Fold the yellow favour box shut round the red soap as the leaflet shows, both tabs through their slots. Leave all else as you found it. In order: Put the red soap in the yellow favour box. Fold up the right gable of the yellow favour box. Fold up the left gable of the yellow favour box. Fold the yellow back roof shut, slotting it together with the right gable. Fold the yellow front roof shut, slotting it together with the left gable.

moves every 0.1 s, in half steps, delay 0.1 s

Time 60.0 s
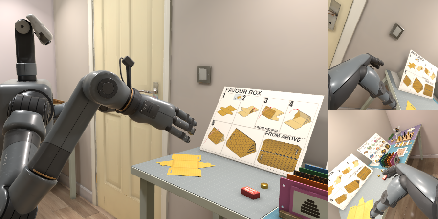C510 R504541445530546584588520457096t517487622i529606624m506607625r482607621e414589409 L483564596577533445440508421096t517513622i529394624m506393625r482393621e351574632

hold
R500496500 L500494500
R500484500e500484500 L500482500e500484500
R500468500e499466502 L500468500e500466500
R500454500e500456500 L498456499e500456500
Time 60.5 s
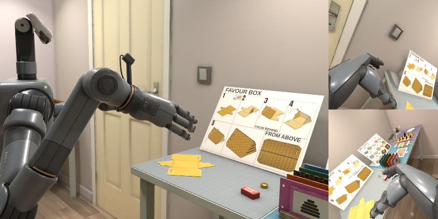C510 R505538445530546584588520457096t517487622i529606624m506607625r482607621e414588409 L484561596577533445440508421096t517513622i529394624m506393625r482393621e351573632

R498446499e506452496 L498448499e501452503
R500450500e506454496 L500450500e503454504
R500458500e501460498 L502458501e502460501
R500464500e497462501 L502464501e499464497
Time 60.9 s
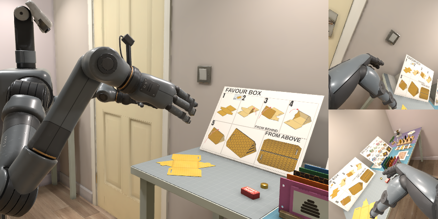C510 R505528445530546584588520457096t517487622i529606624m506607625r482607621e415578408 L483550596577533445439508421096t517513622i529394624m506393625r482393621e351563633

R500460500e499460502 L500460500e498460499
R500460500e500460500 L498460499e498458499
R500464500e497462501 L500464500e498462499
R500476500e491470505 L500476500e497470496
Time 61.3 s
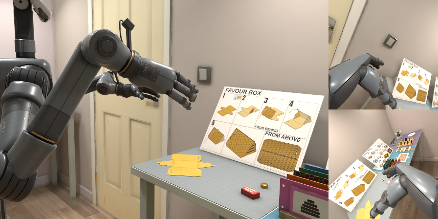C510 R505519444530546584588520457096t517487622i529606624m506607625r482607621e415569408 L483542596577533445440508421096t517513622i529394624m506393625r482393621e351554633

hold
hold
hold
hold
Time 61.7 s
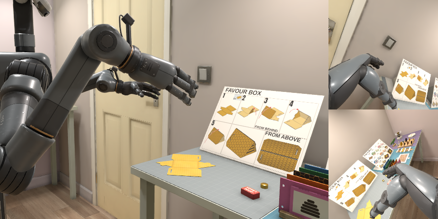C510 R504517445530546584588520457096t517487622i529606624m506607625r482607621e414565409 L483540596577533445440508421096t517513622i529394623m506393625r482393621e351550632

hold
B502500500
B512500503
B528500506
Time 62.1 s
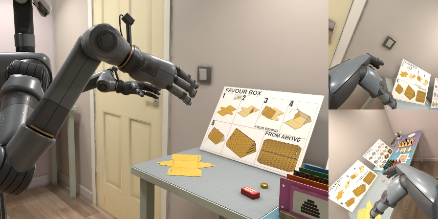C510 R505517445530546584588520457096t517487622i529606624m506607625r482607621e414565409 L484539596577533445440508421096t517513622i529394624m506393625r482393621e351550632

B541500509
B544500510
B539500510
B526500507
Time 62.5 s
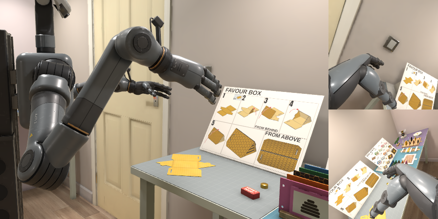C510 R524518455528546584589521459096t517487622i529606624m506607625r482607621e430565415 L499540606578533447441508419096t517513622i529394623m506393625r482393621e363550637

hold
hold
hold
hold
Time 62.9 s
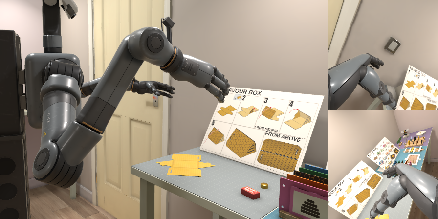C510 R527517457527546585590520460096t517487622i529606623m506607625r482607621e438565419 L501539608579533447442508419096t517513622i529394623m506393625r482393621e367550640

hold
hold
hold
hold
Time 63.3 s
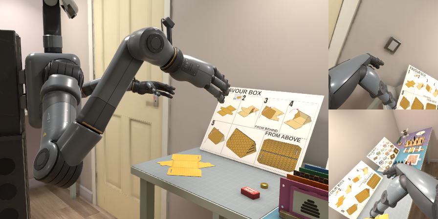C510 R527517457527546585589521460096t517487622i529606623m506607625r482607621e438565418 L501540608578533447442508419096t517513622i529394623m506393625r482393621e367550640

hold
hold
hold
Rm500491501r500497501
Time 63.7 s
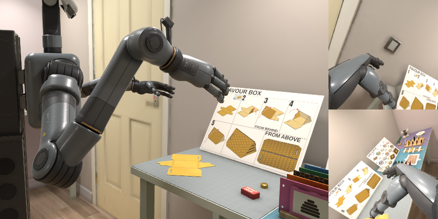C510 R527517457527546585589520460096t517487622i529606623m506607625r482607621e438565418 L501540608578533447442508419096t517513622i529394623m506393625r482393621e368550640

Rm500466493r502477499
Rm500445472r505443481
Ri500499500m500450457r505440456
Rm500472462r503461451
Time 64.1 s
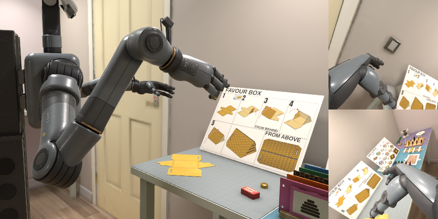C510 R527517457527546585589520460079t517487622i529606624m506561608r486564613e438565418 L501540608578533447442508419096t517513622i529394623m506393625r482393621e368550640

hold
Rr500498487
Rm500499495r500500494
R502504501496498500500t500504501i499491501m500500496r500500496 L500502496502502501500
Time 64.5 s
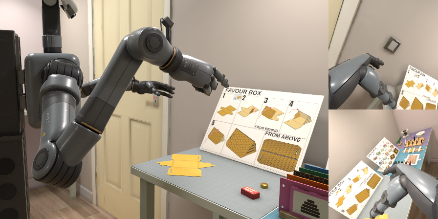C510 R527517457527546585589520460071t517487622i529605624m506544579r487540570e438565418 L501540608578533447442508419096t517513622i529394623m506393625r482393621e368550640

R508512502486494498500t500509502i499486502 L500506485510508507500
R514522504475492497500t500511501i499485501r500500499 L501512474516514514500
R518528504469490496500t500512500i499487500 L501514470518518517500
R520528505468488498500t500512500i499489500 L502516468520520518500
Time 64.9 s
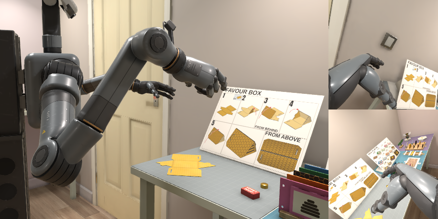C510 R529521458524556579592513462053t517497624i527590625m506544575r487540567e438563417 L501542604572542445436510424096t517513622i529394623m506393625r482393621e369545642

R517528506468488498500t500512500i499488500 L500516467521520516500
R517528506467488496500t500514500i500495500 L500516467521520516500
R516528508467488496500i500495500 L500516467522520519500
R516530508467488496500t500504500i500495499m500500499r500500499 L501516465522520519500
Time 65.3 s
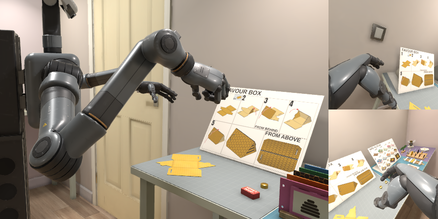C510 R533527458519574564595502469032t517512623i526578625m506544575r487540567e439558413 L501546596556560443424512436096t517513622i529394623m506393625r482393621e375536646

R517530506467488496500t500497500i500499500r500501500 L501518465521520516500
R517530506468488498500t500501500i500499500r500501500 L502518463521520516500
R516528508468488498500t500507499i499492499r500500499 L502516463520520518500
R516530508467488496500t500501500i500499500r500499500 L502516463520520518500
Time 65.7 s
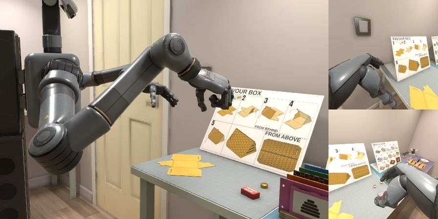C510 R537534459516588545597493478029t517514623i526576625m506544574r487541567e440553410 L500551589539576447414510450096t517513622i529394623m506393625r482393621e384533648

R516532508467488496500t500501500i500502500m500500501 L502516463521520516500
R516530508469488496500r500500501 L502518463521520516500
R516530508469488496500 L502518463520518518500
R516530508467488496500 L500518462520518518500
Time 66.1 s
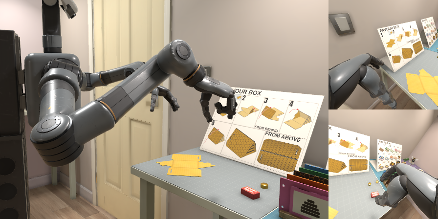C510 R541541460516596523598486490027t517516623i526576625m506544575r487540567e442547408 L500555581520587456406504465096t517513622i529394623m506393625r482393621e396533647

R514532507467488496500e508462488 L502518463521520516500
R514532507469488496500e510460489 L502518463523520517500
R514532507469488496500e512464493 L502518463523520517500
R516532508467488496500e517468497 L501518461521520516500
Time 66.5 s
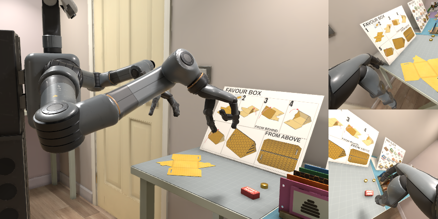C510 R544548461518598500598482503027t517517623i526576625m506544575r487540567e445539406 L500560574502595469402495479096t517513622i529394623m506393625r482393621e409532644

R516534508467488496500 L501518461520518518500
R515534509468488498500 L500518462520518518500
R514532507468488498500 L500520462521520516500
R514532507469486496500 L502520463521520516500
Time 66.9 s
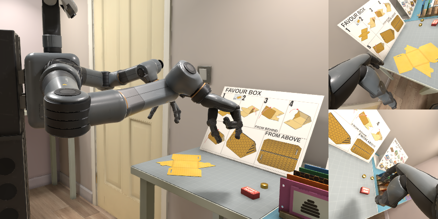C510 R548556462522595477597482517027t517517623i526576625m506544575r487540567e449531405 L500564566485598485402484492096t517513622i529394623m506393625r482393621e423531638

R514536507469486496500 L500516467517516515500
R517540506469488496500e531462510 L499512473515512511500
R519548502469488496500e532476513 L500508487508508506500e522498482
R521558499471488495500e527506513 Le508508493
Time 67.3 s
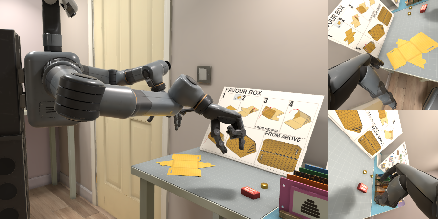C510 R552563462528586456594485530027t517517623i526576625m506544575r487540567e455523407 L500567560474597500403474500096t517513622i529394623m506393625r482393621e434528631

R524572491479492497500e517536510
R523572489489496499500 L500496500
R517560488
R511538490500498500500
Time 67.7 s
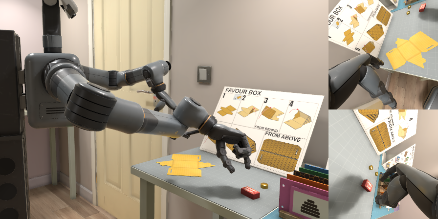C510 R558578460531579447592488536027t517517623i526576625m506544575r487540567e460528410 L500567560474597500403474501096t517513622i529394623m506393625r482393621e435529630

R504516495
hold
hold
hold
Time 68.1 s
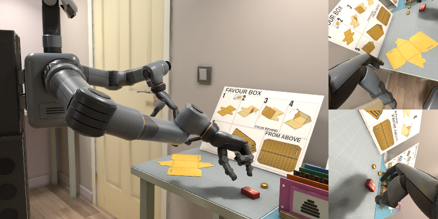C510 R559581459531579447592488537027t517517623i526576625m506544575r487540567e460532410 L499567560474597500403474501096t517513622i529394623m506393625r482393621e435529630

R514512498500504500500
R529526496501506498500
R533534496501504498500
R530538492500504500500
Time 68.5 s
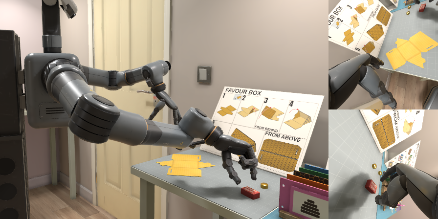C510 R563585459530579446593487534027t517517623i526576625m506544575r487540567e462535412 L499567560474597500403474501096t517513622i529394623m506393625r482393621e435529630

R523536489
R514528489
R505514494
hold
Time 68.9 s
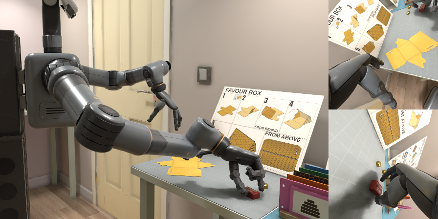C510 R567592456529579446594488533027t517517623i526576625m506544575r487540567e463541415 L500567560474597500403474501096t517513622i529394623m506393625r482393621e435529630

R500500500
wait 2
R500504500
R500508500
R500508500
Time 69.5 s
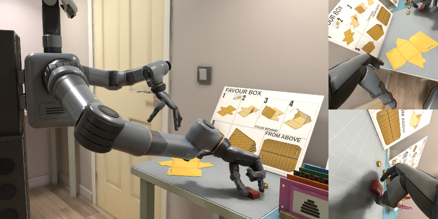C510 R567593456529579446594488533027t517517623i526576625m506544575r487540567e463542415 L500567560474597500403474501096t517513622i529394623m506393625r482393621e435529630

R500508500
R500510500
R500498500
hold
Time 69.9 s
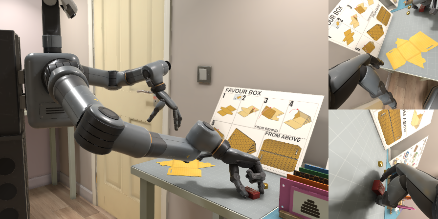C510 R567594457530579446594487533027t516517623i526576625m506544575r487540567e463543416 L499567560474597500403474501096t517513622i529394623m506393625r482393621e435529630

R501500498
hold
hold
hold
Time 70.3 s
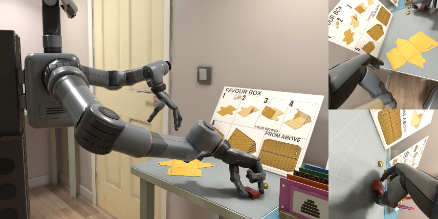C510 R567594456529579446594488533027t517517623i526576625m506544575r487540567e463542416 L500567560474597500403474501096t517513622i529394623m506393625r482393621e435529630

R492498503t500505500i500496500
R485496508
R489496506t500505500i500496500
Rt500504500i500496500
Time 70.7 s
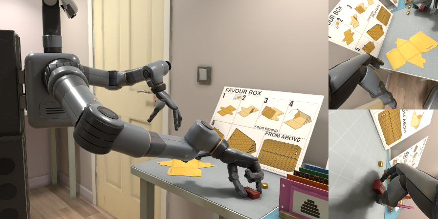C510 R566593457529579446594488533022t517520623i526573625m506544575r487540567e463542415 L500567560474597500403474501096t517513622i529394623m506393625r482393621e435529630

Rt500503500i500496500
Rt500503500i500496500
Rt500503500i500496500
Rt500503500i500496500
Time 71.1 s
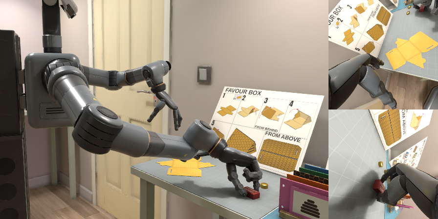C510 R565593457529579446594488533016t517524623i525569625m506544575r487540567e462542415 L500567560474597500403474501096t517513622i529394623m506393625r482393621e435529630

Rt500504500i500496500
Rt500502500i500498500
Rt501506498i500494498m500500498r500500498
Rt501511497i499489496m500500497r500500497
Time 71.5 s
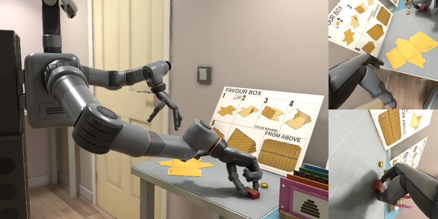C510 R565593457529579446594488533013t517525624i525566625m506544575r487540567e463542415 L500567560474597500403474501096t517513622i529394623m506393625r482393621e435529630

Rt501512497i499488496
Rt501512498m500500497r500500497
Rt502512497m500500497r500500497
Rm500500497r500500497
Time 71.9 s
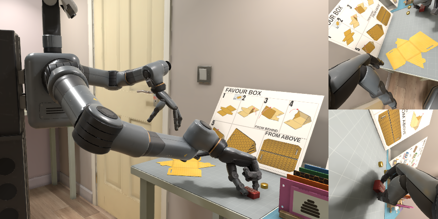C510 R565593457529579446594488533011t516527623i525565624m506544571r487540563e463542415 L500567560474597500403474501096t517513622i529394623m506393625r482393621e435529630

Rt503512497m500500497r500500497
hold
Rm500500497r500500497
R500496500
R500480500m500500497r500501498
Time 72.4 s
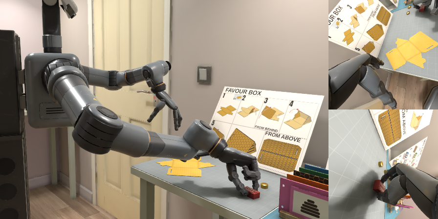C510 R565593457529579446594488533011t516527623i525565624m506544567r487540559e463542415 L500567560474597500403474501096t517513622i529394623m506393625r482393621e435529630

R499462502
R490454513500494500500
R478454527500488500500m500501498r500501499
R461466550500478500500
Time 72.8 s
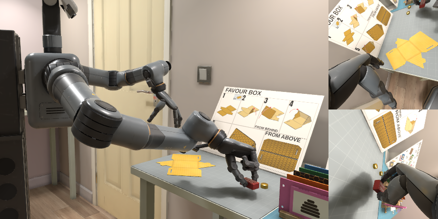C510 R564585459531579447593487536011t516527623i525565624m506544565r487541558e462538414 L500567560474597500403474501096t517513622i529394623m506393625r482393621e435529630

R446480568500470500500
R440488576502466501500e486474487
R442490577502464501500
R440494576501464503500
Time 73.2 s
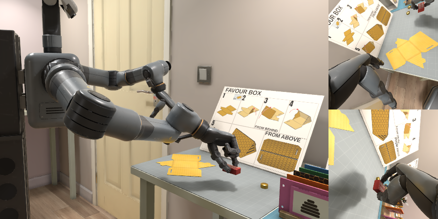C510 R553581474543579455582487556012t516527623i525565624m506545563r487542557e459533410 L500567560474597500403474501096t517513622i529394623m506393625r482393621e435529630

R440494576500466500500
R443498575500468500500
R444502573502468501500
R445504571502468501500
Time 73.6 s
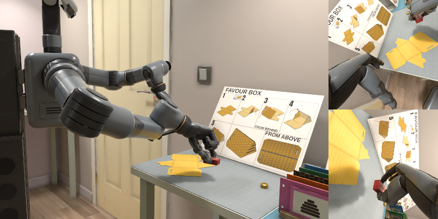C510 R540580491553578467565488575012t516527623i525565624m506545563r487542557e458531409 L499567560474597500403474501096t517513622i529394623m506393625r482393621e435529630

R445508569502470501500e506510505
R445510569502470501500
R445510569502470501500
R446510568500472500500
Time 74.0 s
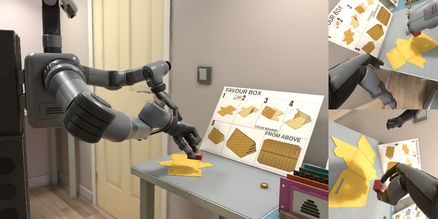C510 R528582507559579481546488588012t516527623i525565624m506545563r487542557e459534410 L500567560474597500403474501096t517513622i529394623m506393625r482393621e435529630

R450510565500474500500t504512498r500501499
R460508552502478501500
R472506536502484501500
R485504517
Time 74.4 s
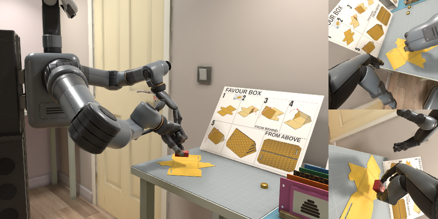C510 R518584520561579491529488595012t517527624i525565624m506545563r486543556e461541414 L500567560474597500403474501096t517513622i529394623m506393625r482393621e435529630

hold
hold
hold
R511512505
R520526509500498500500
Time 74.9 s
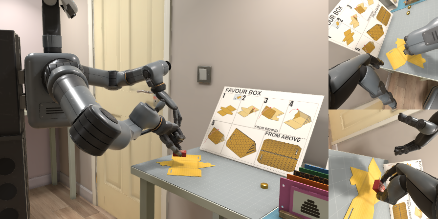C510 R517585521561579493528487595012t517527624i525565624m506545563r486543556e461543415 L500567560474597500403474501096t517513622i529394623m506393625r482393621e435529630

R522530510
R518526508
R511514505
hold
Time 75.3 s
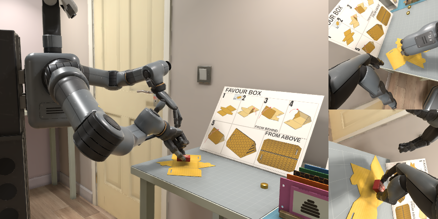C510 R521591523561579493527488595012t517527624i525565624m506545563r486543556e463547417 L500568560474597500403474501096t517513622i529394623m506393625r482393621e435529630

R500500500
hold
hold
R500504500
R500508500
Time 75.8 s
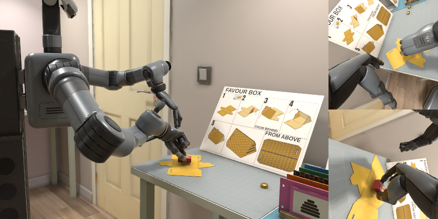C510 R522591524561579493527487595012t517527624i525565624m506545563r486543556e463548418 L500567560474597500403474501096t517513622i529394623m506393625r482393621e435529630

R498510499
R497510501
R499510502t502512497
R500510500
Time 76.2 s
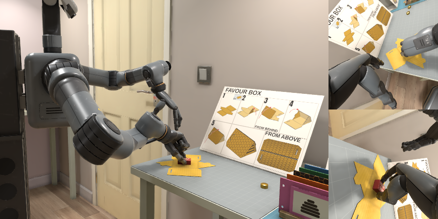C510 R522593524561579493527487595012t517527624i525565624m506545563r486543556e462549418 L500567560474597500403474501096t517513622i529394623m506393625r482393621e435529630

R500498500
hold
hold
hold
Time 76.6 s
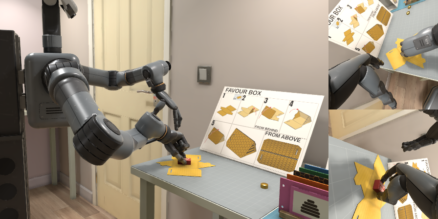C510 R522594524561579493527488595012t517527623i525565624m506545563r486543556e462549418 L500568560474597500403474501096t517513622i529394623m506393625r482393621e435529630

hold
hold
Rt502509498i499491498
R501496498t501503499i500497499
R501484498t500499500i500501500
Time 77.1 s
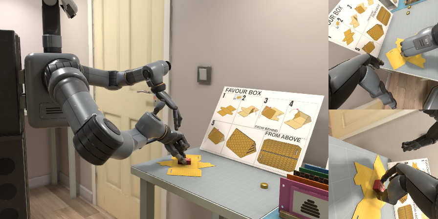C510 R522593524561579493527488595012t517527624i525566624m506545563r486543556e462549418 L500567560474597500403474501096t517513622i529394623m506393625r482393621e435529630

R500472500t500499500
R499460502t500498500i500502500
R500454500t500498500i500502500
R500458500t500493500i500506500m500499502r500499502
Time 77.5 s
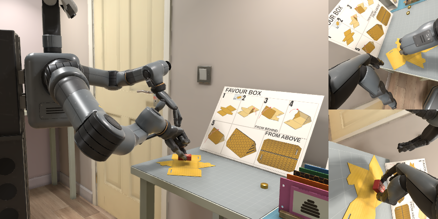C510 R522588524561579493527487596015t517525624i525567625m506545563r486543556e463546417 L500567560474597500403474501096t517513622i529394623m506393625r482393621e435529630

R500470500t500492500i501507500m500499505r500499505
R500484500m500500506r500499506
Rt500497500i500503500m500500506r500499505
Rm500500506r500499505
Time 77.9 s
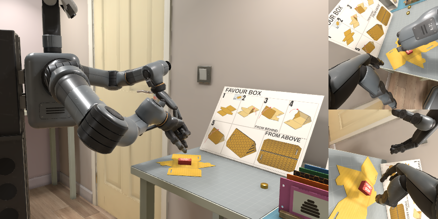C510 R522581524561579493527487595025t517518624i526574625m506544568r487542560e465542417 L500567560474597500403474501096t517513622i529394623m506393625r482393621e435529630

Ri500501500m500499505r500499504
Rr500499503
Rm500500502 Lm500507500r500502500
Rr500500501 Lm500533495r502520501
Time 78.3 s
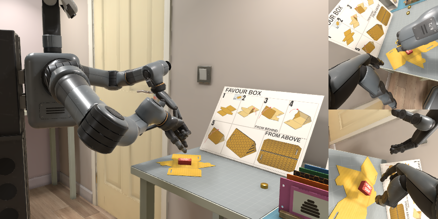C510 R522581524561579493527487595026t517517624i526576625m506544574r487541565e465542417 L500567560474597500403474501096t517513622i529394623m506393625r482393621e435529630

Rr500500501 Lm500555474r504551488
Li500501500m500552458r505562459
Lm500529461r503544450
R500500500
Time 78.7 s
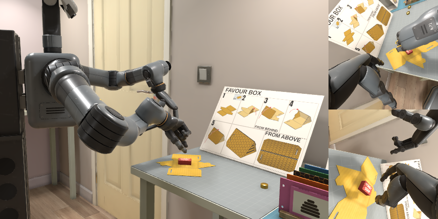C510 R522581524561579493527487595027t517517624i526576625m506544575r487540567e465542417 L500567560474597500403474501076t517513622i529394624m506447601r486444608e435529630

Lm500503491
Lm500501494r500501494
Ri500501500 Lr500499495
Rt516506501i501511500m500500505r500500501
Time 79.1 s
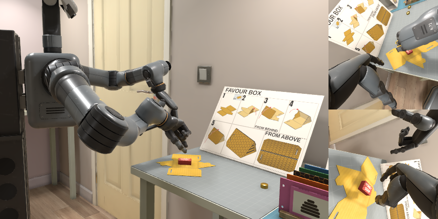C510 R522581524561579493527487595027t517517624i526576625m506544575r487540567e465542417 L500567560474597500403474501071t517513622i529395624m506457577r487461571e435529630

Rt542527493i503533496m500511531r500499515
Rt552549478i506554482m500554550r499526547
Rt537564461i505549477m500597528r494577546
Rt501564456m500597494r492597517
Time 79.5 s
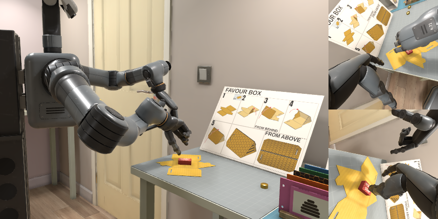C510 R522581524561579493527487595026t557539618i529608621m506555608r487540587e465542417 L500567560474597500403474501071t517513622i529395624m506456575r487460567e435529630

Rt484543470i501512490r493575488
Rt490516489i501507493m500511492
Rt494502501i500501500m500491507r499510492
Rt496492510i499489510m500446521r502480512
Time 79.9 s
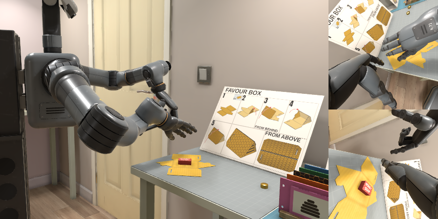C510 R522581524561579493527487595027t561601576i533639601m506649605r479637604e465542417 L500567560474597500403474501071t517513622i529395624m506456575r487460567e435529630

Rt488486515i498481515m500405494r507425512
Rt479481515i498481514m500408455r508401475
Rt479484510i498483510m500447440r506427446
Rt486491504i499488506r501471445
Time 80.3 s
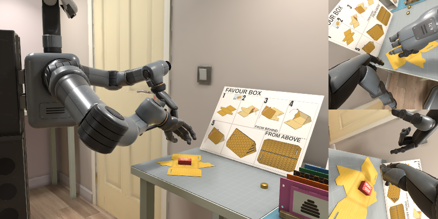C510 R522581524561579493527487595000t550588590i531623614m506553606r486566614e465542417 L500567560474597500403474501071t517513622i529395624m506456575r487460567e435529630

Rt495495502i499491504r500497473
Rt497498501m500500496
R501500498499500502500r500500498 Lt500497501i499508502
R505502489501492512500t499499501 Lt500492502i499513502
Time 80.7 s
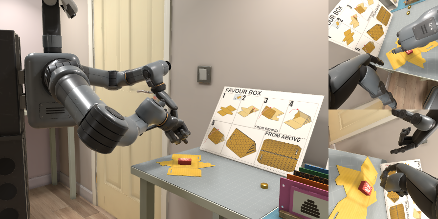C510 R522581524561579493527487595000t537578595i530610620m506540566r487537560e465542417 L500567560474597500403474501071t517513622i529395624m506456575r487460567e435529630

R509506480502486519500t500500499 Lt500488501i499515498
R510506474504482524500 Lt500489501i499511495
R511506472505480527500 L501500498t500490497i499510489
R511506472503480528500 L514506489t500489491i500505493
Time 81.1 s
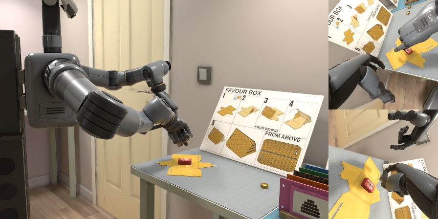C510 R523582520551586499519489598000t536577595i530610621m506540565r487537559e465531413 L500567560474597500403474501051t517501624i527412623m506456575r487460567e435529630

R514506471503482528500 L528514478t500489493i500502499
R515506472503484526500 L543522465t500489500i499509498m500500498r500500498
R515506474504486524500 L557526454500502500500t500501499i500501498m500499500r500501500
R513508473504486524500 L566530443t500500499i500501500r500501500
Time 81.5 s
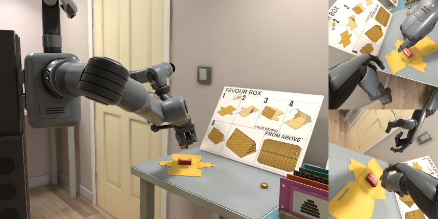C510 R525584515533594507507490599000t536577594i530610621m506540565r487537559e467514413 L505570555474596500404474501034t517488617i527419617m506456574r487460567e440530625

R513510473503482526500 L573534437501502498500t501492496i500505500m500500498r500500498
R511508476503480528500 L578536437t500501496i500498499m500500501r500499500
R508508477503480528500 L579538435501502498500t500499500i500502498m500501500r500499500
R508508477504480529500 L579538435499502497500t499508500i500494499m500500501r500500501e537506402
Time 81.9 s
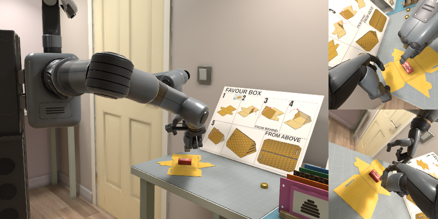C510 R528586509514598512496488599000t536577594i530610621m506540565r487537559e470513415 L521577542473596501404473502028t518484615i526424615m506456573r487460565e451531609

R509508476504480529500 L576536436499502497500t500504499r500500501e529504395
R511512476503480528500 L559536450t500502497m500500501
R511516476503482526500 L537536469t500500498
R508526482501486521500 L518536486
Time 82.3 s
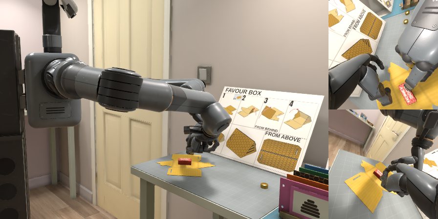C510 R529588504491598516483483597000t536577594i530610621m506540565r487537559e476521419 L537585529473596501404473504036t517490614i527418614m506456575r487460567e458531587

R505534489500490513500 L504532495
R501536494499494506500 L499522502
R499534497
R498522499
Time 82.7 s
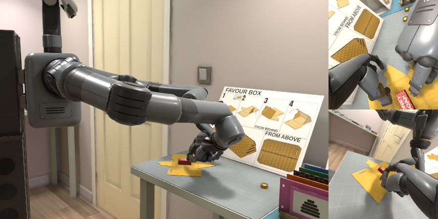C510 R530594501478596516478479595000t536577594i530610621m506540565r487537559e479529424 L540592528474596501404474504036t517490613i527418614m506456575r487460567e458533583

hold
L500500500
hold
R500500500
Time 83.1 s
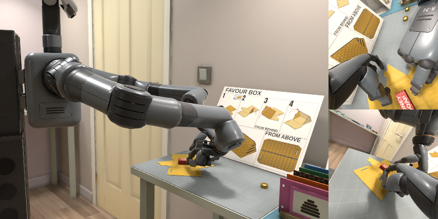C510 R530597501479596516477480595000t536577594i530610621m506540565r487537559e480530425 L540593528474597501403474504036t517490613i527418614m506456575r487460567e458533583

R501506503
R500516504
R500516504
R499510502
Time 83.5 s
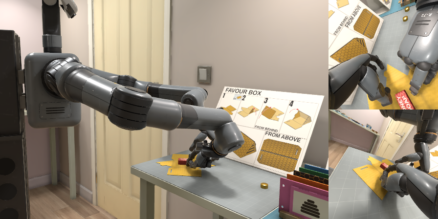C510 R530599502479596515477480595000t536577594i530610621m506540565r487537559e480531425 L540593528474597501403474504036t517490613i527418614m506456575r487460567e458533583

hold
hold
R499504502
L499502502
R500506500 L498506504
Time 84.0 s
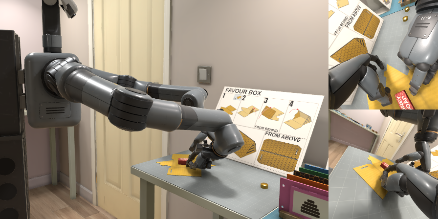C510 R530600502479596516478479595000t536577594i530611620m506540565r487537559e480532426 L540592528474597501403474504036t517490613i527418614m506456575r487460567e458533583

L500508504
Ri500498501 L501508503
L500508500
Ri500497502 L500508500
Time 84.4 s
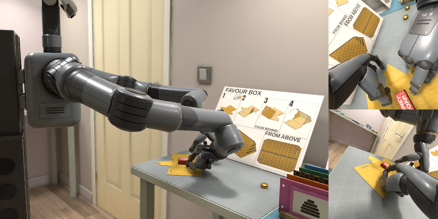C510 R530600502479596516478479595000t536577594i530612620m506540565r487537559e480532426 L539594528474597501403474504036t517490613i527418614m506456575r487460567e458533583

R498506499i500496502 L500506500
L500506500
L500508500
L502508501
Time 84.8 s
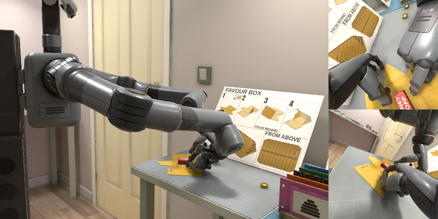C510 R530600502479596517478479595000t536577594i530612620m506540565r487537559e480532426 L539595528474597501403474504036t517490613i527418614m506456575r487460567e458534583

L501506503
L499500502
hold
hold
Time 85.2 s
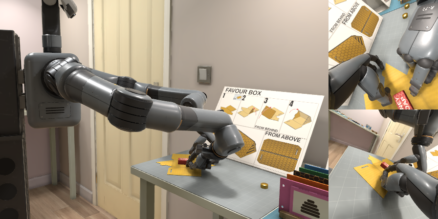C510 R530600502479596517478478595000t536577594i530612620m506540565r487537559e480532426 L539596528474597501403474504036t517490613i527418614m506456575r487460567e458534583

hold
Li500499501
hold
Ri500496501 L499500502
L497502505
Ri500495501 L494502508
R500506500i499494502 L492502507
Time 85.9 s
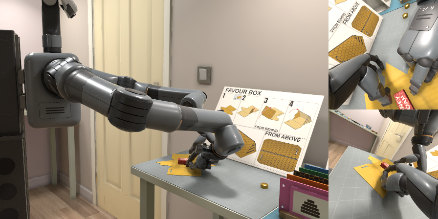C510 R530600502478596517478478595000t536577594i530612620m506540565r487537559e480532426 L539596529474597501403474504036t517490613i527418615m506456575r487460567e458534584

L491502505
R500508500i499494502 L490502502
L503502499i500501500
Ri499493503
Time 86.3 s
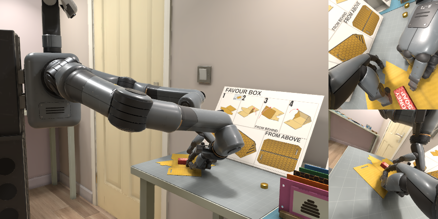C510 R530600502478596517478478595000t536577594i530611620m506540565r487537559e480533426 L537595530475597501403475504037t517490613i527415615m506456575r487460567e457535587

Ri499493503 Li500502500
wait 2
R499508497
hold
L498498499i500501499
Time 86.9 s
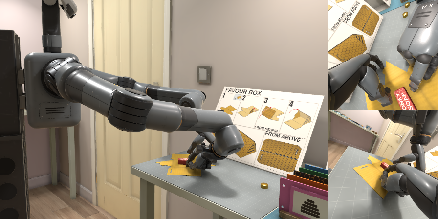C510 R530600502478596517477478595000t536577594i530610620m506540565r487537559e480533426 L538596530474597501403474504036t517490613i527418615m506456575r487460567e457535586

L496494500
L496488500
R499506497 L496482500
Ri499492503 L493478501i500503500
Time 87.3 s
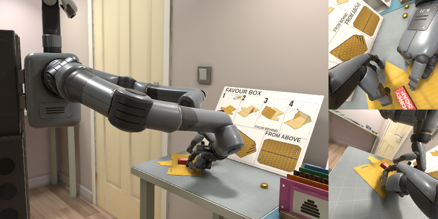C510 R530600502478596517477478595000t536577594i530611620m506540565r487537559e480533426 L537594529474597501403474504037t517490613i527416614m506456575r487460567e457534587

L488474503i500503500
L481474502i500504500
L476476504
R501508498 L471480504
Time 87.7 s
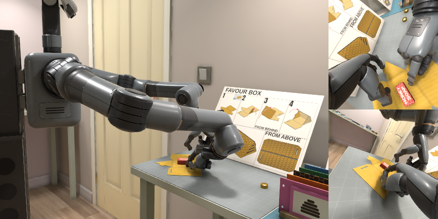C510 R530600502478596517477478595000t536577594i530610621m506540565r487537559e480532426 L534588530475597501403475504036t517490613i527417614m506456575r487460567e457532590

Ri499493502 L471486504i500501500
L470492503i500498500
R501506498 L471492506
L475480511
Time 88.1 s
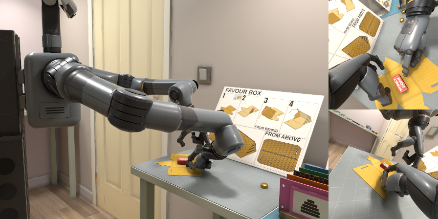C510 R530600502478596517477478595000t536577594i529610621m506540565r487537559e480533426 L527585531474597501403474504036t517490613i527419614m506456575r487460567e456532597

R501508498 L476472509499498497500
L469478496498496486500
L458492487498496475500e481510540
R501506498i499494502 L453504482497494468500e479518536
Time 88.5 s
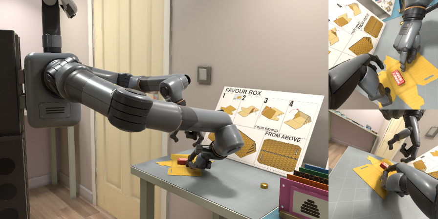C510 R530600502478596517477478595000t536577594i529609621m506540565r487537559e480533426 L520580531482598500402482502036t517490613i527418614m506456575r487460567e453531604

L452510480496494467500
R501508498 L450510479497494468500
L448512478497494468500
L449514476497494468500
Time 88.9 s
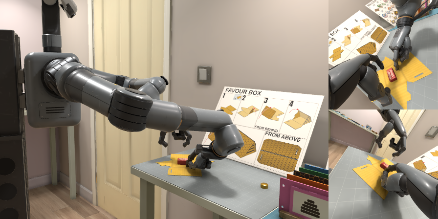C510 R530600502478596517477478595000t536577594i529609621m506540565r487537559e480532426 L510582527508600498400508497036t517490613i527418614m506456575r487460567e449534611

L457520480497494470500e501504498
Ri500495502 L474530485497496479500e508490493
L487538494500498491500e511482490
L496538498501500498500e512480488
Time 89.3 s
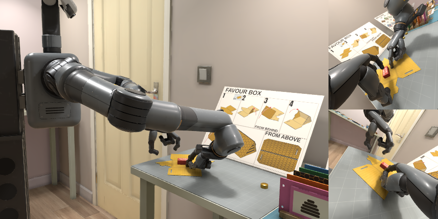C510 R530600502478596517477478595000t536577594i529610621m506540565r487537559e480533426 L503588523527596496404527493036t517490613i527418614m506456575r487460567e449535611

L500532500e510484489
L503518499500500500500e506492492
Le504494497
hold
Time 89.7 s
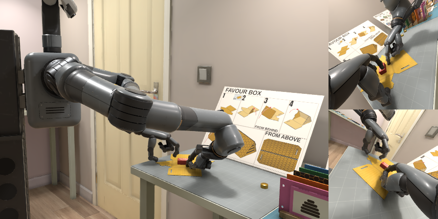C510 R530600502478596517477478595000t536577594i530610621m506540565r487537559e480532426 L503593523528596497404527493036t517490613i527418614m506456575r487460567e451532609

hold
R501506498
L501504498500496500500
L500508496500494500500e509492485
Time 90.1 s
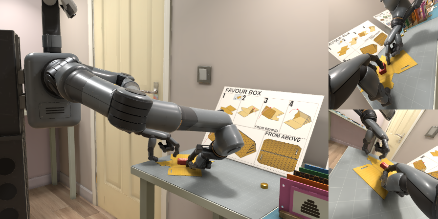C510 R530600502478596517477478595000t536577594i530610621m506540565r487537559e480533426 L503593523528596497404527493036t517490613i527418614m506456575r487460567e451531609

L498510495e510488483
L500510496500496500500e509488486
L501510498e508488488
L500510500e507486490
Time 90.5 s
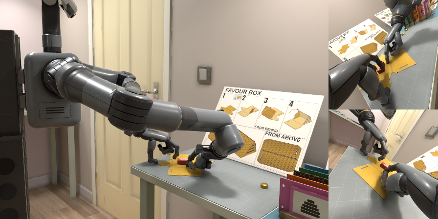C510 R530600502478596517477478595000t536577594i530610621m506540565r487537559e480532426 L502595522528596498404528489036t517490613i527418614m506456575r487460567e453529605

Ri500494501 L500510500e507486490
R501508498 L502508501e506486492
L502500501e497508501
Ri499494502
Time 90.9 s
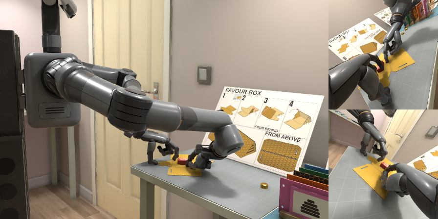C510 R530600502478596517477478595000t536577594i530610620m506540565r487537559e480533426 L502596521528596497404527489036t517489613i527418614m506456575r487460567e455526604

Ri499493502
hold
Ri499493503
Ri499493503
L502500501
Ri499494502 L508500502e504486495
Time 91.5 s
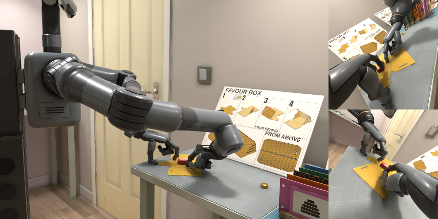C510 R530600502478596517477478595000t536577594i529610620m506540565r487537559e480532426 L502596522528596498404527489036t517489613i527418614m506456575r487460567e454528604

L511500501e507480490
Ri500495502 L512500499e507480490
L512502499e505486494
L512502499
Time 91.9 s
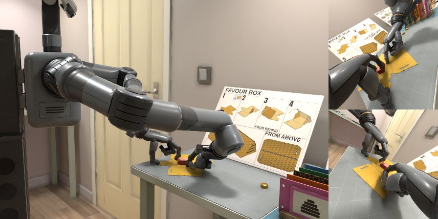C510 R530600502478596517477478595000t536577594i530610620m506540565r487537559e480532426 L504596522528596498404528489036t517490613i527418614m506456575r487460567e455524603

L500500500
hold
hold
hold
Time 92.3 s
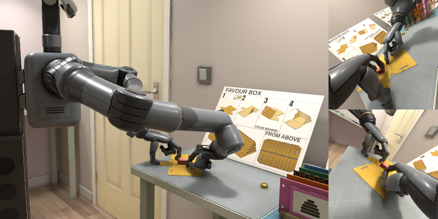C510 R530600502478596517477478595000t536577594i530610620m506540565r487537559e480533426 L504596521528596498404527489036t517490613i527418614m506456575r487460567e455524603

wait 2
L504498502
L506494501502502501500
L507488499
L505484498
L507480499
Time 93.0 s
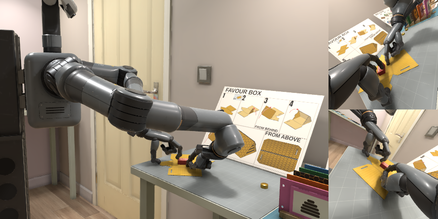C510 R530600502478596517477478595000t536577594i530610620m506540565r487537559e480533426 L505594522528596498404527490036t517490613i527418614m506456575r487460567e455522603

L513476500
L518474500
L523474498
Ri499494503 L528478497
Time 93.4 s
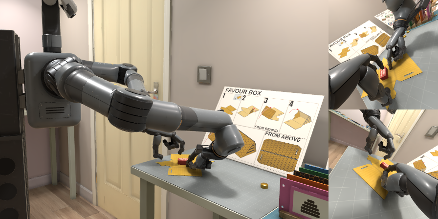C510 R530600502478596517477478595000t536577594i530610621m506540565r487537559e480533426 L508589521528596498404527490036t517490613i527418614m506456575r487460567e456520603

L532484497
L534490498
Ri500496502 L535494496
Ri500495502 L529484494
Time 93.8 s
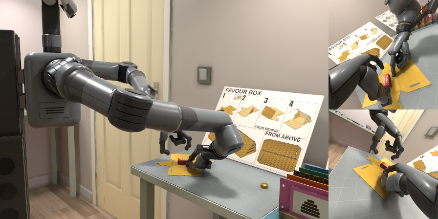C510 R530600502478596517477478595000t536577594i529610621m506540565r487537559e480532426 L514585521527596498404527490036t517490613i527418614m506456575r487460567e456518602

L526474492499500502500
R498506499 L533482500501502512500
Ri500495501 L545496512502504523500
L553508518501506531500
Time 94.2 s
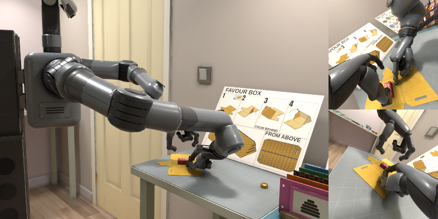C510 R530600502478596517478478595000t536577594i529610621m506540565r487537559e480532426 L521582520524597498403524491036t517490613i527418614m506456575r487460567e457516600

L554516521502506534500
L553520523502506534500
R501506498i500495501 L553518523502506534500
L553520523503506532500
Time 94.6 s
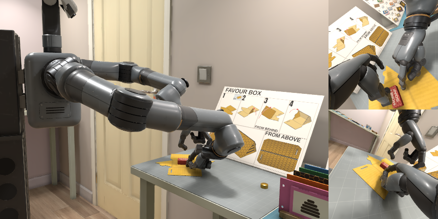C510 R530600502478596517478478595000t536577594i530610621m506540565r487537559e480532426 L531584524499600499400499495036t517490613i527418614m506456575r487460567e458518596

L549522523501506531500
L530526516501504522500
R501506498i500494502 L510528511501502512500
L497526507500502504500
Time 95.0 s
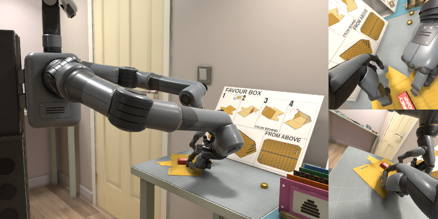C510 R530600502478596517477479595000t536577594i530610620m506540565r487537559e480532426 L540589528476597500403476499036t517490613i527418614m506456575r487459567e460523585

L491524505
L494516504
R501508498i499493502
L500500500
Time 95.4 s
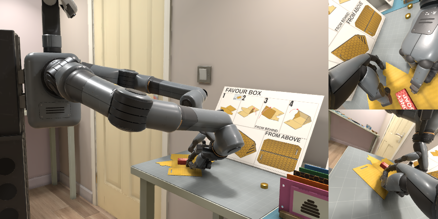C510 R530600502478596517477479595000t536577594i530610620m506540565r487537559e480532426 L538594529474597500403474500036t517490613i527418614m506456575r487460567e459526585

R499506497i499493503
Ri499494503
hold
R501508498
L500498500
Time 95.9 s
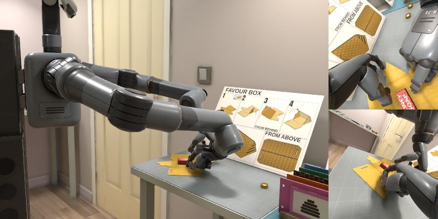C510 R530600502478596517478478595000t536577594i529610621m506540565r487537559e480532426 L538594530474597500403474500036t517490613i527418614m506456575r487459567e459526585

L498496499
L496496500
R499506497 L493498501
L492502503
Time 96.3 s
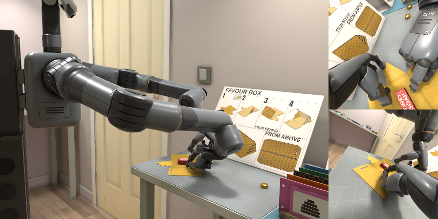C510 R530600502478596517477478595000t536577594i530610621m506540565r487537559e480533426 L538593529474597500403474500036t517490613i527418614m506456575r487460567e459525586

L492504503
L490502502
L491502500
L503502499i500503500
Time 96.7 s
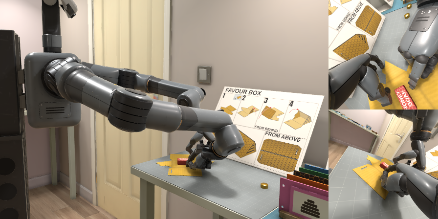C510 R530600502478596517477478595000t536577594i530610621m506540565r487537559e480532426 L536593530474597500403474500038t517490613i527415614m506456575r487460567e459525589

hold
Li500503501
hold
Ri500494501 Li500503500
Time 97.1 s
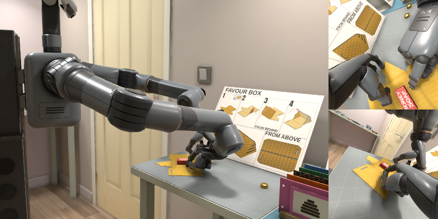C510 R530600502478596517477478595000t536577594i530610621m506540565r487537559e480532426 L536593530474597500403474500036t517490613i527417614m506456575r487459567e459525588

L500500500
L500500500500498500500
Ri499493502 L498498499502494501500
R501506498i500494502 L496494500502492501500
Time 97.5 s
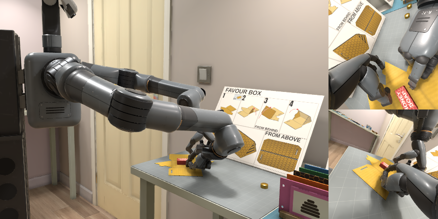C510 R530600502478596517477478595000t536577594i530610620m506540565r487537559e480532426 L536593530474597500403474500036t517490613i527418615m506456575r487460567e459525588

L496490500
Ri500494503 L493488501
L490486502
Ri499493503 L488484501
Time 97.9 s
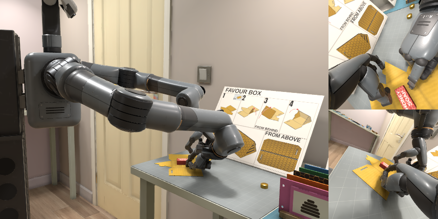C510 R530600502478596517477478595000t536577594i530610620m506540565r487537559e480532426 L535591530474597500403474496036t517490613i527418615m506456575r487460567e459523589

L484482501499500502500
L479482501
Ri500494502 L478486501
L476490500
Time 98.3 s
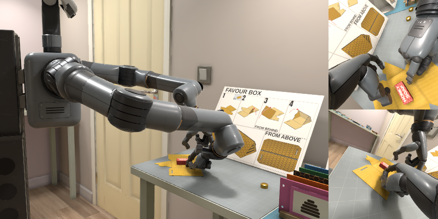C510 R530600502478596517477478595000t536577594i529610621m506540565r487537559e480532426 L532587530474597499403474496036t517490613i527418614m506456575r487460567e459521593

L475492502
L475496502i500501500
L475500502
L479502503i500499500
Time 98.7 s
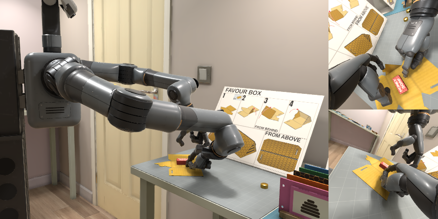C510 R530600502478596517477478595000t536577594i529610621m506540565r487537559e480533426 L526584530474597499403474496035t517490613i527420614m506456575r487459567e458519597

L488502501
Li500498500
hold
Ri500495501
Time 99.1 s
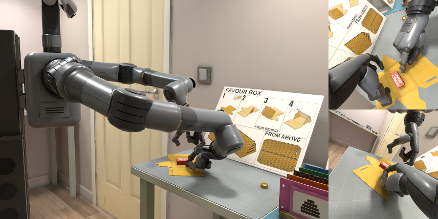C510 R530600502478596517477478595000t536577594i529609621m506540565r487537559e480533426 L523585530474597499404474496036t517490613i527419614m506456575r487460567e457519599

L502500501
hold
hold
Ri500494502 L504500502
Ri500495502
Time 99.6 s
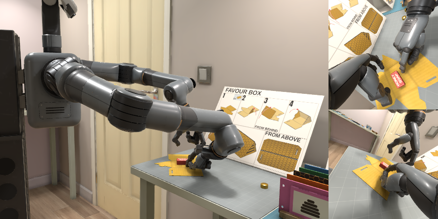C510 R530600502478596517477478595000t536577594i530610620m506540565r487537559e480533426 L523584530474596499404474496036t517490613i527418614m506456575r487460567e457519599

Ri499493503
hold
Ri500494503
L491502496501498494500
Ri500495502 L475502488500496482500
Ri500495501 L460500481499494473500
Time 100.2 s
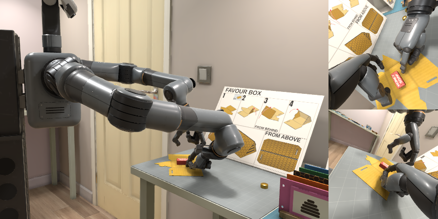C510 R530600502478596517477478595000t536577594i529610621m506540565r487537559e480532426 L522585530476597499403476495036t517490613i527418614m506456575r487460567e457518600

L452500480499492469500
L448502478500492467500
L448502478500492467500
L449504476500492467500
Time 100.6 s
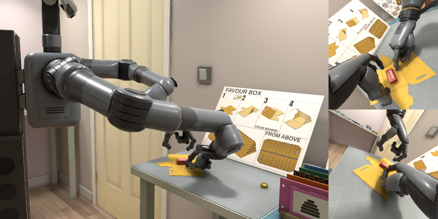C510 R530600502478596517477478595000t536577594i530610620m506540565r487537559e480533426 L513585526499600499401498490036t517490613i527418614m506456575r487459567e456514604

L449504476500492467500
L458512481499492473500
L469528486500494480500e507524475
Ri500495502 L484536492501496487500
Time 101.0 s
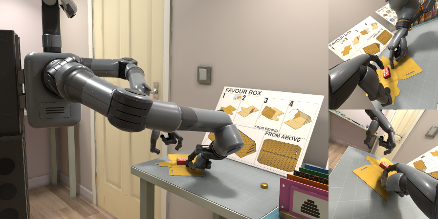C510 R530600502478596517477478595000t536577594i530610620m506540565r487537559e480533426 L503586521523597499404522484036t517490613i527418614m506456575r487460567e457514600

L495536496
L500526500500500500500
L502510501
hold
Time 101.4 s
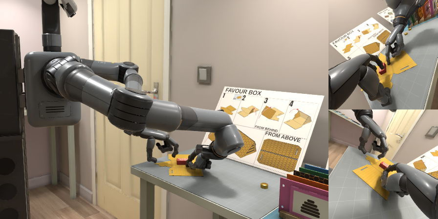C510 R530600502478596517477478595000t536577594i530610620m506540565r487537559e480532426 L501593520528596500406528483036t517490613i527418614m506456575r487459567e458518597

hold
hold
L502504501
L504508502
L504510502
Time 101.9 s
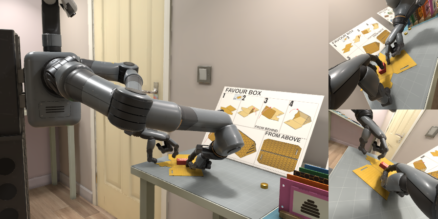C510 R530600502478596517477478595000t536577594i530610620m506540565r487537559e480532426 L502593520528596500405528483036t517490613i527418614m506456575r487460567e458519597

L503510499
L501510498
L500510500
L502510501
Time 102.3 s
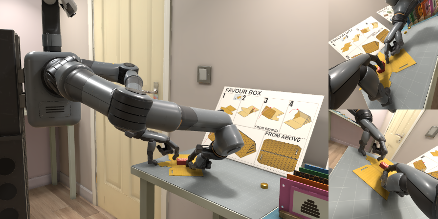C510 R530600502478596517477478595000t536577594i530610620m506540565r487537559e480532426 L502596520528596500405528483036t517490613i527418614m506456575r487460567e458520597

L502500501
hold
Ri500495502
hold
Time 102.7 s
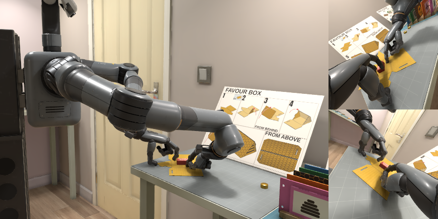C510 R530600502478596517477478595000t536577594i530610621m506540565r487537559e480532426 L502596520528596500405527483036t517490613i527418614m506456575r487460567e458520597

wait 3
L504502502
L506502501
L511500501
L513500500
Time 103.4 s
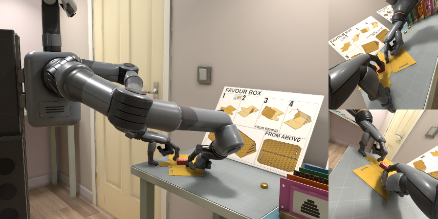C510 R530600502478596517477478595000t536577594i530610621m506540565r487537559e480532426 L502596520528596500405527483036t517490613i527418614m506456575r487460567e458520597

L512500499
L509500500
L511500501
L500500500
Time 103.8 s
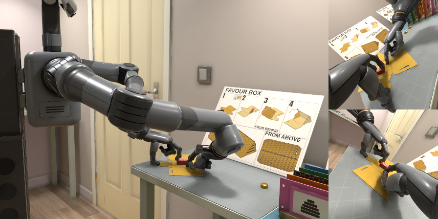C510 R530600502478596517477478595000t536577594i530610621m506540565r487537559e480532426 L505596520528596500405527483037t517490613i527418614m506456575r487460567e458520596

R500508500 L497502501
hold
hold
hold
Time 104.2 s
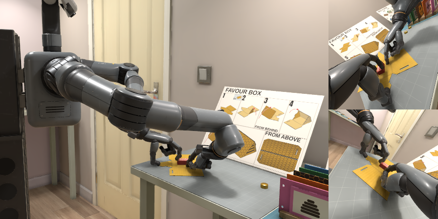C510 R530600502478596517478478595000t536577594i530610621m506540565r487537559e480532426 L505596520528596500405528483036t517490613i527418614m506456575r487459567e458520596

hold
L504500500
L506500501
L506496501498500499500
L506490501
L506486501t501498499
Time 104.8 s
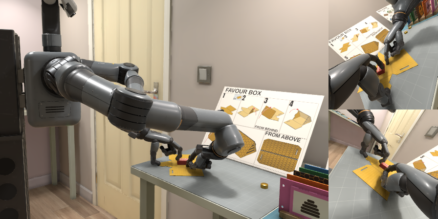C510 R530600502478596517478478595000t536577594i530610621m506540565r487537559e480532426 L505596520528596500405527483037t517491613i527418614m506456575r487460567e458519597

L509482500
L513478500t501497499
L518476500
L522476501
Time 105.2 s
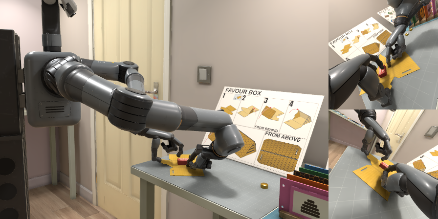C510 R531600502479596517478478595000t536577594i529610621m506540565r487537559e480532426 L506592520528596499405527483037t517491613i527418614m506456575r487460567e458517597

L526480501
L530484501t501498500
L535488501
Ri500496501 L535496501
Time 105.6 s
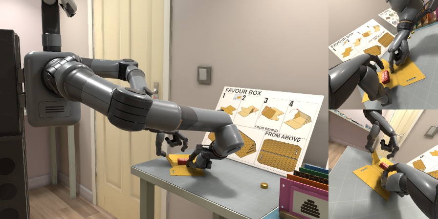C510 R531600502479596517478478595000t536577594i529609621m506540565r487537559e480532426 L511587520528596499405527483035t517489612i527418614m506456575r487460567e458514598

L533498500
L529490496
L522478495500498500500
Ri500496502 L514476502498488504500t500501500
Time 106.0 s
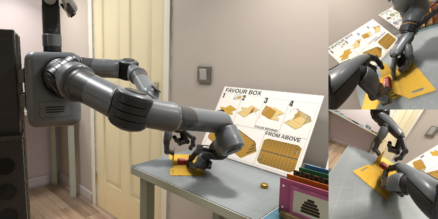C510 R531600502478596517478478595000t536577594i530610620m506540565r487537559e480532426 L518585520528596499405527482035t518488613i527418614m506456575r487460567e458514597

L507482514495478506500
Ri500496502 L502494523492472507500
L502502529491468509500
L499506530493466510500e499520502
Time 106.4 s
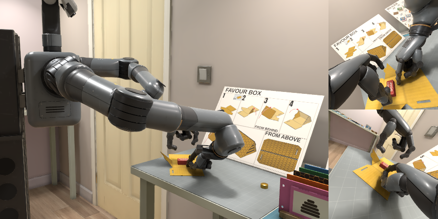C510 R531600502478596517478478595000t536577594i530610621m506540565r487537559e480532426 L519581522524597500408523468035t518489613i527418614m506456575r487460567e458513596

L499506530493468510500
L501506531491468509500
L501506531491468509500
L499506530493468510500
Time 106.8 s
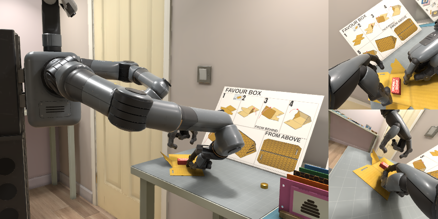C510 R531600502478596517478478595000t536577594i530610621m506540565r487537559e480532426 L519582529517599498418513445035t518489613i527418614m506456575r487460567e458517597

L499506530493468510500
L499508530493468510500
Ri500495501 L500506533493466510500
L499506530491466509500
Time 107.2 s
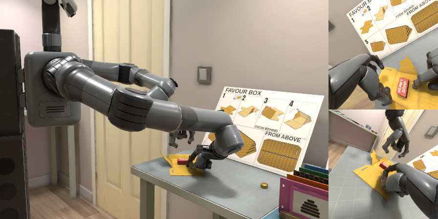C510 R531600502478596517478478595000t536577594i530610621m506540565r487537559e480532426 L518584536511599496433504426035t518489613i527418614m506456575r487460567e458519597

L499506530491468509500
L501506531493468510500
Ri500494502 L501506531493468510500
L499512530493468510500
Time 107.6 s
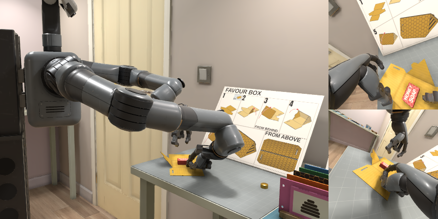C510 R530600502478596517478478595000t536577594i530610620m506540565r487537559e480532426 L518585542505599491454494411035t518489613i527418614m506456575r487460567e457522598

L497516530493470510500
L499526522494476508500
L500536513496484505500
Ri500494503 L500538504
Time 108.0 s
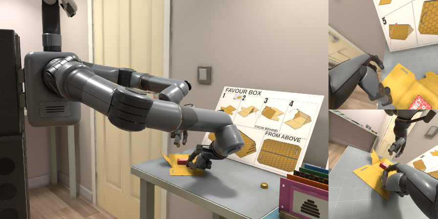C510 R530600502478596517478478595000t536577594i530610620m506540565r487537559e480532426 L517588548501599486475487404035t518489613i527418614m506456575r487460567e456525599

L500534500500498500500
L500520500
hold
Ri500495502
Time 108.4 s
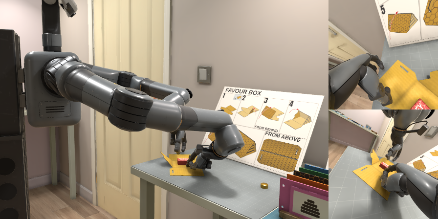C510 R531600502478596517478478595000t536577594i529610621m506540565r487537559e480532426 L517595549500599485479486403035t518489613i527418614m506456575r487460567e456528598

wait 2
R498506499i500496501 L502502496
Ri500496501 L501504494e502508492
R498508499i500496501 L501506494e501508494
Ri500495501 L500508496e500508496
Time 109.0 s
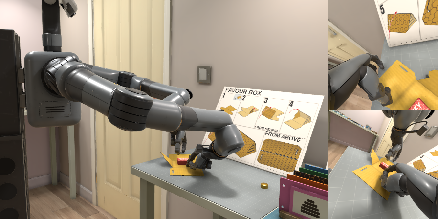C510 R530600502478596517478478595000t536577594i529610621m506540565r487537559e480532426 L517596548500599485479486403035t518489613i527418614m506456575r487460567e456529597

R499506497 L501508498
L500508500
L500508500
Ri500494502 L500500500
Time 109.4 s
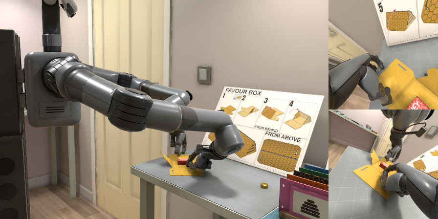C510 R530600502478596517478478595000t536577594i530610620m506540565r487537559e480532426 L517597547500599485479486403035t518489613i527418614m506456575r487460567e456530597

hold
Ri500493503
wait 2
Ri500494502
R498508499
Ri500495502 L502500496
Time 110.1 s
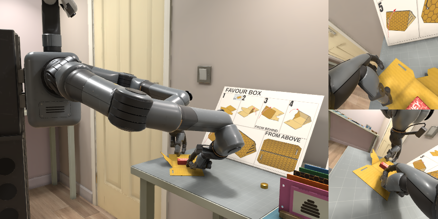C510 R531600502478596517478478595000t536577594i529610621m506540565r487537559e480532426 L517597547501599485479486403035t518489613i527418614m506456575r487460567e456530597

L502500492
R499508497i500495502 L501500489
Ri500495502 L501502489
L501502489
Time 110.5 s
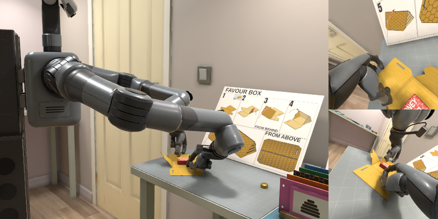C510 R531600502478596517478478595000t536577594i530610621m506540565r487537559e480532426 L517597546501599485479486403036t518489613i527417614m506456575r487460567e456530596

L500500500
Li500503500
L501502503
hold
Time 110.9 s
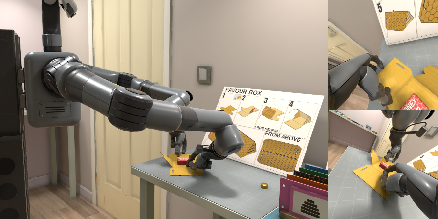C510 R531600502478596517478478595000t536577594i529610621m506540565r487537559e480532426 L517597546501599485479486403036t518489613i527417614m506456575r487459567e456530595

hold
Ri500495501
hold
L501502498
L500500496
L501496494
Ri500495502 L501490494i500502500
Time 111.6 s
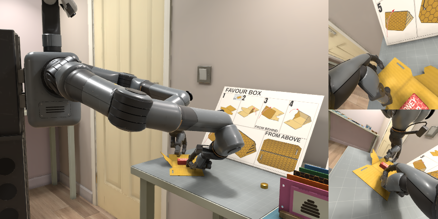C510 R530600502478596517478478595000t536577594i529610620m506540565r487537559e480532426 L517597545501599486479486403036t518489613i527416614m506456575r487460567e456530595

Ri500495502 L502486496i500503500
L502484496i500504500
L500482496i500505500
L501480494e503484499
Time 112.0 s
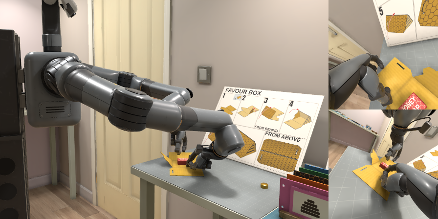C510 R530600502478596517478478595000t536577594i529609621m506540565r487537559e480532426 L517594545501599485479486403037t518489613i527416615m506456575r487460567e457529595

Ri500496502 L502476490e508470493
Ri500496502 L501474487i500505499e510468489
L501472483i500506499e508472488
Ri500497501 L500472480e507472486
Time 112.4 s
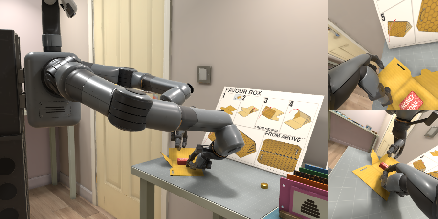C510 R530600502478596517478478595000t536577594i529609621m506540565r487537559e480532426 L517588543501599486479486403036t518489613i527416615m506456575r487460567e458524594

R498506499 L500474476e505478485
L499476473496502500500e504486486
Ri500498501 L499478473488502501500i500506499e501494498
R500508500 L501480474481500502500i500505500e498500510
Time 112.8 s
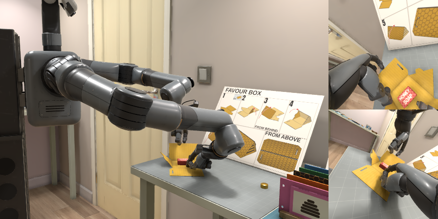C510 R530600502478596517478478595000t536577594i529608621m506540565r487537559e480532426 L517582538501599484479484404035t518489613i527418614m506456575r487460567e459519592

Ri500499501 L501484474475500502500e497506516
L499486473473502501500
Ri500499500 L498490471472502503500
Ri500499500 L499494469472500503500i500501501
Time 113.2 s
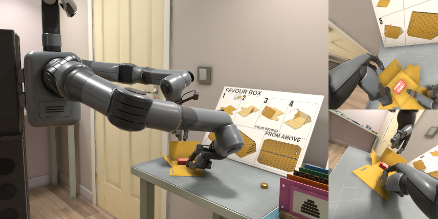C510 R530600502478596517478478595000t536577594i529609621m506540565r487537559e480532426 L517577532501594467478468408033t518489613i527422613m506456575r487460567e458519595

R499506502i500499500 L500498471472500503500i500499501
L500500471471500502500i500497501
L500508480479500501500i500495501
R500506500 L499518493i501494501
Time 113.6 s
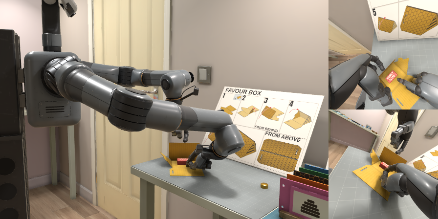C510 R530600502478596517478478595000t536577594i530610621m506540565r487537559e480532426 L517576525500586449478450416033t518489613i527422614m506456575r487460567e457523598

L500518500508500502500i500496501
L502514501524500500500i500497501
Ri500497501 L500512500531500499500
Ri500497501 L500512500534500498500
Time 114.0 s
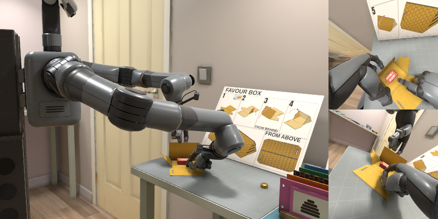C510 R530600502478596517477479595000t536577594i530611620m506540565r487537559e480532426 L517580525500591458479459411036t518489613i527417615m506456575r487459567e458523594

L502512501534500498500
R499506502 L502512501534500498500i500501499
L500512500525500498500
L500512500513500500500
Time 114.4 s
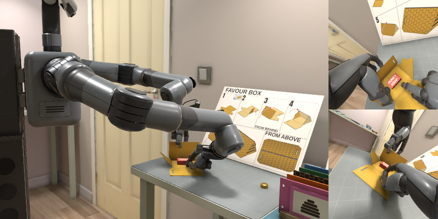C510 R530600502478596517477479595000t536577594i530611620m506540565r487537559e480532426 L517583526501598482479482404036t518489613i527417615m506456575r487459567e460519583

Ri500496502 L499508502i500501499
L501506503502500501500i500501500
hold
R499508497
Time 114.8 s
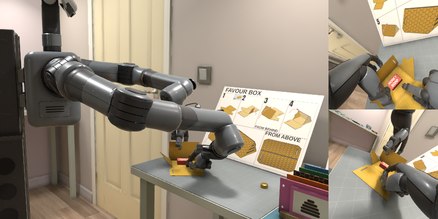C510 R530600502478596517477478595000t536577594i530610621m506540565r487537559e480532426 L517584527500599486479487403035t518489613i527418614m506457575r487459567e461518579

R502500501500500500500
R502490501497500501500
R502478501i500497501
R516468503493504506500i500499500 Lm500499501
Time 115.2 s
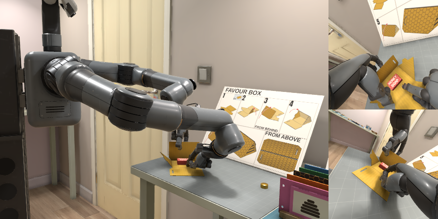C510 R530599502478596516478479595000t536577594i529608622m506540565r487537559e480532426 L517584527500599486479487403035t518489613i527418614m506457574r487459567e461518579

R538464509491510515500i500502499
R552468516489514524500i500503499
R559474516488516525500
R561476515486516525500
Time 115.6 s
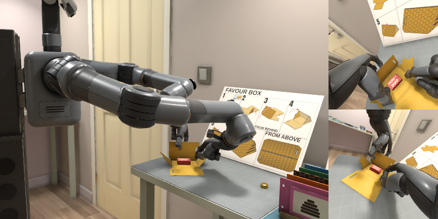C510 R538591504467594512488483598000t536577594i529609621m506540565r487537559e485531431 L517584527500599486479487403036t518489613i527418614m506456574r487459567e461518579

R561476515486516525500
R557484515487516523500 Lm500500502
R551496513488514521500
R532516508491508514500
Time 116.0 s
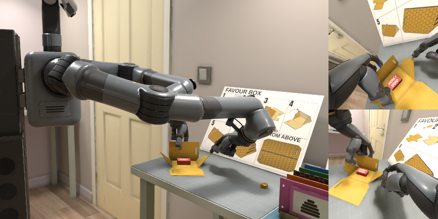C510 R550587507451587508502492600000t536577594i529610621m506540565r487537559e494532448 L517584527500599486479487403035t518489613i527418614m506456575r487459567e461518579

R512538503496504505500
R496544500
R485538500e494510489
R477522498500500500500
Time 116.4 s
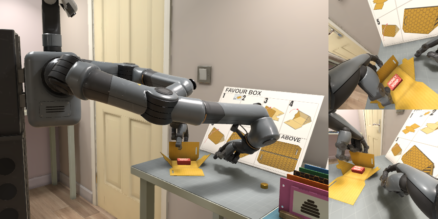C510 R552594508447585507505495600000t536577594i529610621m506540565r487537559e497535458 L517584527500599487479487403035t518489613i527418614m506456575r487459567e461518579

R468508498
R462498500
R465492499
R467488500 Lm500499501
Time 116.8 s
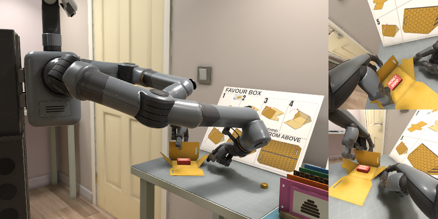C510 R545595508447585507505495600000t536577594i529610621m506540565r487537559e494535449 L517584527500599486479487403035t518489613i527418615m506456575r487459567e461518579

R469486501
R473486501
R476490500
R484494501
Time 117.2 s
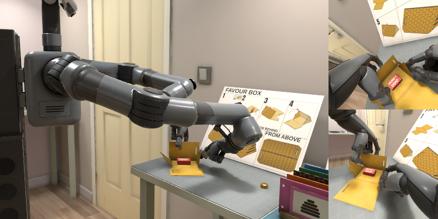C510 R538592508448585507505495600000t536577594i529610621m506540565r487537559e490533440 L517584527500599486479487403036t518489613i527418615m506456575r487459567e461518579

hold
R500500500i500501499
hold
Lm500500502
hold
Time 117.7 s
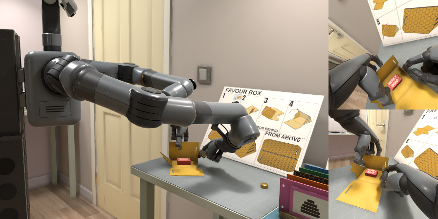C510 R537592508447585507505495600000t536577594i530610620m506540565r487537559e489533438 L517584527500599487479487403035t518489613i527418615m506456575r487460567e461518579

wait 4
R502500501
hold
Ri500500501 Lm500499501
hold
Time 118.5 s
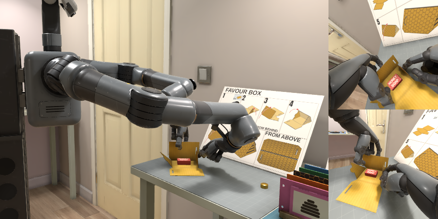C510 R537592508447585507505495600000t536577594i530610620m506540565r487537559e489533438 L517584527500599487479487403035t518489613i527418615m506456575r487460567e461518579

hold
Ri500501499
Ri500501499 L499506497
L500506491
Ri500499500 L500508485m500500501
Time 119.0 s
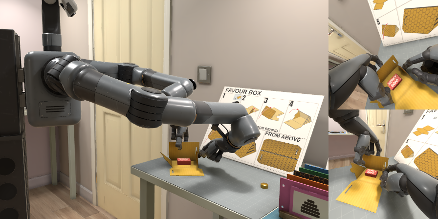C510 R537592508447585507505495600000t536577594i530611620m506540565r487537559e489533438 L517584526500599487479487403036t518489613i527418615m506456575r487459567e461518579

L500508482
L499508484
L500510485
L500510487i500501499
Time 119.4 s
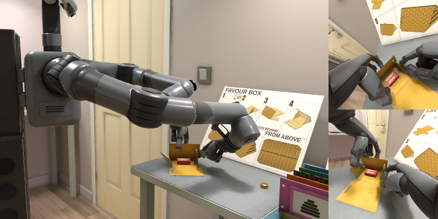C510 R537592508447585507505495600000t536577594i530610620m506540565r487537559e489533438 L517585523500599486479487403036t518489613i527418614m506456575r487459567e461519576

R500500500 L500508487i500501500
L501506489
hold
Li500499500
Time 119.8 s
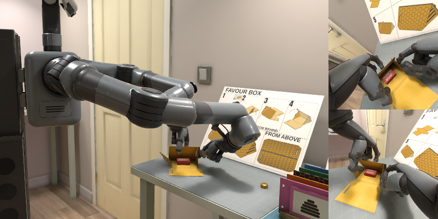C510 R537592508447585507505495600000t536577594i529610620m506540565r487537559e489533438 L517586520500599486479486403035t518489613i527418614m506456576r487459567e460520573

Lm500500499
R500500500
hold
hold
L498502499i500501500
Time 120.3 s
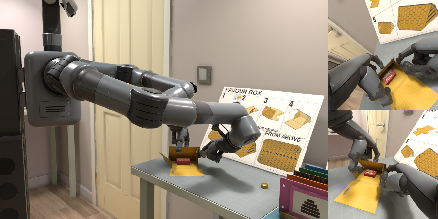C510 R537592508447585507505495600000t536577594i529610620m506540565r487537559e489533439 L517586520500599486479486403036t518489613i527417614m506456575r487459567e460520573

hold
L500504500
L500504500m500500501
hold
L500502500
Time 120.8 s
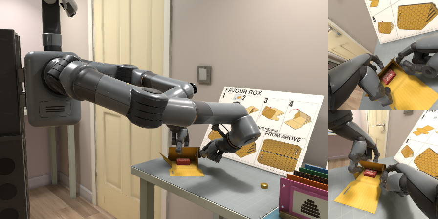C510 R537592508447585507505495600000t536577594i529610620m506540565r487537559e489533439 L517587520500599486479486403035t518489613i527418614m506456574r487459567e460520572

L500504500
hold
hold
R510500487 L499484506m500500502
R519496474 L498466508501502498500e503466512
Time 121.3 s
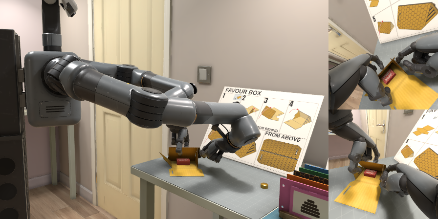C510 R537592508447585507505495600000t536577594i529610620m506540565r487537559e489533439 L517587520500599486479486403035t518489613i527418614m506456574r487459567e460520572

R509486458502500496500 L493460506503510495500e503458521
R491478447504498491500 L483464503505518489500m500500499
R475480460506494483500e470470446 L475476497507524486500
R466484484507490475500 L473486492508528484500
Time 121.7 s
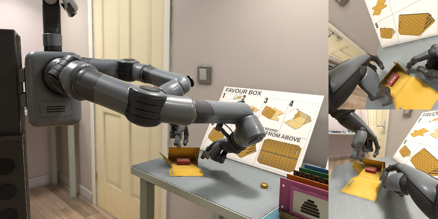C510 R539590499450586508504493600000t536577594i529610620m506540565r487537559e487531434 L515580521503599488471489405035t518489613i527418614m506456576r487459567e461513577

R459492498507490470500 L472494489508528484500
R459494503510490469500 L473498492508528484500
R460496501510490469500 L474498490508528484500
R460496501509490471500 L474498490508528484500
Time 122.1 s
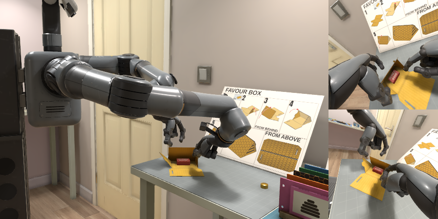C510 R531588497469595511495487599000t536577594i529610620m506540565r487537559e479523423 L510578519514599492451500413035t518489613i527418614m506456575r487459567e461508581

R463496503508490473500 L474496490508530484500
R468498503508492477500 L473498492509530485500
R481500502504496486500 L473498492508528484500
L473498492507526486500
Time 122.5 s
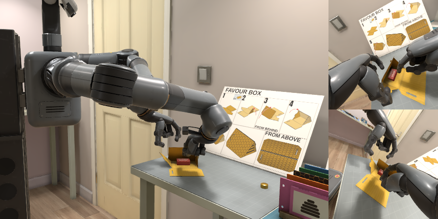C510 R524587498488598515485483597000t536577594i529610620m506540565r487537559e471516416 L504577517525597494433513427035t518489613i527418614m506456575r487459567e460504583

R500500500 L475498493507526486500
L479500493506524487500
L486500496503514493500
hold
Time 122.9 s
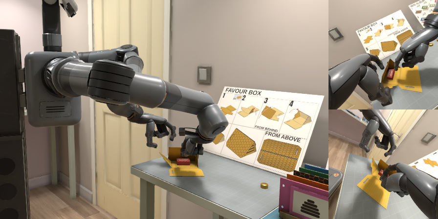C510 R523587498490598516484483597000t536577594i529610620m506540565r487537559e470516415 L499577515534594493422524442035t518489613i527418614m506456575r487459567e460499583

hold
hold
R504500502 L502500501
R505500503 L505500503 B497500500
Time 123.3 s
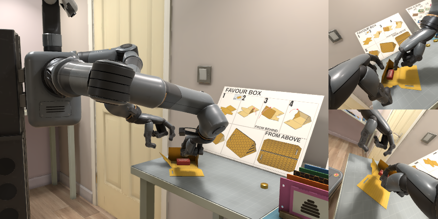C510 R524587498490598516484483597000t536577594i529610620m506540565r487537559e470516415 L499577515535593493421525444035t518489613i527418614m506456575r487460567e460499583

R511500505 L511500505501500498500 B494500500
R514498507 L514498507 B491500500
R519498507 L519498507500500500500 B489500499
R523500507 L523500507 B488500499
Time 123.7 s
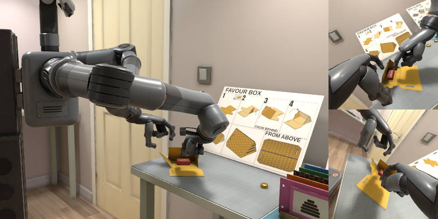C510 R524587498490598516484483597000t536577594i529610620m506540565r487537559e470518416 L499577516536593493422526443035t518489613i527418614m506456575r487460567e457499583

R525500507 L524500509 B487500499
R526500510 L526500510 B486500499
R525500512 L526500510 B485500499
R522500510 L523498508 B486500499
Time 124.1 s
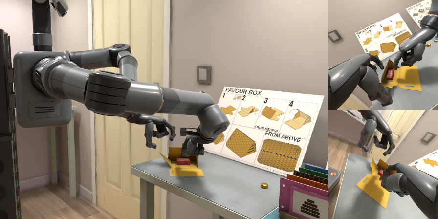C510 R524587498490598516484483597000t536577594i529610620m506540565r487537559e468521416 L499577515535593493422525443035t518489613i527418614m506456575r487460567e452499582

R520500509 L522498510 B488500499
R519500507 L520500509e499506511 B490500499
R516500508 L514502507 B492500500
R512500508 L508500506 B495500500
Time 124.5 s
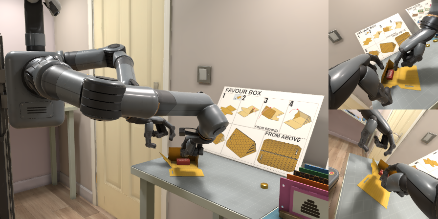C510 R524587497490598516484483597000t536577594i529610620m506540565r487537559e466525417 L499577515535593493421526444035t518489613i527418614m506456575r487459567e447499582

Re506494505 L503500504
hold
R502500501 L501502503
L501500503
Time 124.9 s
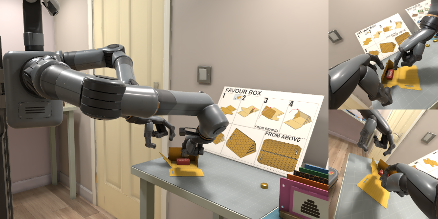C510 R524587498490598516484483597000t536577594i529610620m506540565r487537559e465524418 L499577515535593493421526444035t518489613i527418614m506456575r487460567e446499581

R499500502
R499498502
hold
hold
hold
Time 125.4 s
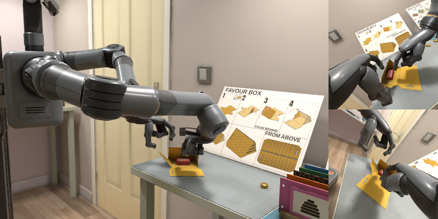C510 R524587498490598516484483597000t536577594i529610620m506540565r487537559e466524418 L499577516535593493421526444035t518489613i527418614m506456575r487459567e445499582

Rt500499502
Rt499486515i500499501m500500501
Rt494459529i500498502m500501504r500501502
Rt489432528i500496503m500502507r500502504
Rt486432515m500501506r500501504
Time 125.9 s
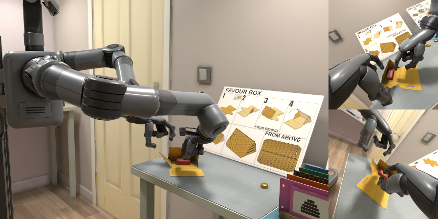C510 R524587498490598516484483597004t533554616i529609622m506541567r487538560e466524418 L499577516535593493422526444035t518489613i527418614m506456575r487460567e445499582

Rt486447501m500502505r500501504
Rt491470496m500502504r500502504
hold
Rt498494498r500501502
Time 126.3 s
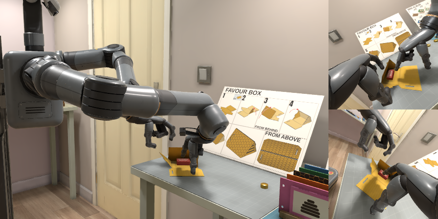C510 R524587498490598516484483597067t518491623i529606624m506543574r487540566e466524418 L499577516535593493422526444035t518489613i527418614m506456575r487459567e445499582

hold
Lt505498502i500496501m500500502
Lt529482503i502481503m500498517r500501508
Lt549459494i504457495m500466546r500490534
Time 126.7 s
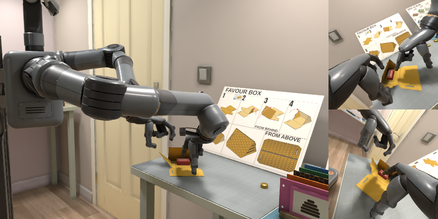C510 R524587498490598516484483597071t517487622i529606624m506544575r487540567e466524418 L499577516535593493421526444035t521488614i527416615m506457576r487460567e445499582

Lt548437476i505450485m500414540r496448552
Lt520429462i504461480m500397507r492407529
Lt492444465i502483488m500423480r492408496
Lt486471482i501494494m500476487r495453486
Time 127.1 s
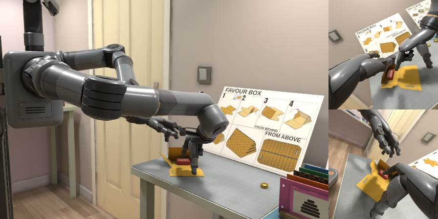C510 R524587498490598516484483597071t517487622i529606624m506544575r487540567e466524418 L499577516535593493421526444038t576418587i533362601m506366617r482392619e445499582

Lt489491496i500499499m500498498r499489492
Lt494503507i499507507m500526516r501510507
Lt490511513i498514513m500579510r505556514
Lt482517516i497527520m500601471r508592485
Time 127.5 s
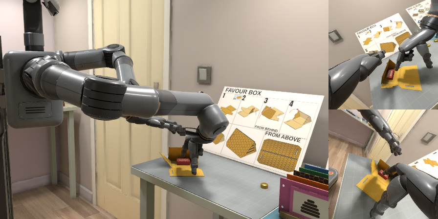C510 R524587498490598516484483597071t517487622i529606624m506544575r487540567e466524418 L499577516535593493421526444020t560403580i533363603m506368617r480371610e445499582

Lt478517512m500576445r506582448
Lt483510505m500530451r503542442
Lt491506501i499507503
Lt497504501m500500493
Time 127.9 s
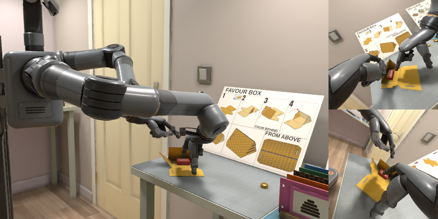C510 R524587498490598516484483597071t517487622i529606624m506544575r487540567e466524418 L499577516535593493421526444000t538420594i530387620m506460571r487463565e445499582

Rt500501500i500499500 Lt498503501m500499495r500499497
R500508500t500506502i499494502 L498506499m500499496
R499520502t500511502i499489501 L498514499
R497528501500498500500t500515501i499485500 L498520499
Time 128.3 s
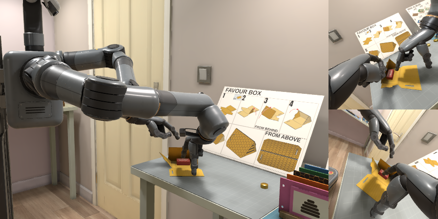C510 R524588498490598516484483597066t517490623i529602625m506544575r487540567e466525418 L499578515535593493421526444000t535423594i530390621m506460565r487462560e446500582

R497528501t500513497i499489498 L496522498
R499520502t500510493i499491492 L496522498500498500500
R500508500t500506493 L496520500
Rt500504493i500496493 L497514501
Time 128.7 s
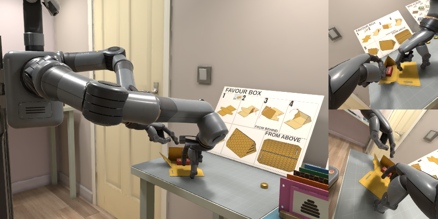C510 R524593498490598516483483597041t517507619i527585621m506544575r487540567e466528419 L498583515535593494422526443000t535423594i530390621m506460565r487462560e446502580

Rt500502499i500499500 L498506499
Rt500505500i500495500m500500498r500500498
Rt500501500i500498500m500501500r500500499 L500500500
Rt500505499i500495498m500500499r500500498
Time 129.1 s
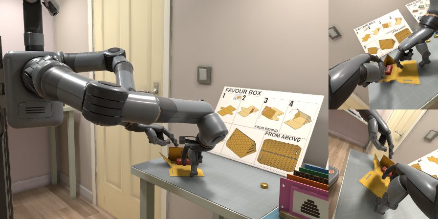C510 R524594498490598516483483597035t517511616i527581618m506544574r487540566e466528419 L498584515535593494422526443000t535423594i530390621m506460565r487462560e446503580

Rt500507499i499493498m500500497r500500497 L500504500
Rt500508499i499493498 L500512500
Rm500500497r500500497 L500516500
Rt500494500i501506500m500500503r500500503 L500512500
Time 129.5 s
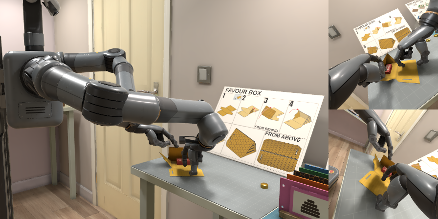C510 R524594498490598516483483597024t517518615i526574615m506544571r487540563e466528419 L498586515535593494422526443000t535423594i530390620m506460565r487462560e446504579

Rt500496500i500504500m500500502r500500502
Rt500492498i501507499m500500504r500500504
Rt500496498m500500502 L499504502i500503501
Li500504502
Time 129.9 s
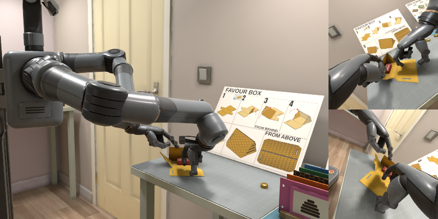C510 R523593498490598516483483597032t517513614i527580615m506544574r487540566e466528419 L498586515536593494422526443000t535423594i530388620m506460565r487462560e447505579

hold
R501502503i500501500 L499506502i499505502
R502506505
R501508507500502500500
R501508507 Li499506502
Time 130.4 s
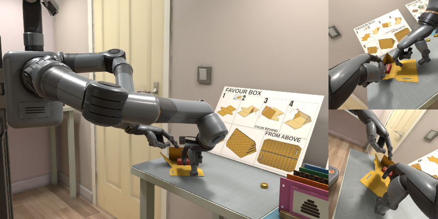C510 R524594499490598516484483597035t517511613i527582614m506544575r487540567e466528419 L498586515536593494422527443000t535423594i530388620m506460565r487462560e447505579

R500508504 Li499507502
R502508501 Li499507503
R502510501
R500510500 Li499508503
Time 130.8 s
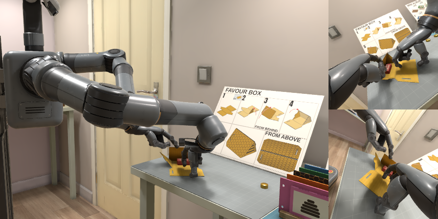C510 R524596500490598516484483597036t517511613i527582614m506544575r487540567e467529420 L498586515537593494422527443000t535423594i530388620m506460565r487462560e447505579

R500500500 L500508500
hold
Li499508503
Li499509503
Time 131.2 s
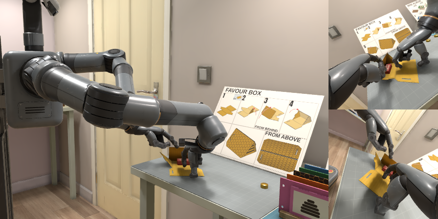C510 R524596500490598516484483597036t517511613i527582614m506544575r487540567e467529420 L498586515537593494423527443000t535423594i530388620m506460565r487462560e447505578

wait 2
Li499510503
R502500505
R502500510
R501500512 L497508501i499510503
R499500511 L497506501
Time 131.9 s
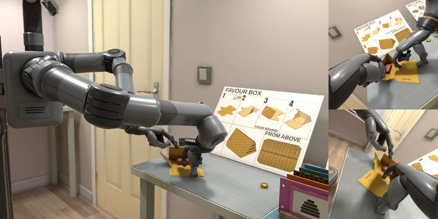C510 R524596501490598516484483597036t517511613i527582614m506544575r487540567e467530420 L498586515537593494423528443000t535423594i530389620m506460565r487462560e447505578

R499500511 Li499510503
R501500512 Li499510503
R500500500
hold
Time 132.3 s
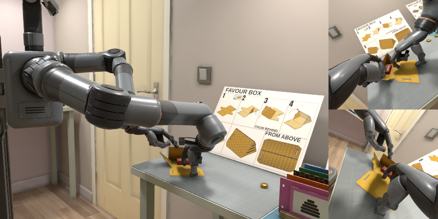C510 R524596502490598516484483597037t517509613i527582614m506544575r487540567e468530421 L498586516537593495423527443000t535423594i530390620m506460565r487462560e447505579

Li499510503
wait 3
R501502503501498498500
R500500504
R500494504
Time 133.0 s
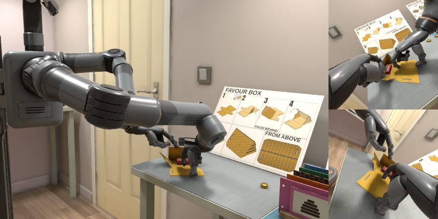C510 R524596502491598516484483597036t517510613i527582614m506544575r487540567e467530421 L498586516537593494423527443000t535423594i530390620m506460565r487462560e447505579

R503488504
R503486504t500502499
R500484504
R500482504
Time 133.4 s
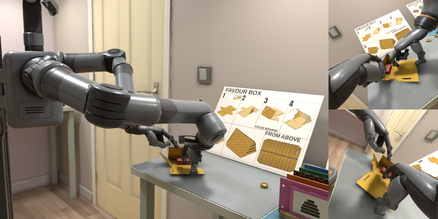C510 R524594503491598516483483597037t517509613i527582614m506544575r487540567e467529421 L498586516537593495423527443000t535423594i530390620m506460565r487462560e447505579

R501478507t500502499 Li499510504
R501476512
R500474513t500502500
R500472518 Li499509503
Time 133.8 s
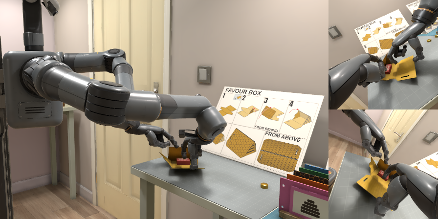C510 R524589504491598516483483597036t517510613i527582614m506544575r487540567e468528420 L498586516537593495423528442000t535423594i530390621m506460565r487462560e447505579

R501472522t500503500 Li499508503
R500476524
R499478526 Li499508502
R500482529 Li499509502
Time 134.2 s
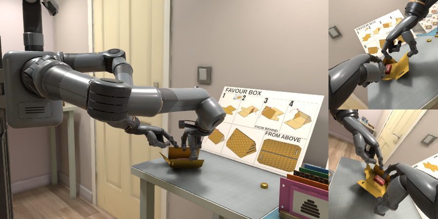C510 R524583508491598516483483597036t517510613i527582614m506544575r487540567e469526421 L498586515537593495423527442000t535423594i530390621m506460565r487462560e447505578

R502486529497500501500t500502500
R501490531491500500500
R500496533482498500500 L499506497i499510503
R499502530473498501500
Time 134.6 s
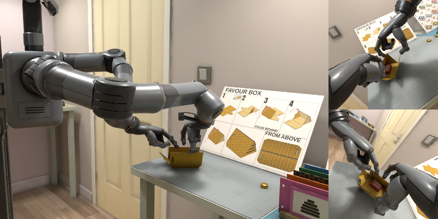C510 R523579514491599512483486598035t517511613i527582614m506544575r487540567e471526424 L498586516537593495423527442000t535423594i530390621m506460565r487462560e447505579

R502506525470500499500e529488538 L499508497
R501508521468500498500e528488540
R500510520467500500500t499500501e528490544
R500510518470500499500
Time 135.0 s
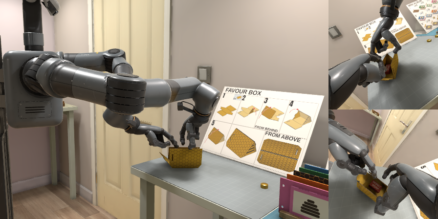C510 R523579519492599490483508598035t517512613i527582614m506544575r487540567e477524433 L498586516537593495423527442000t535423594i530390621m506460565r487462560e447505578

R502508514474500499500
R503506508485500500500
hold
R501502498500500500500t500501500 L499506497
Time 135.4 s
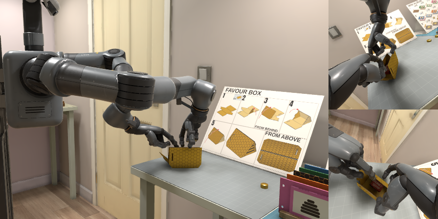C510 R523580521492595471484527595036t517510613i527582614m506544575r487540567e482522441 L498586516537593494423527442000t535423594i530390621m506460565r487462560e447505578

hold
L498508499
R502504501 L498508499i499509502
hold
R500506500
hold
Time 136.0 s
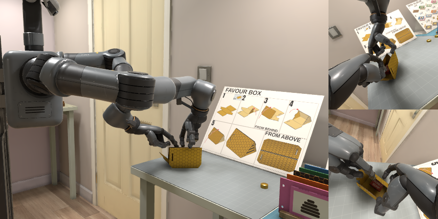C510 R523581521492595471484527595036t517510613i527582614m506544575r487540567e482523441 L498586516537593494423527443000t535423594i530390620m506460565r487462560e447505579

Rt500501500 Li499510503
Li499509503
hold
L500496500499500502500i499510503
L500484500
L490478498
L461484497494500499500i500495499
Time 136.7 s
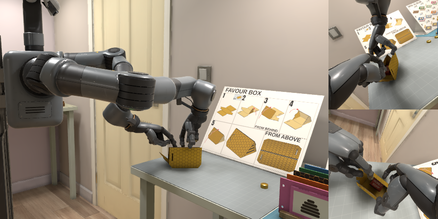C510 R523581521492595471484527595036t517511613i527582614m506544575r487540567e482523441 L498584515537593494423527443000t535423594i529399623m506460565r487462560e446503579

L433498497487498494500i501492498
L419514499484496492500i501492498
L421524499486496493500
L444534498490498493500i500498499
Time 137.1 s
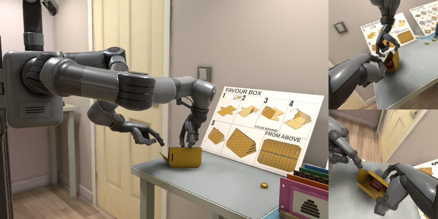C510 R523581521492595471484527595036t517511613i527582614m506544575r487540567e482523441 L483584515541590486425525439000t535423594i529392621m506460565r487462560e446503581

Rt500500501 L468544498
L487550499498500499500
L503546499i500499500
R500506500 L520532500
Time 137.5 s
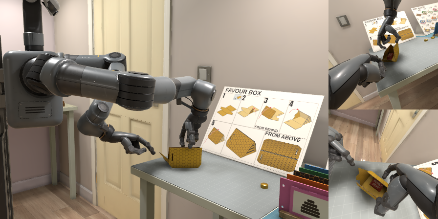C510 R523581521492595471484527595037t517510613i527582614m506544575r487540567e482523441 L477594514544588483426525437000t535423594i529391620m506460565r487462560e447509578

L530518501e502514505
Rt499502500 L537506502
L539500503
L536494504
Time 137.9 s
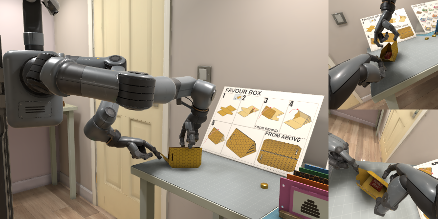C510 R523581521492595471484528595036t517510613i527582614m506544575r487540567e482522441 L484597514544589484426525437000t535423594i530390621m506460565r487462560e447512578

L532490502
L530492501
L526494501
L515496500
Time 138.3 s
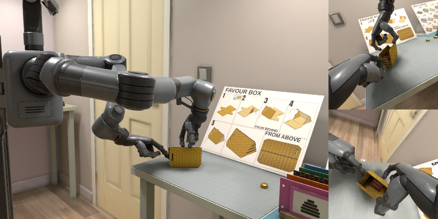C510 R523581521492595471484528595036t517510613i527582614m506544575r487540567e482522441 L491596515543589484426525437000t535423594i530390621m506460565r487462560e447511579

hold
hold
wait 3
L500502500
Rt500501501
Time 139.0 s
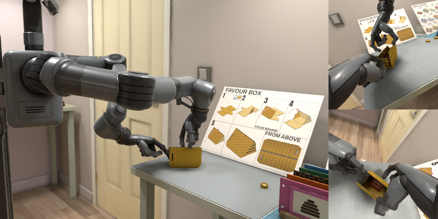C510 R523581521492595471484528595036t517511613i527582614m506544575r487540567e482522441 L492595515544588483426525437000t535423594i530390621m506460565r487462560e447510579

hold
L500500500
hold
hold
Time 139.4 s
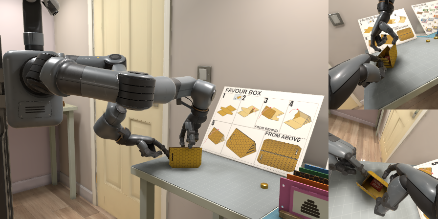C510 R523581521492595471484528595037t517510613i527582614m506544575r487540567e482522441 L492595515544588483426525437000t535423594i530390621m506460565r487462560e447510579

L503500499
Li500500499
Rt499503500
hold
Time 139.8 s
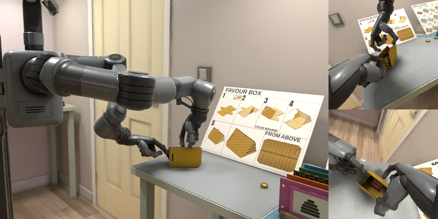C510 R523581521492595471484528595037t517510613i527582614m506544575r487540567e482522441 L492595515544588483426525437000t535423594i529391620m506460565r487462560e447510579

Li500501500
hold
hold
Rt500502501 Li500501501
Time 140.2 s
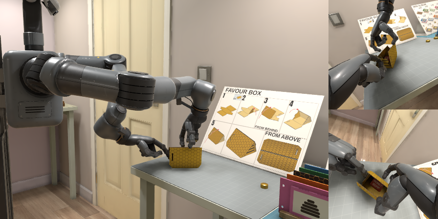C510 R523581521492595471484528595036t517511613i527582614m506544575r487540567e482522441 L492595514544588483426525437000t535423594i529391620m506460565r487462560e447510579

hold
L502500501
L506500501i500499500
Rt500502501 Li500498500
Li500497500
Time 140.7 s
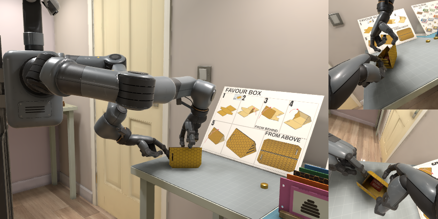C510 R523581521492595471484528595036t517511613i527582614m506544575r487540567e482522441 L492595515544588483426525437000t535423594i529392621m506460565r487462560e447510579

Li500497499
Li500497499
L502502501i500499499
Rt500502500 Li500498499
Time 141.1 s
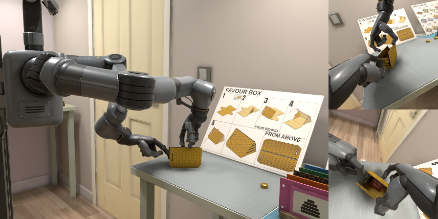C510 R523580521492595471484528595036t517510613i527582614m506544575r487540567e482522441 L492595515544588483426525437000t535423594i530389621m506460565r487462560e447510579

hold
L500500500i500499500
L498500499
L497500501
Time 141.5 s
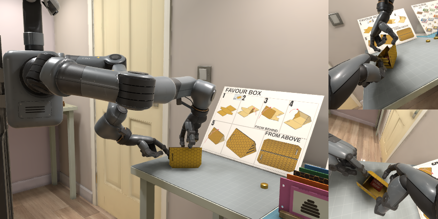C510 R523581521492595471484528595036t517510613i527582614m506544575r487540567e482522441 L492595515544588483426525437000t535423594i530388620m506460565r487462560e447510579

Li500501500
L500500500
hold
hold
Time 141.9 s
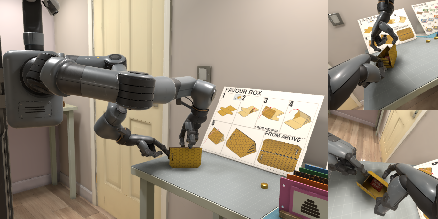C510 R523581521492595471484528595036t517510613i527582614m506544575r487540567e482522441 L492595515544588483426525437000t535423594i530389620m506460565r487462560e447510579

hold
R500508509491500500500
R499512517485500500500
R499512522487500500500
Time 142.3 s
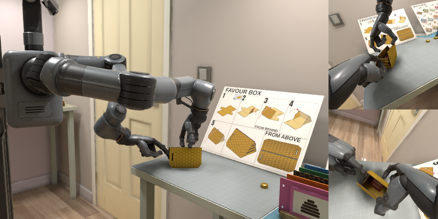C510 R523581522493594467484532593036t517510613i527582614m506544575r487540567e483522443 L492595514544588484426525437000t535423594i530389620m506460565r487462560e447510579

R500512520491500500500 Li500501500
R500512518496498500500
R499512517
R500512515
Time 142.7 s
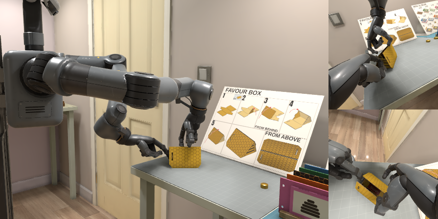C510 R523582527493592461483538591035t517511613i527582614m506544575r487540567e485523449 L492595515544588483426525437000t535423594i529391621m506460565r487462560e447510579

R499510517
R499508517t500500501 Li500499500
R500508515
R499506511
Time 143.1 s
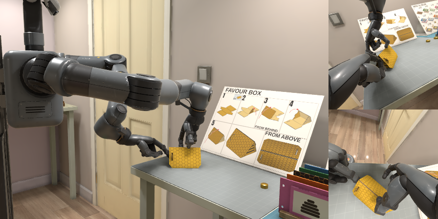C510 R523584530493592461483538591036t517511613i527582614m506544575r487540567e485524452 L492595515544588483426525437000t535423594i529390621m506460565r487462560e447510579

Rt500501500
hold
hold
R500486500t500497507i500506508 L482500500
R500468500t500492510i501511511 L461494504
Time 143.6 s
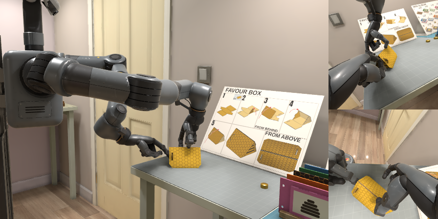C510 R523584531493592461483538591037t517509613i527582614m506544575r487540567e486525454 L492595514544588483426525437000t535423594i530390621m506460565r487462560e447510579

R500448500t501486509i501512509 L452474517
R502436496t500484503i501514503 L449450534
R514436484t500487499i501511499 L449438543
R529446467t500492498i501508498 L455436545
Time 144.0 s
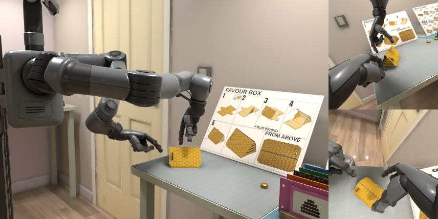C510 R523575530493592461483537591059t517496624i528598625m506544575r487540567e486521452 L482589518544588483426525438000t535423594i530390621m506460565r487462560e446505583

R544466448 L468450536e484464543
R553482434e498480486 L480466524
R556488431t500499500e497486488 L490484511
R552490436e496492489 L496496503
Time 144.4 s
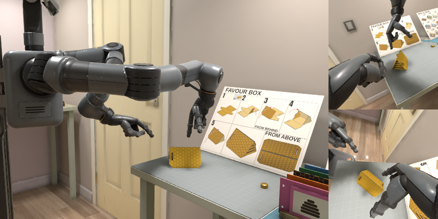C510 R532566520493592461483537591068t517488622i529602625m506544575r487540567e485517449 L474578526544588483426525438000t535423594i530390621m506460565r487462560e443497592

R538494452498502499500
R525494470
R513496486
L499500502
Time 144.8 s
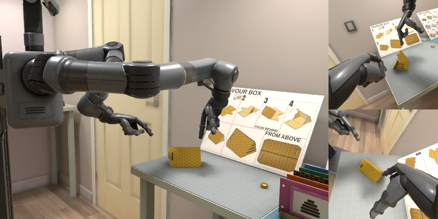C510 R541564509492592461484537591069t517487622i529602625m506544575r487540567e485515448 L474578526544588483426525438000t535423594i530390621m506460565r487462560e442496592

hold
hold
hold
hold
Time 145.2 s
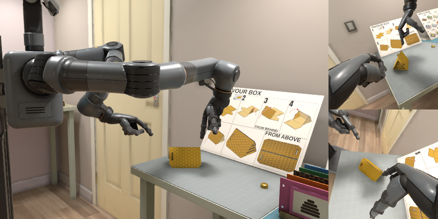C510 R541564509493592461484538591069t517487622i529602625m506544575r487540567e485515448 L474578526544588483426525438000t535423594i530390621m506460565r487462560e442496592

hold
hold
hold
hold
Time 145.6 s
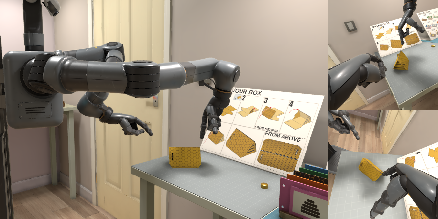C510 R541564509493592461484538591069t517487622i529602625m506544575r487540567e485515448 L474578526544588483426525438000t535423594i530390621m506460565r487462560e442496592

done
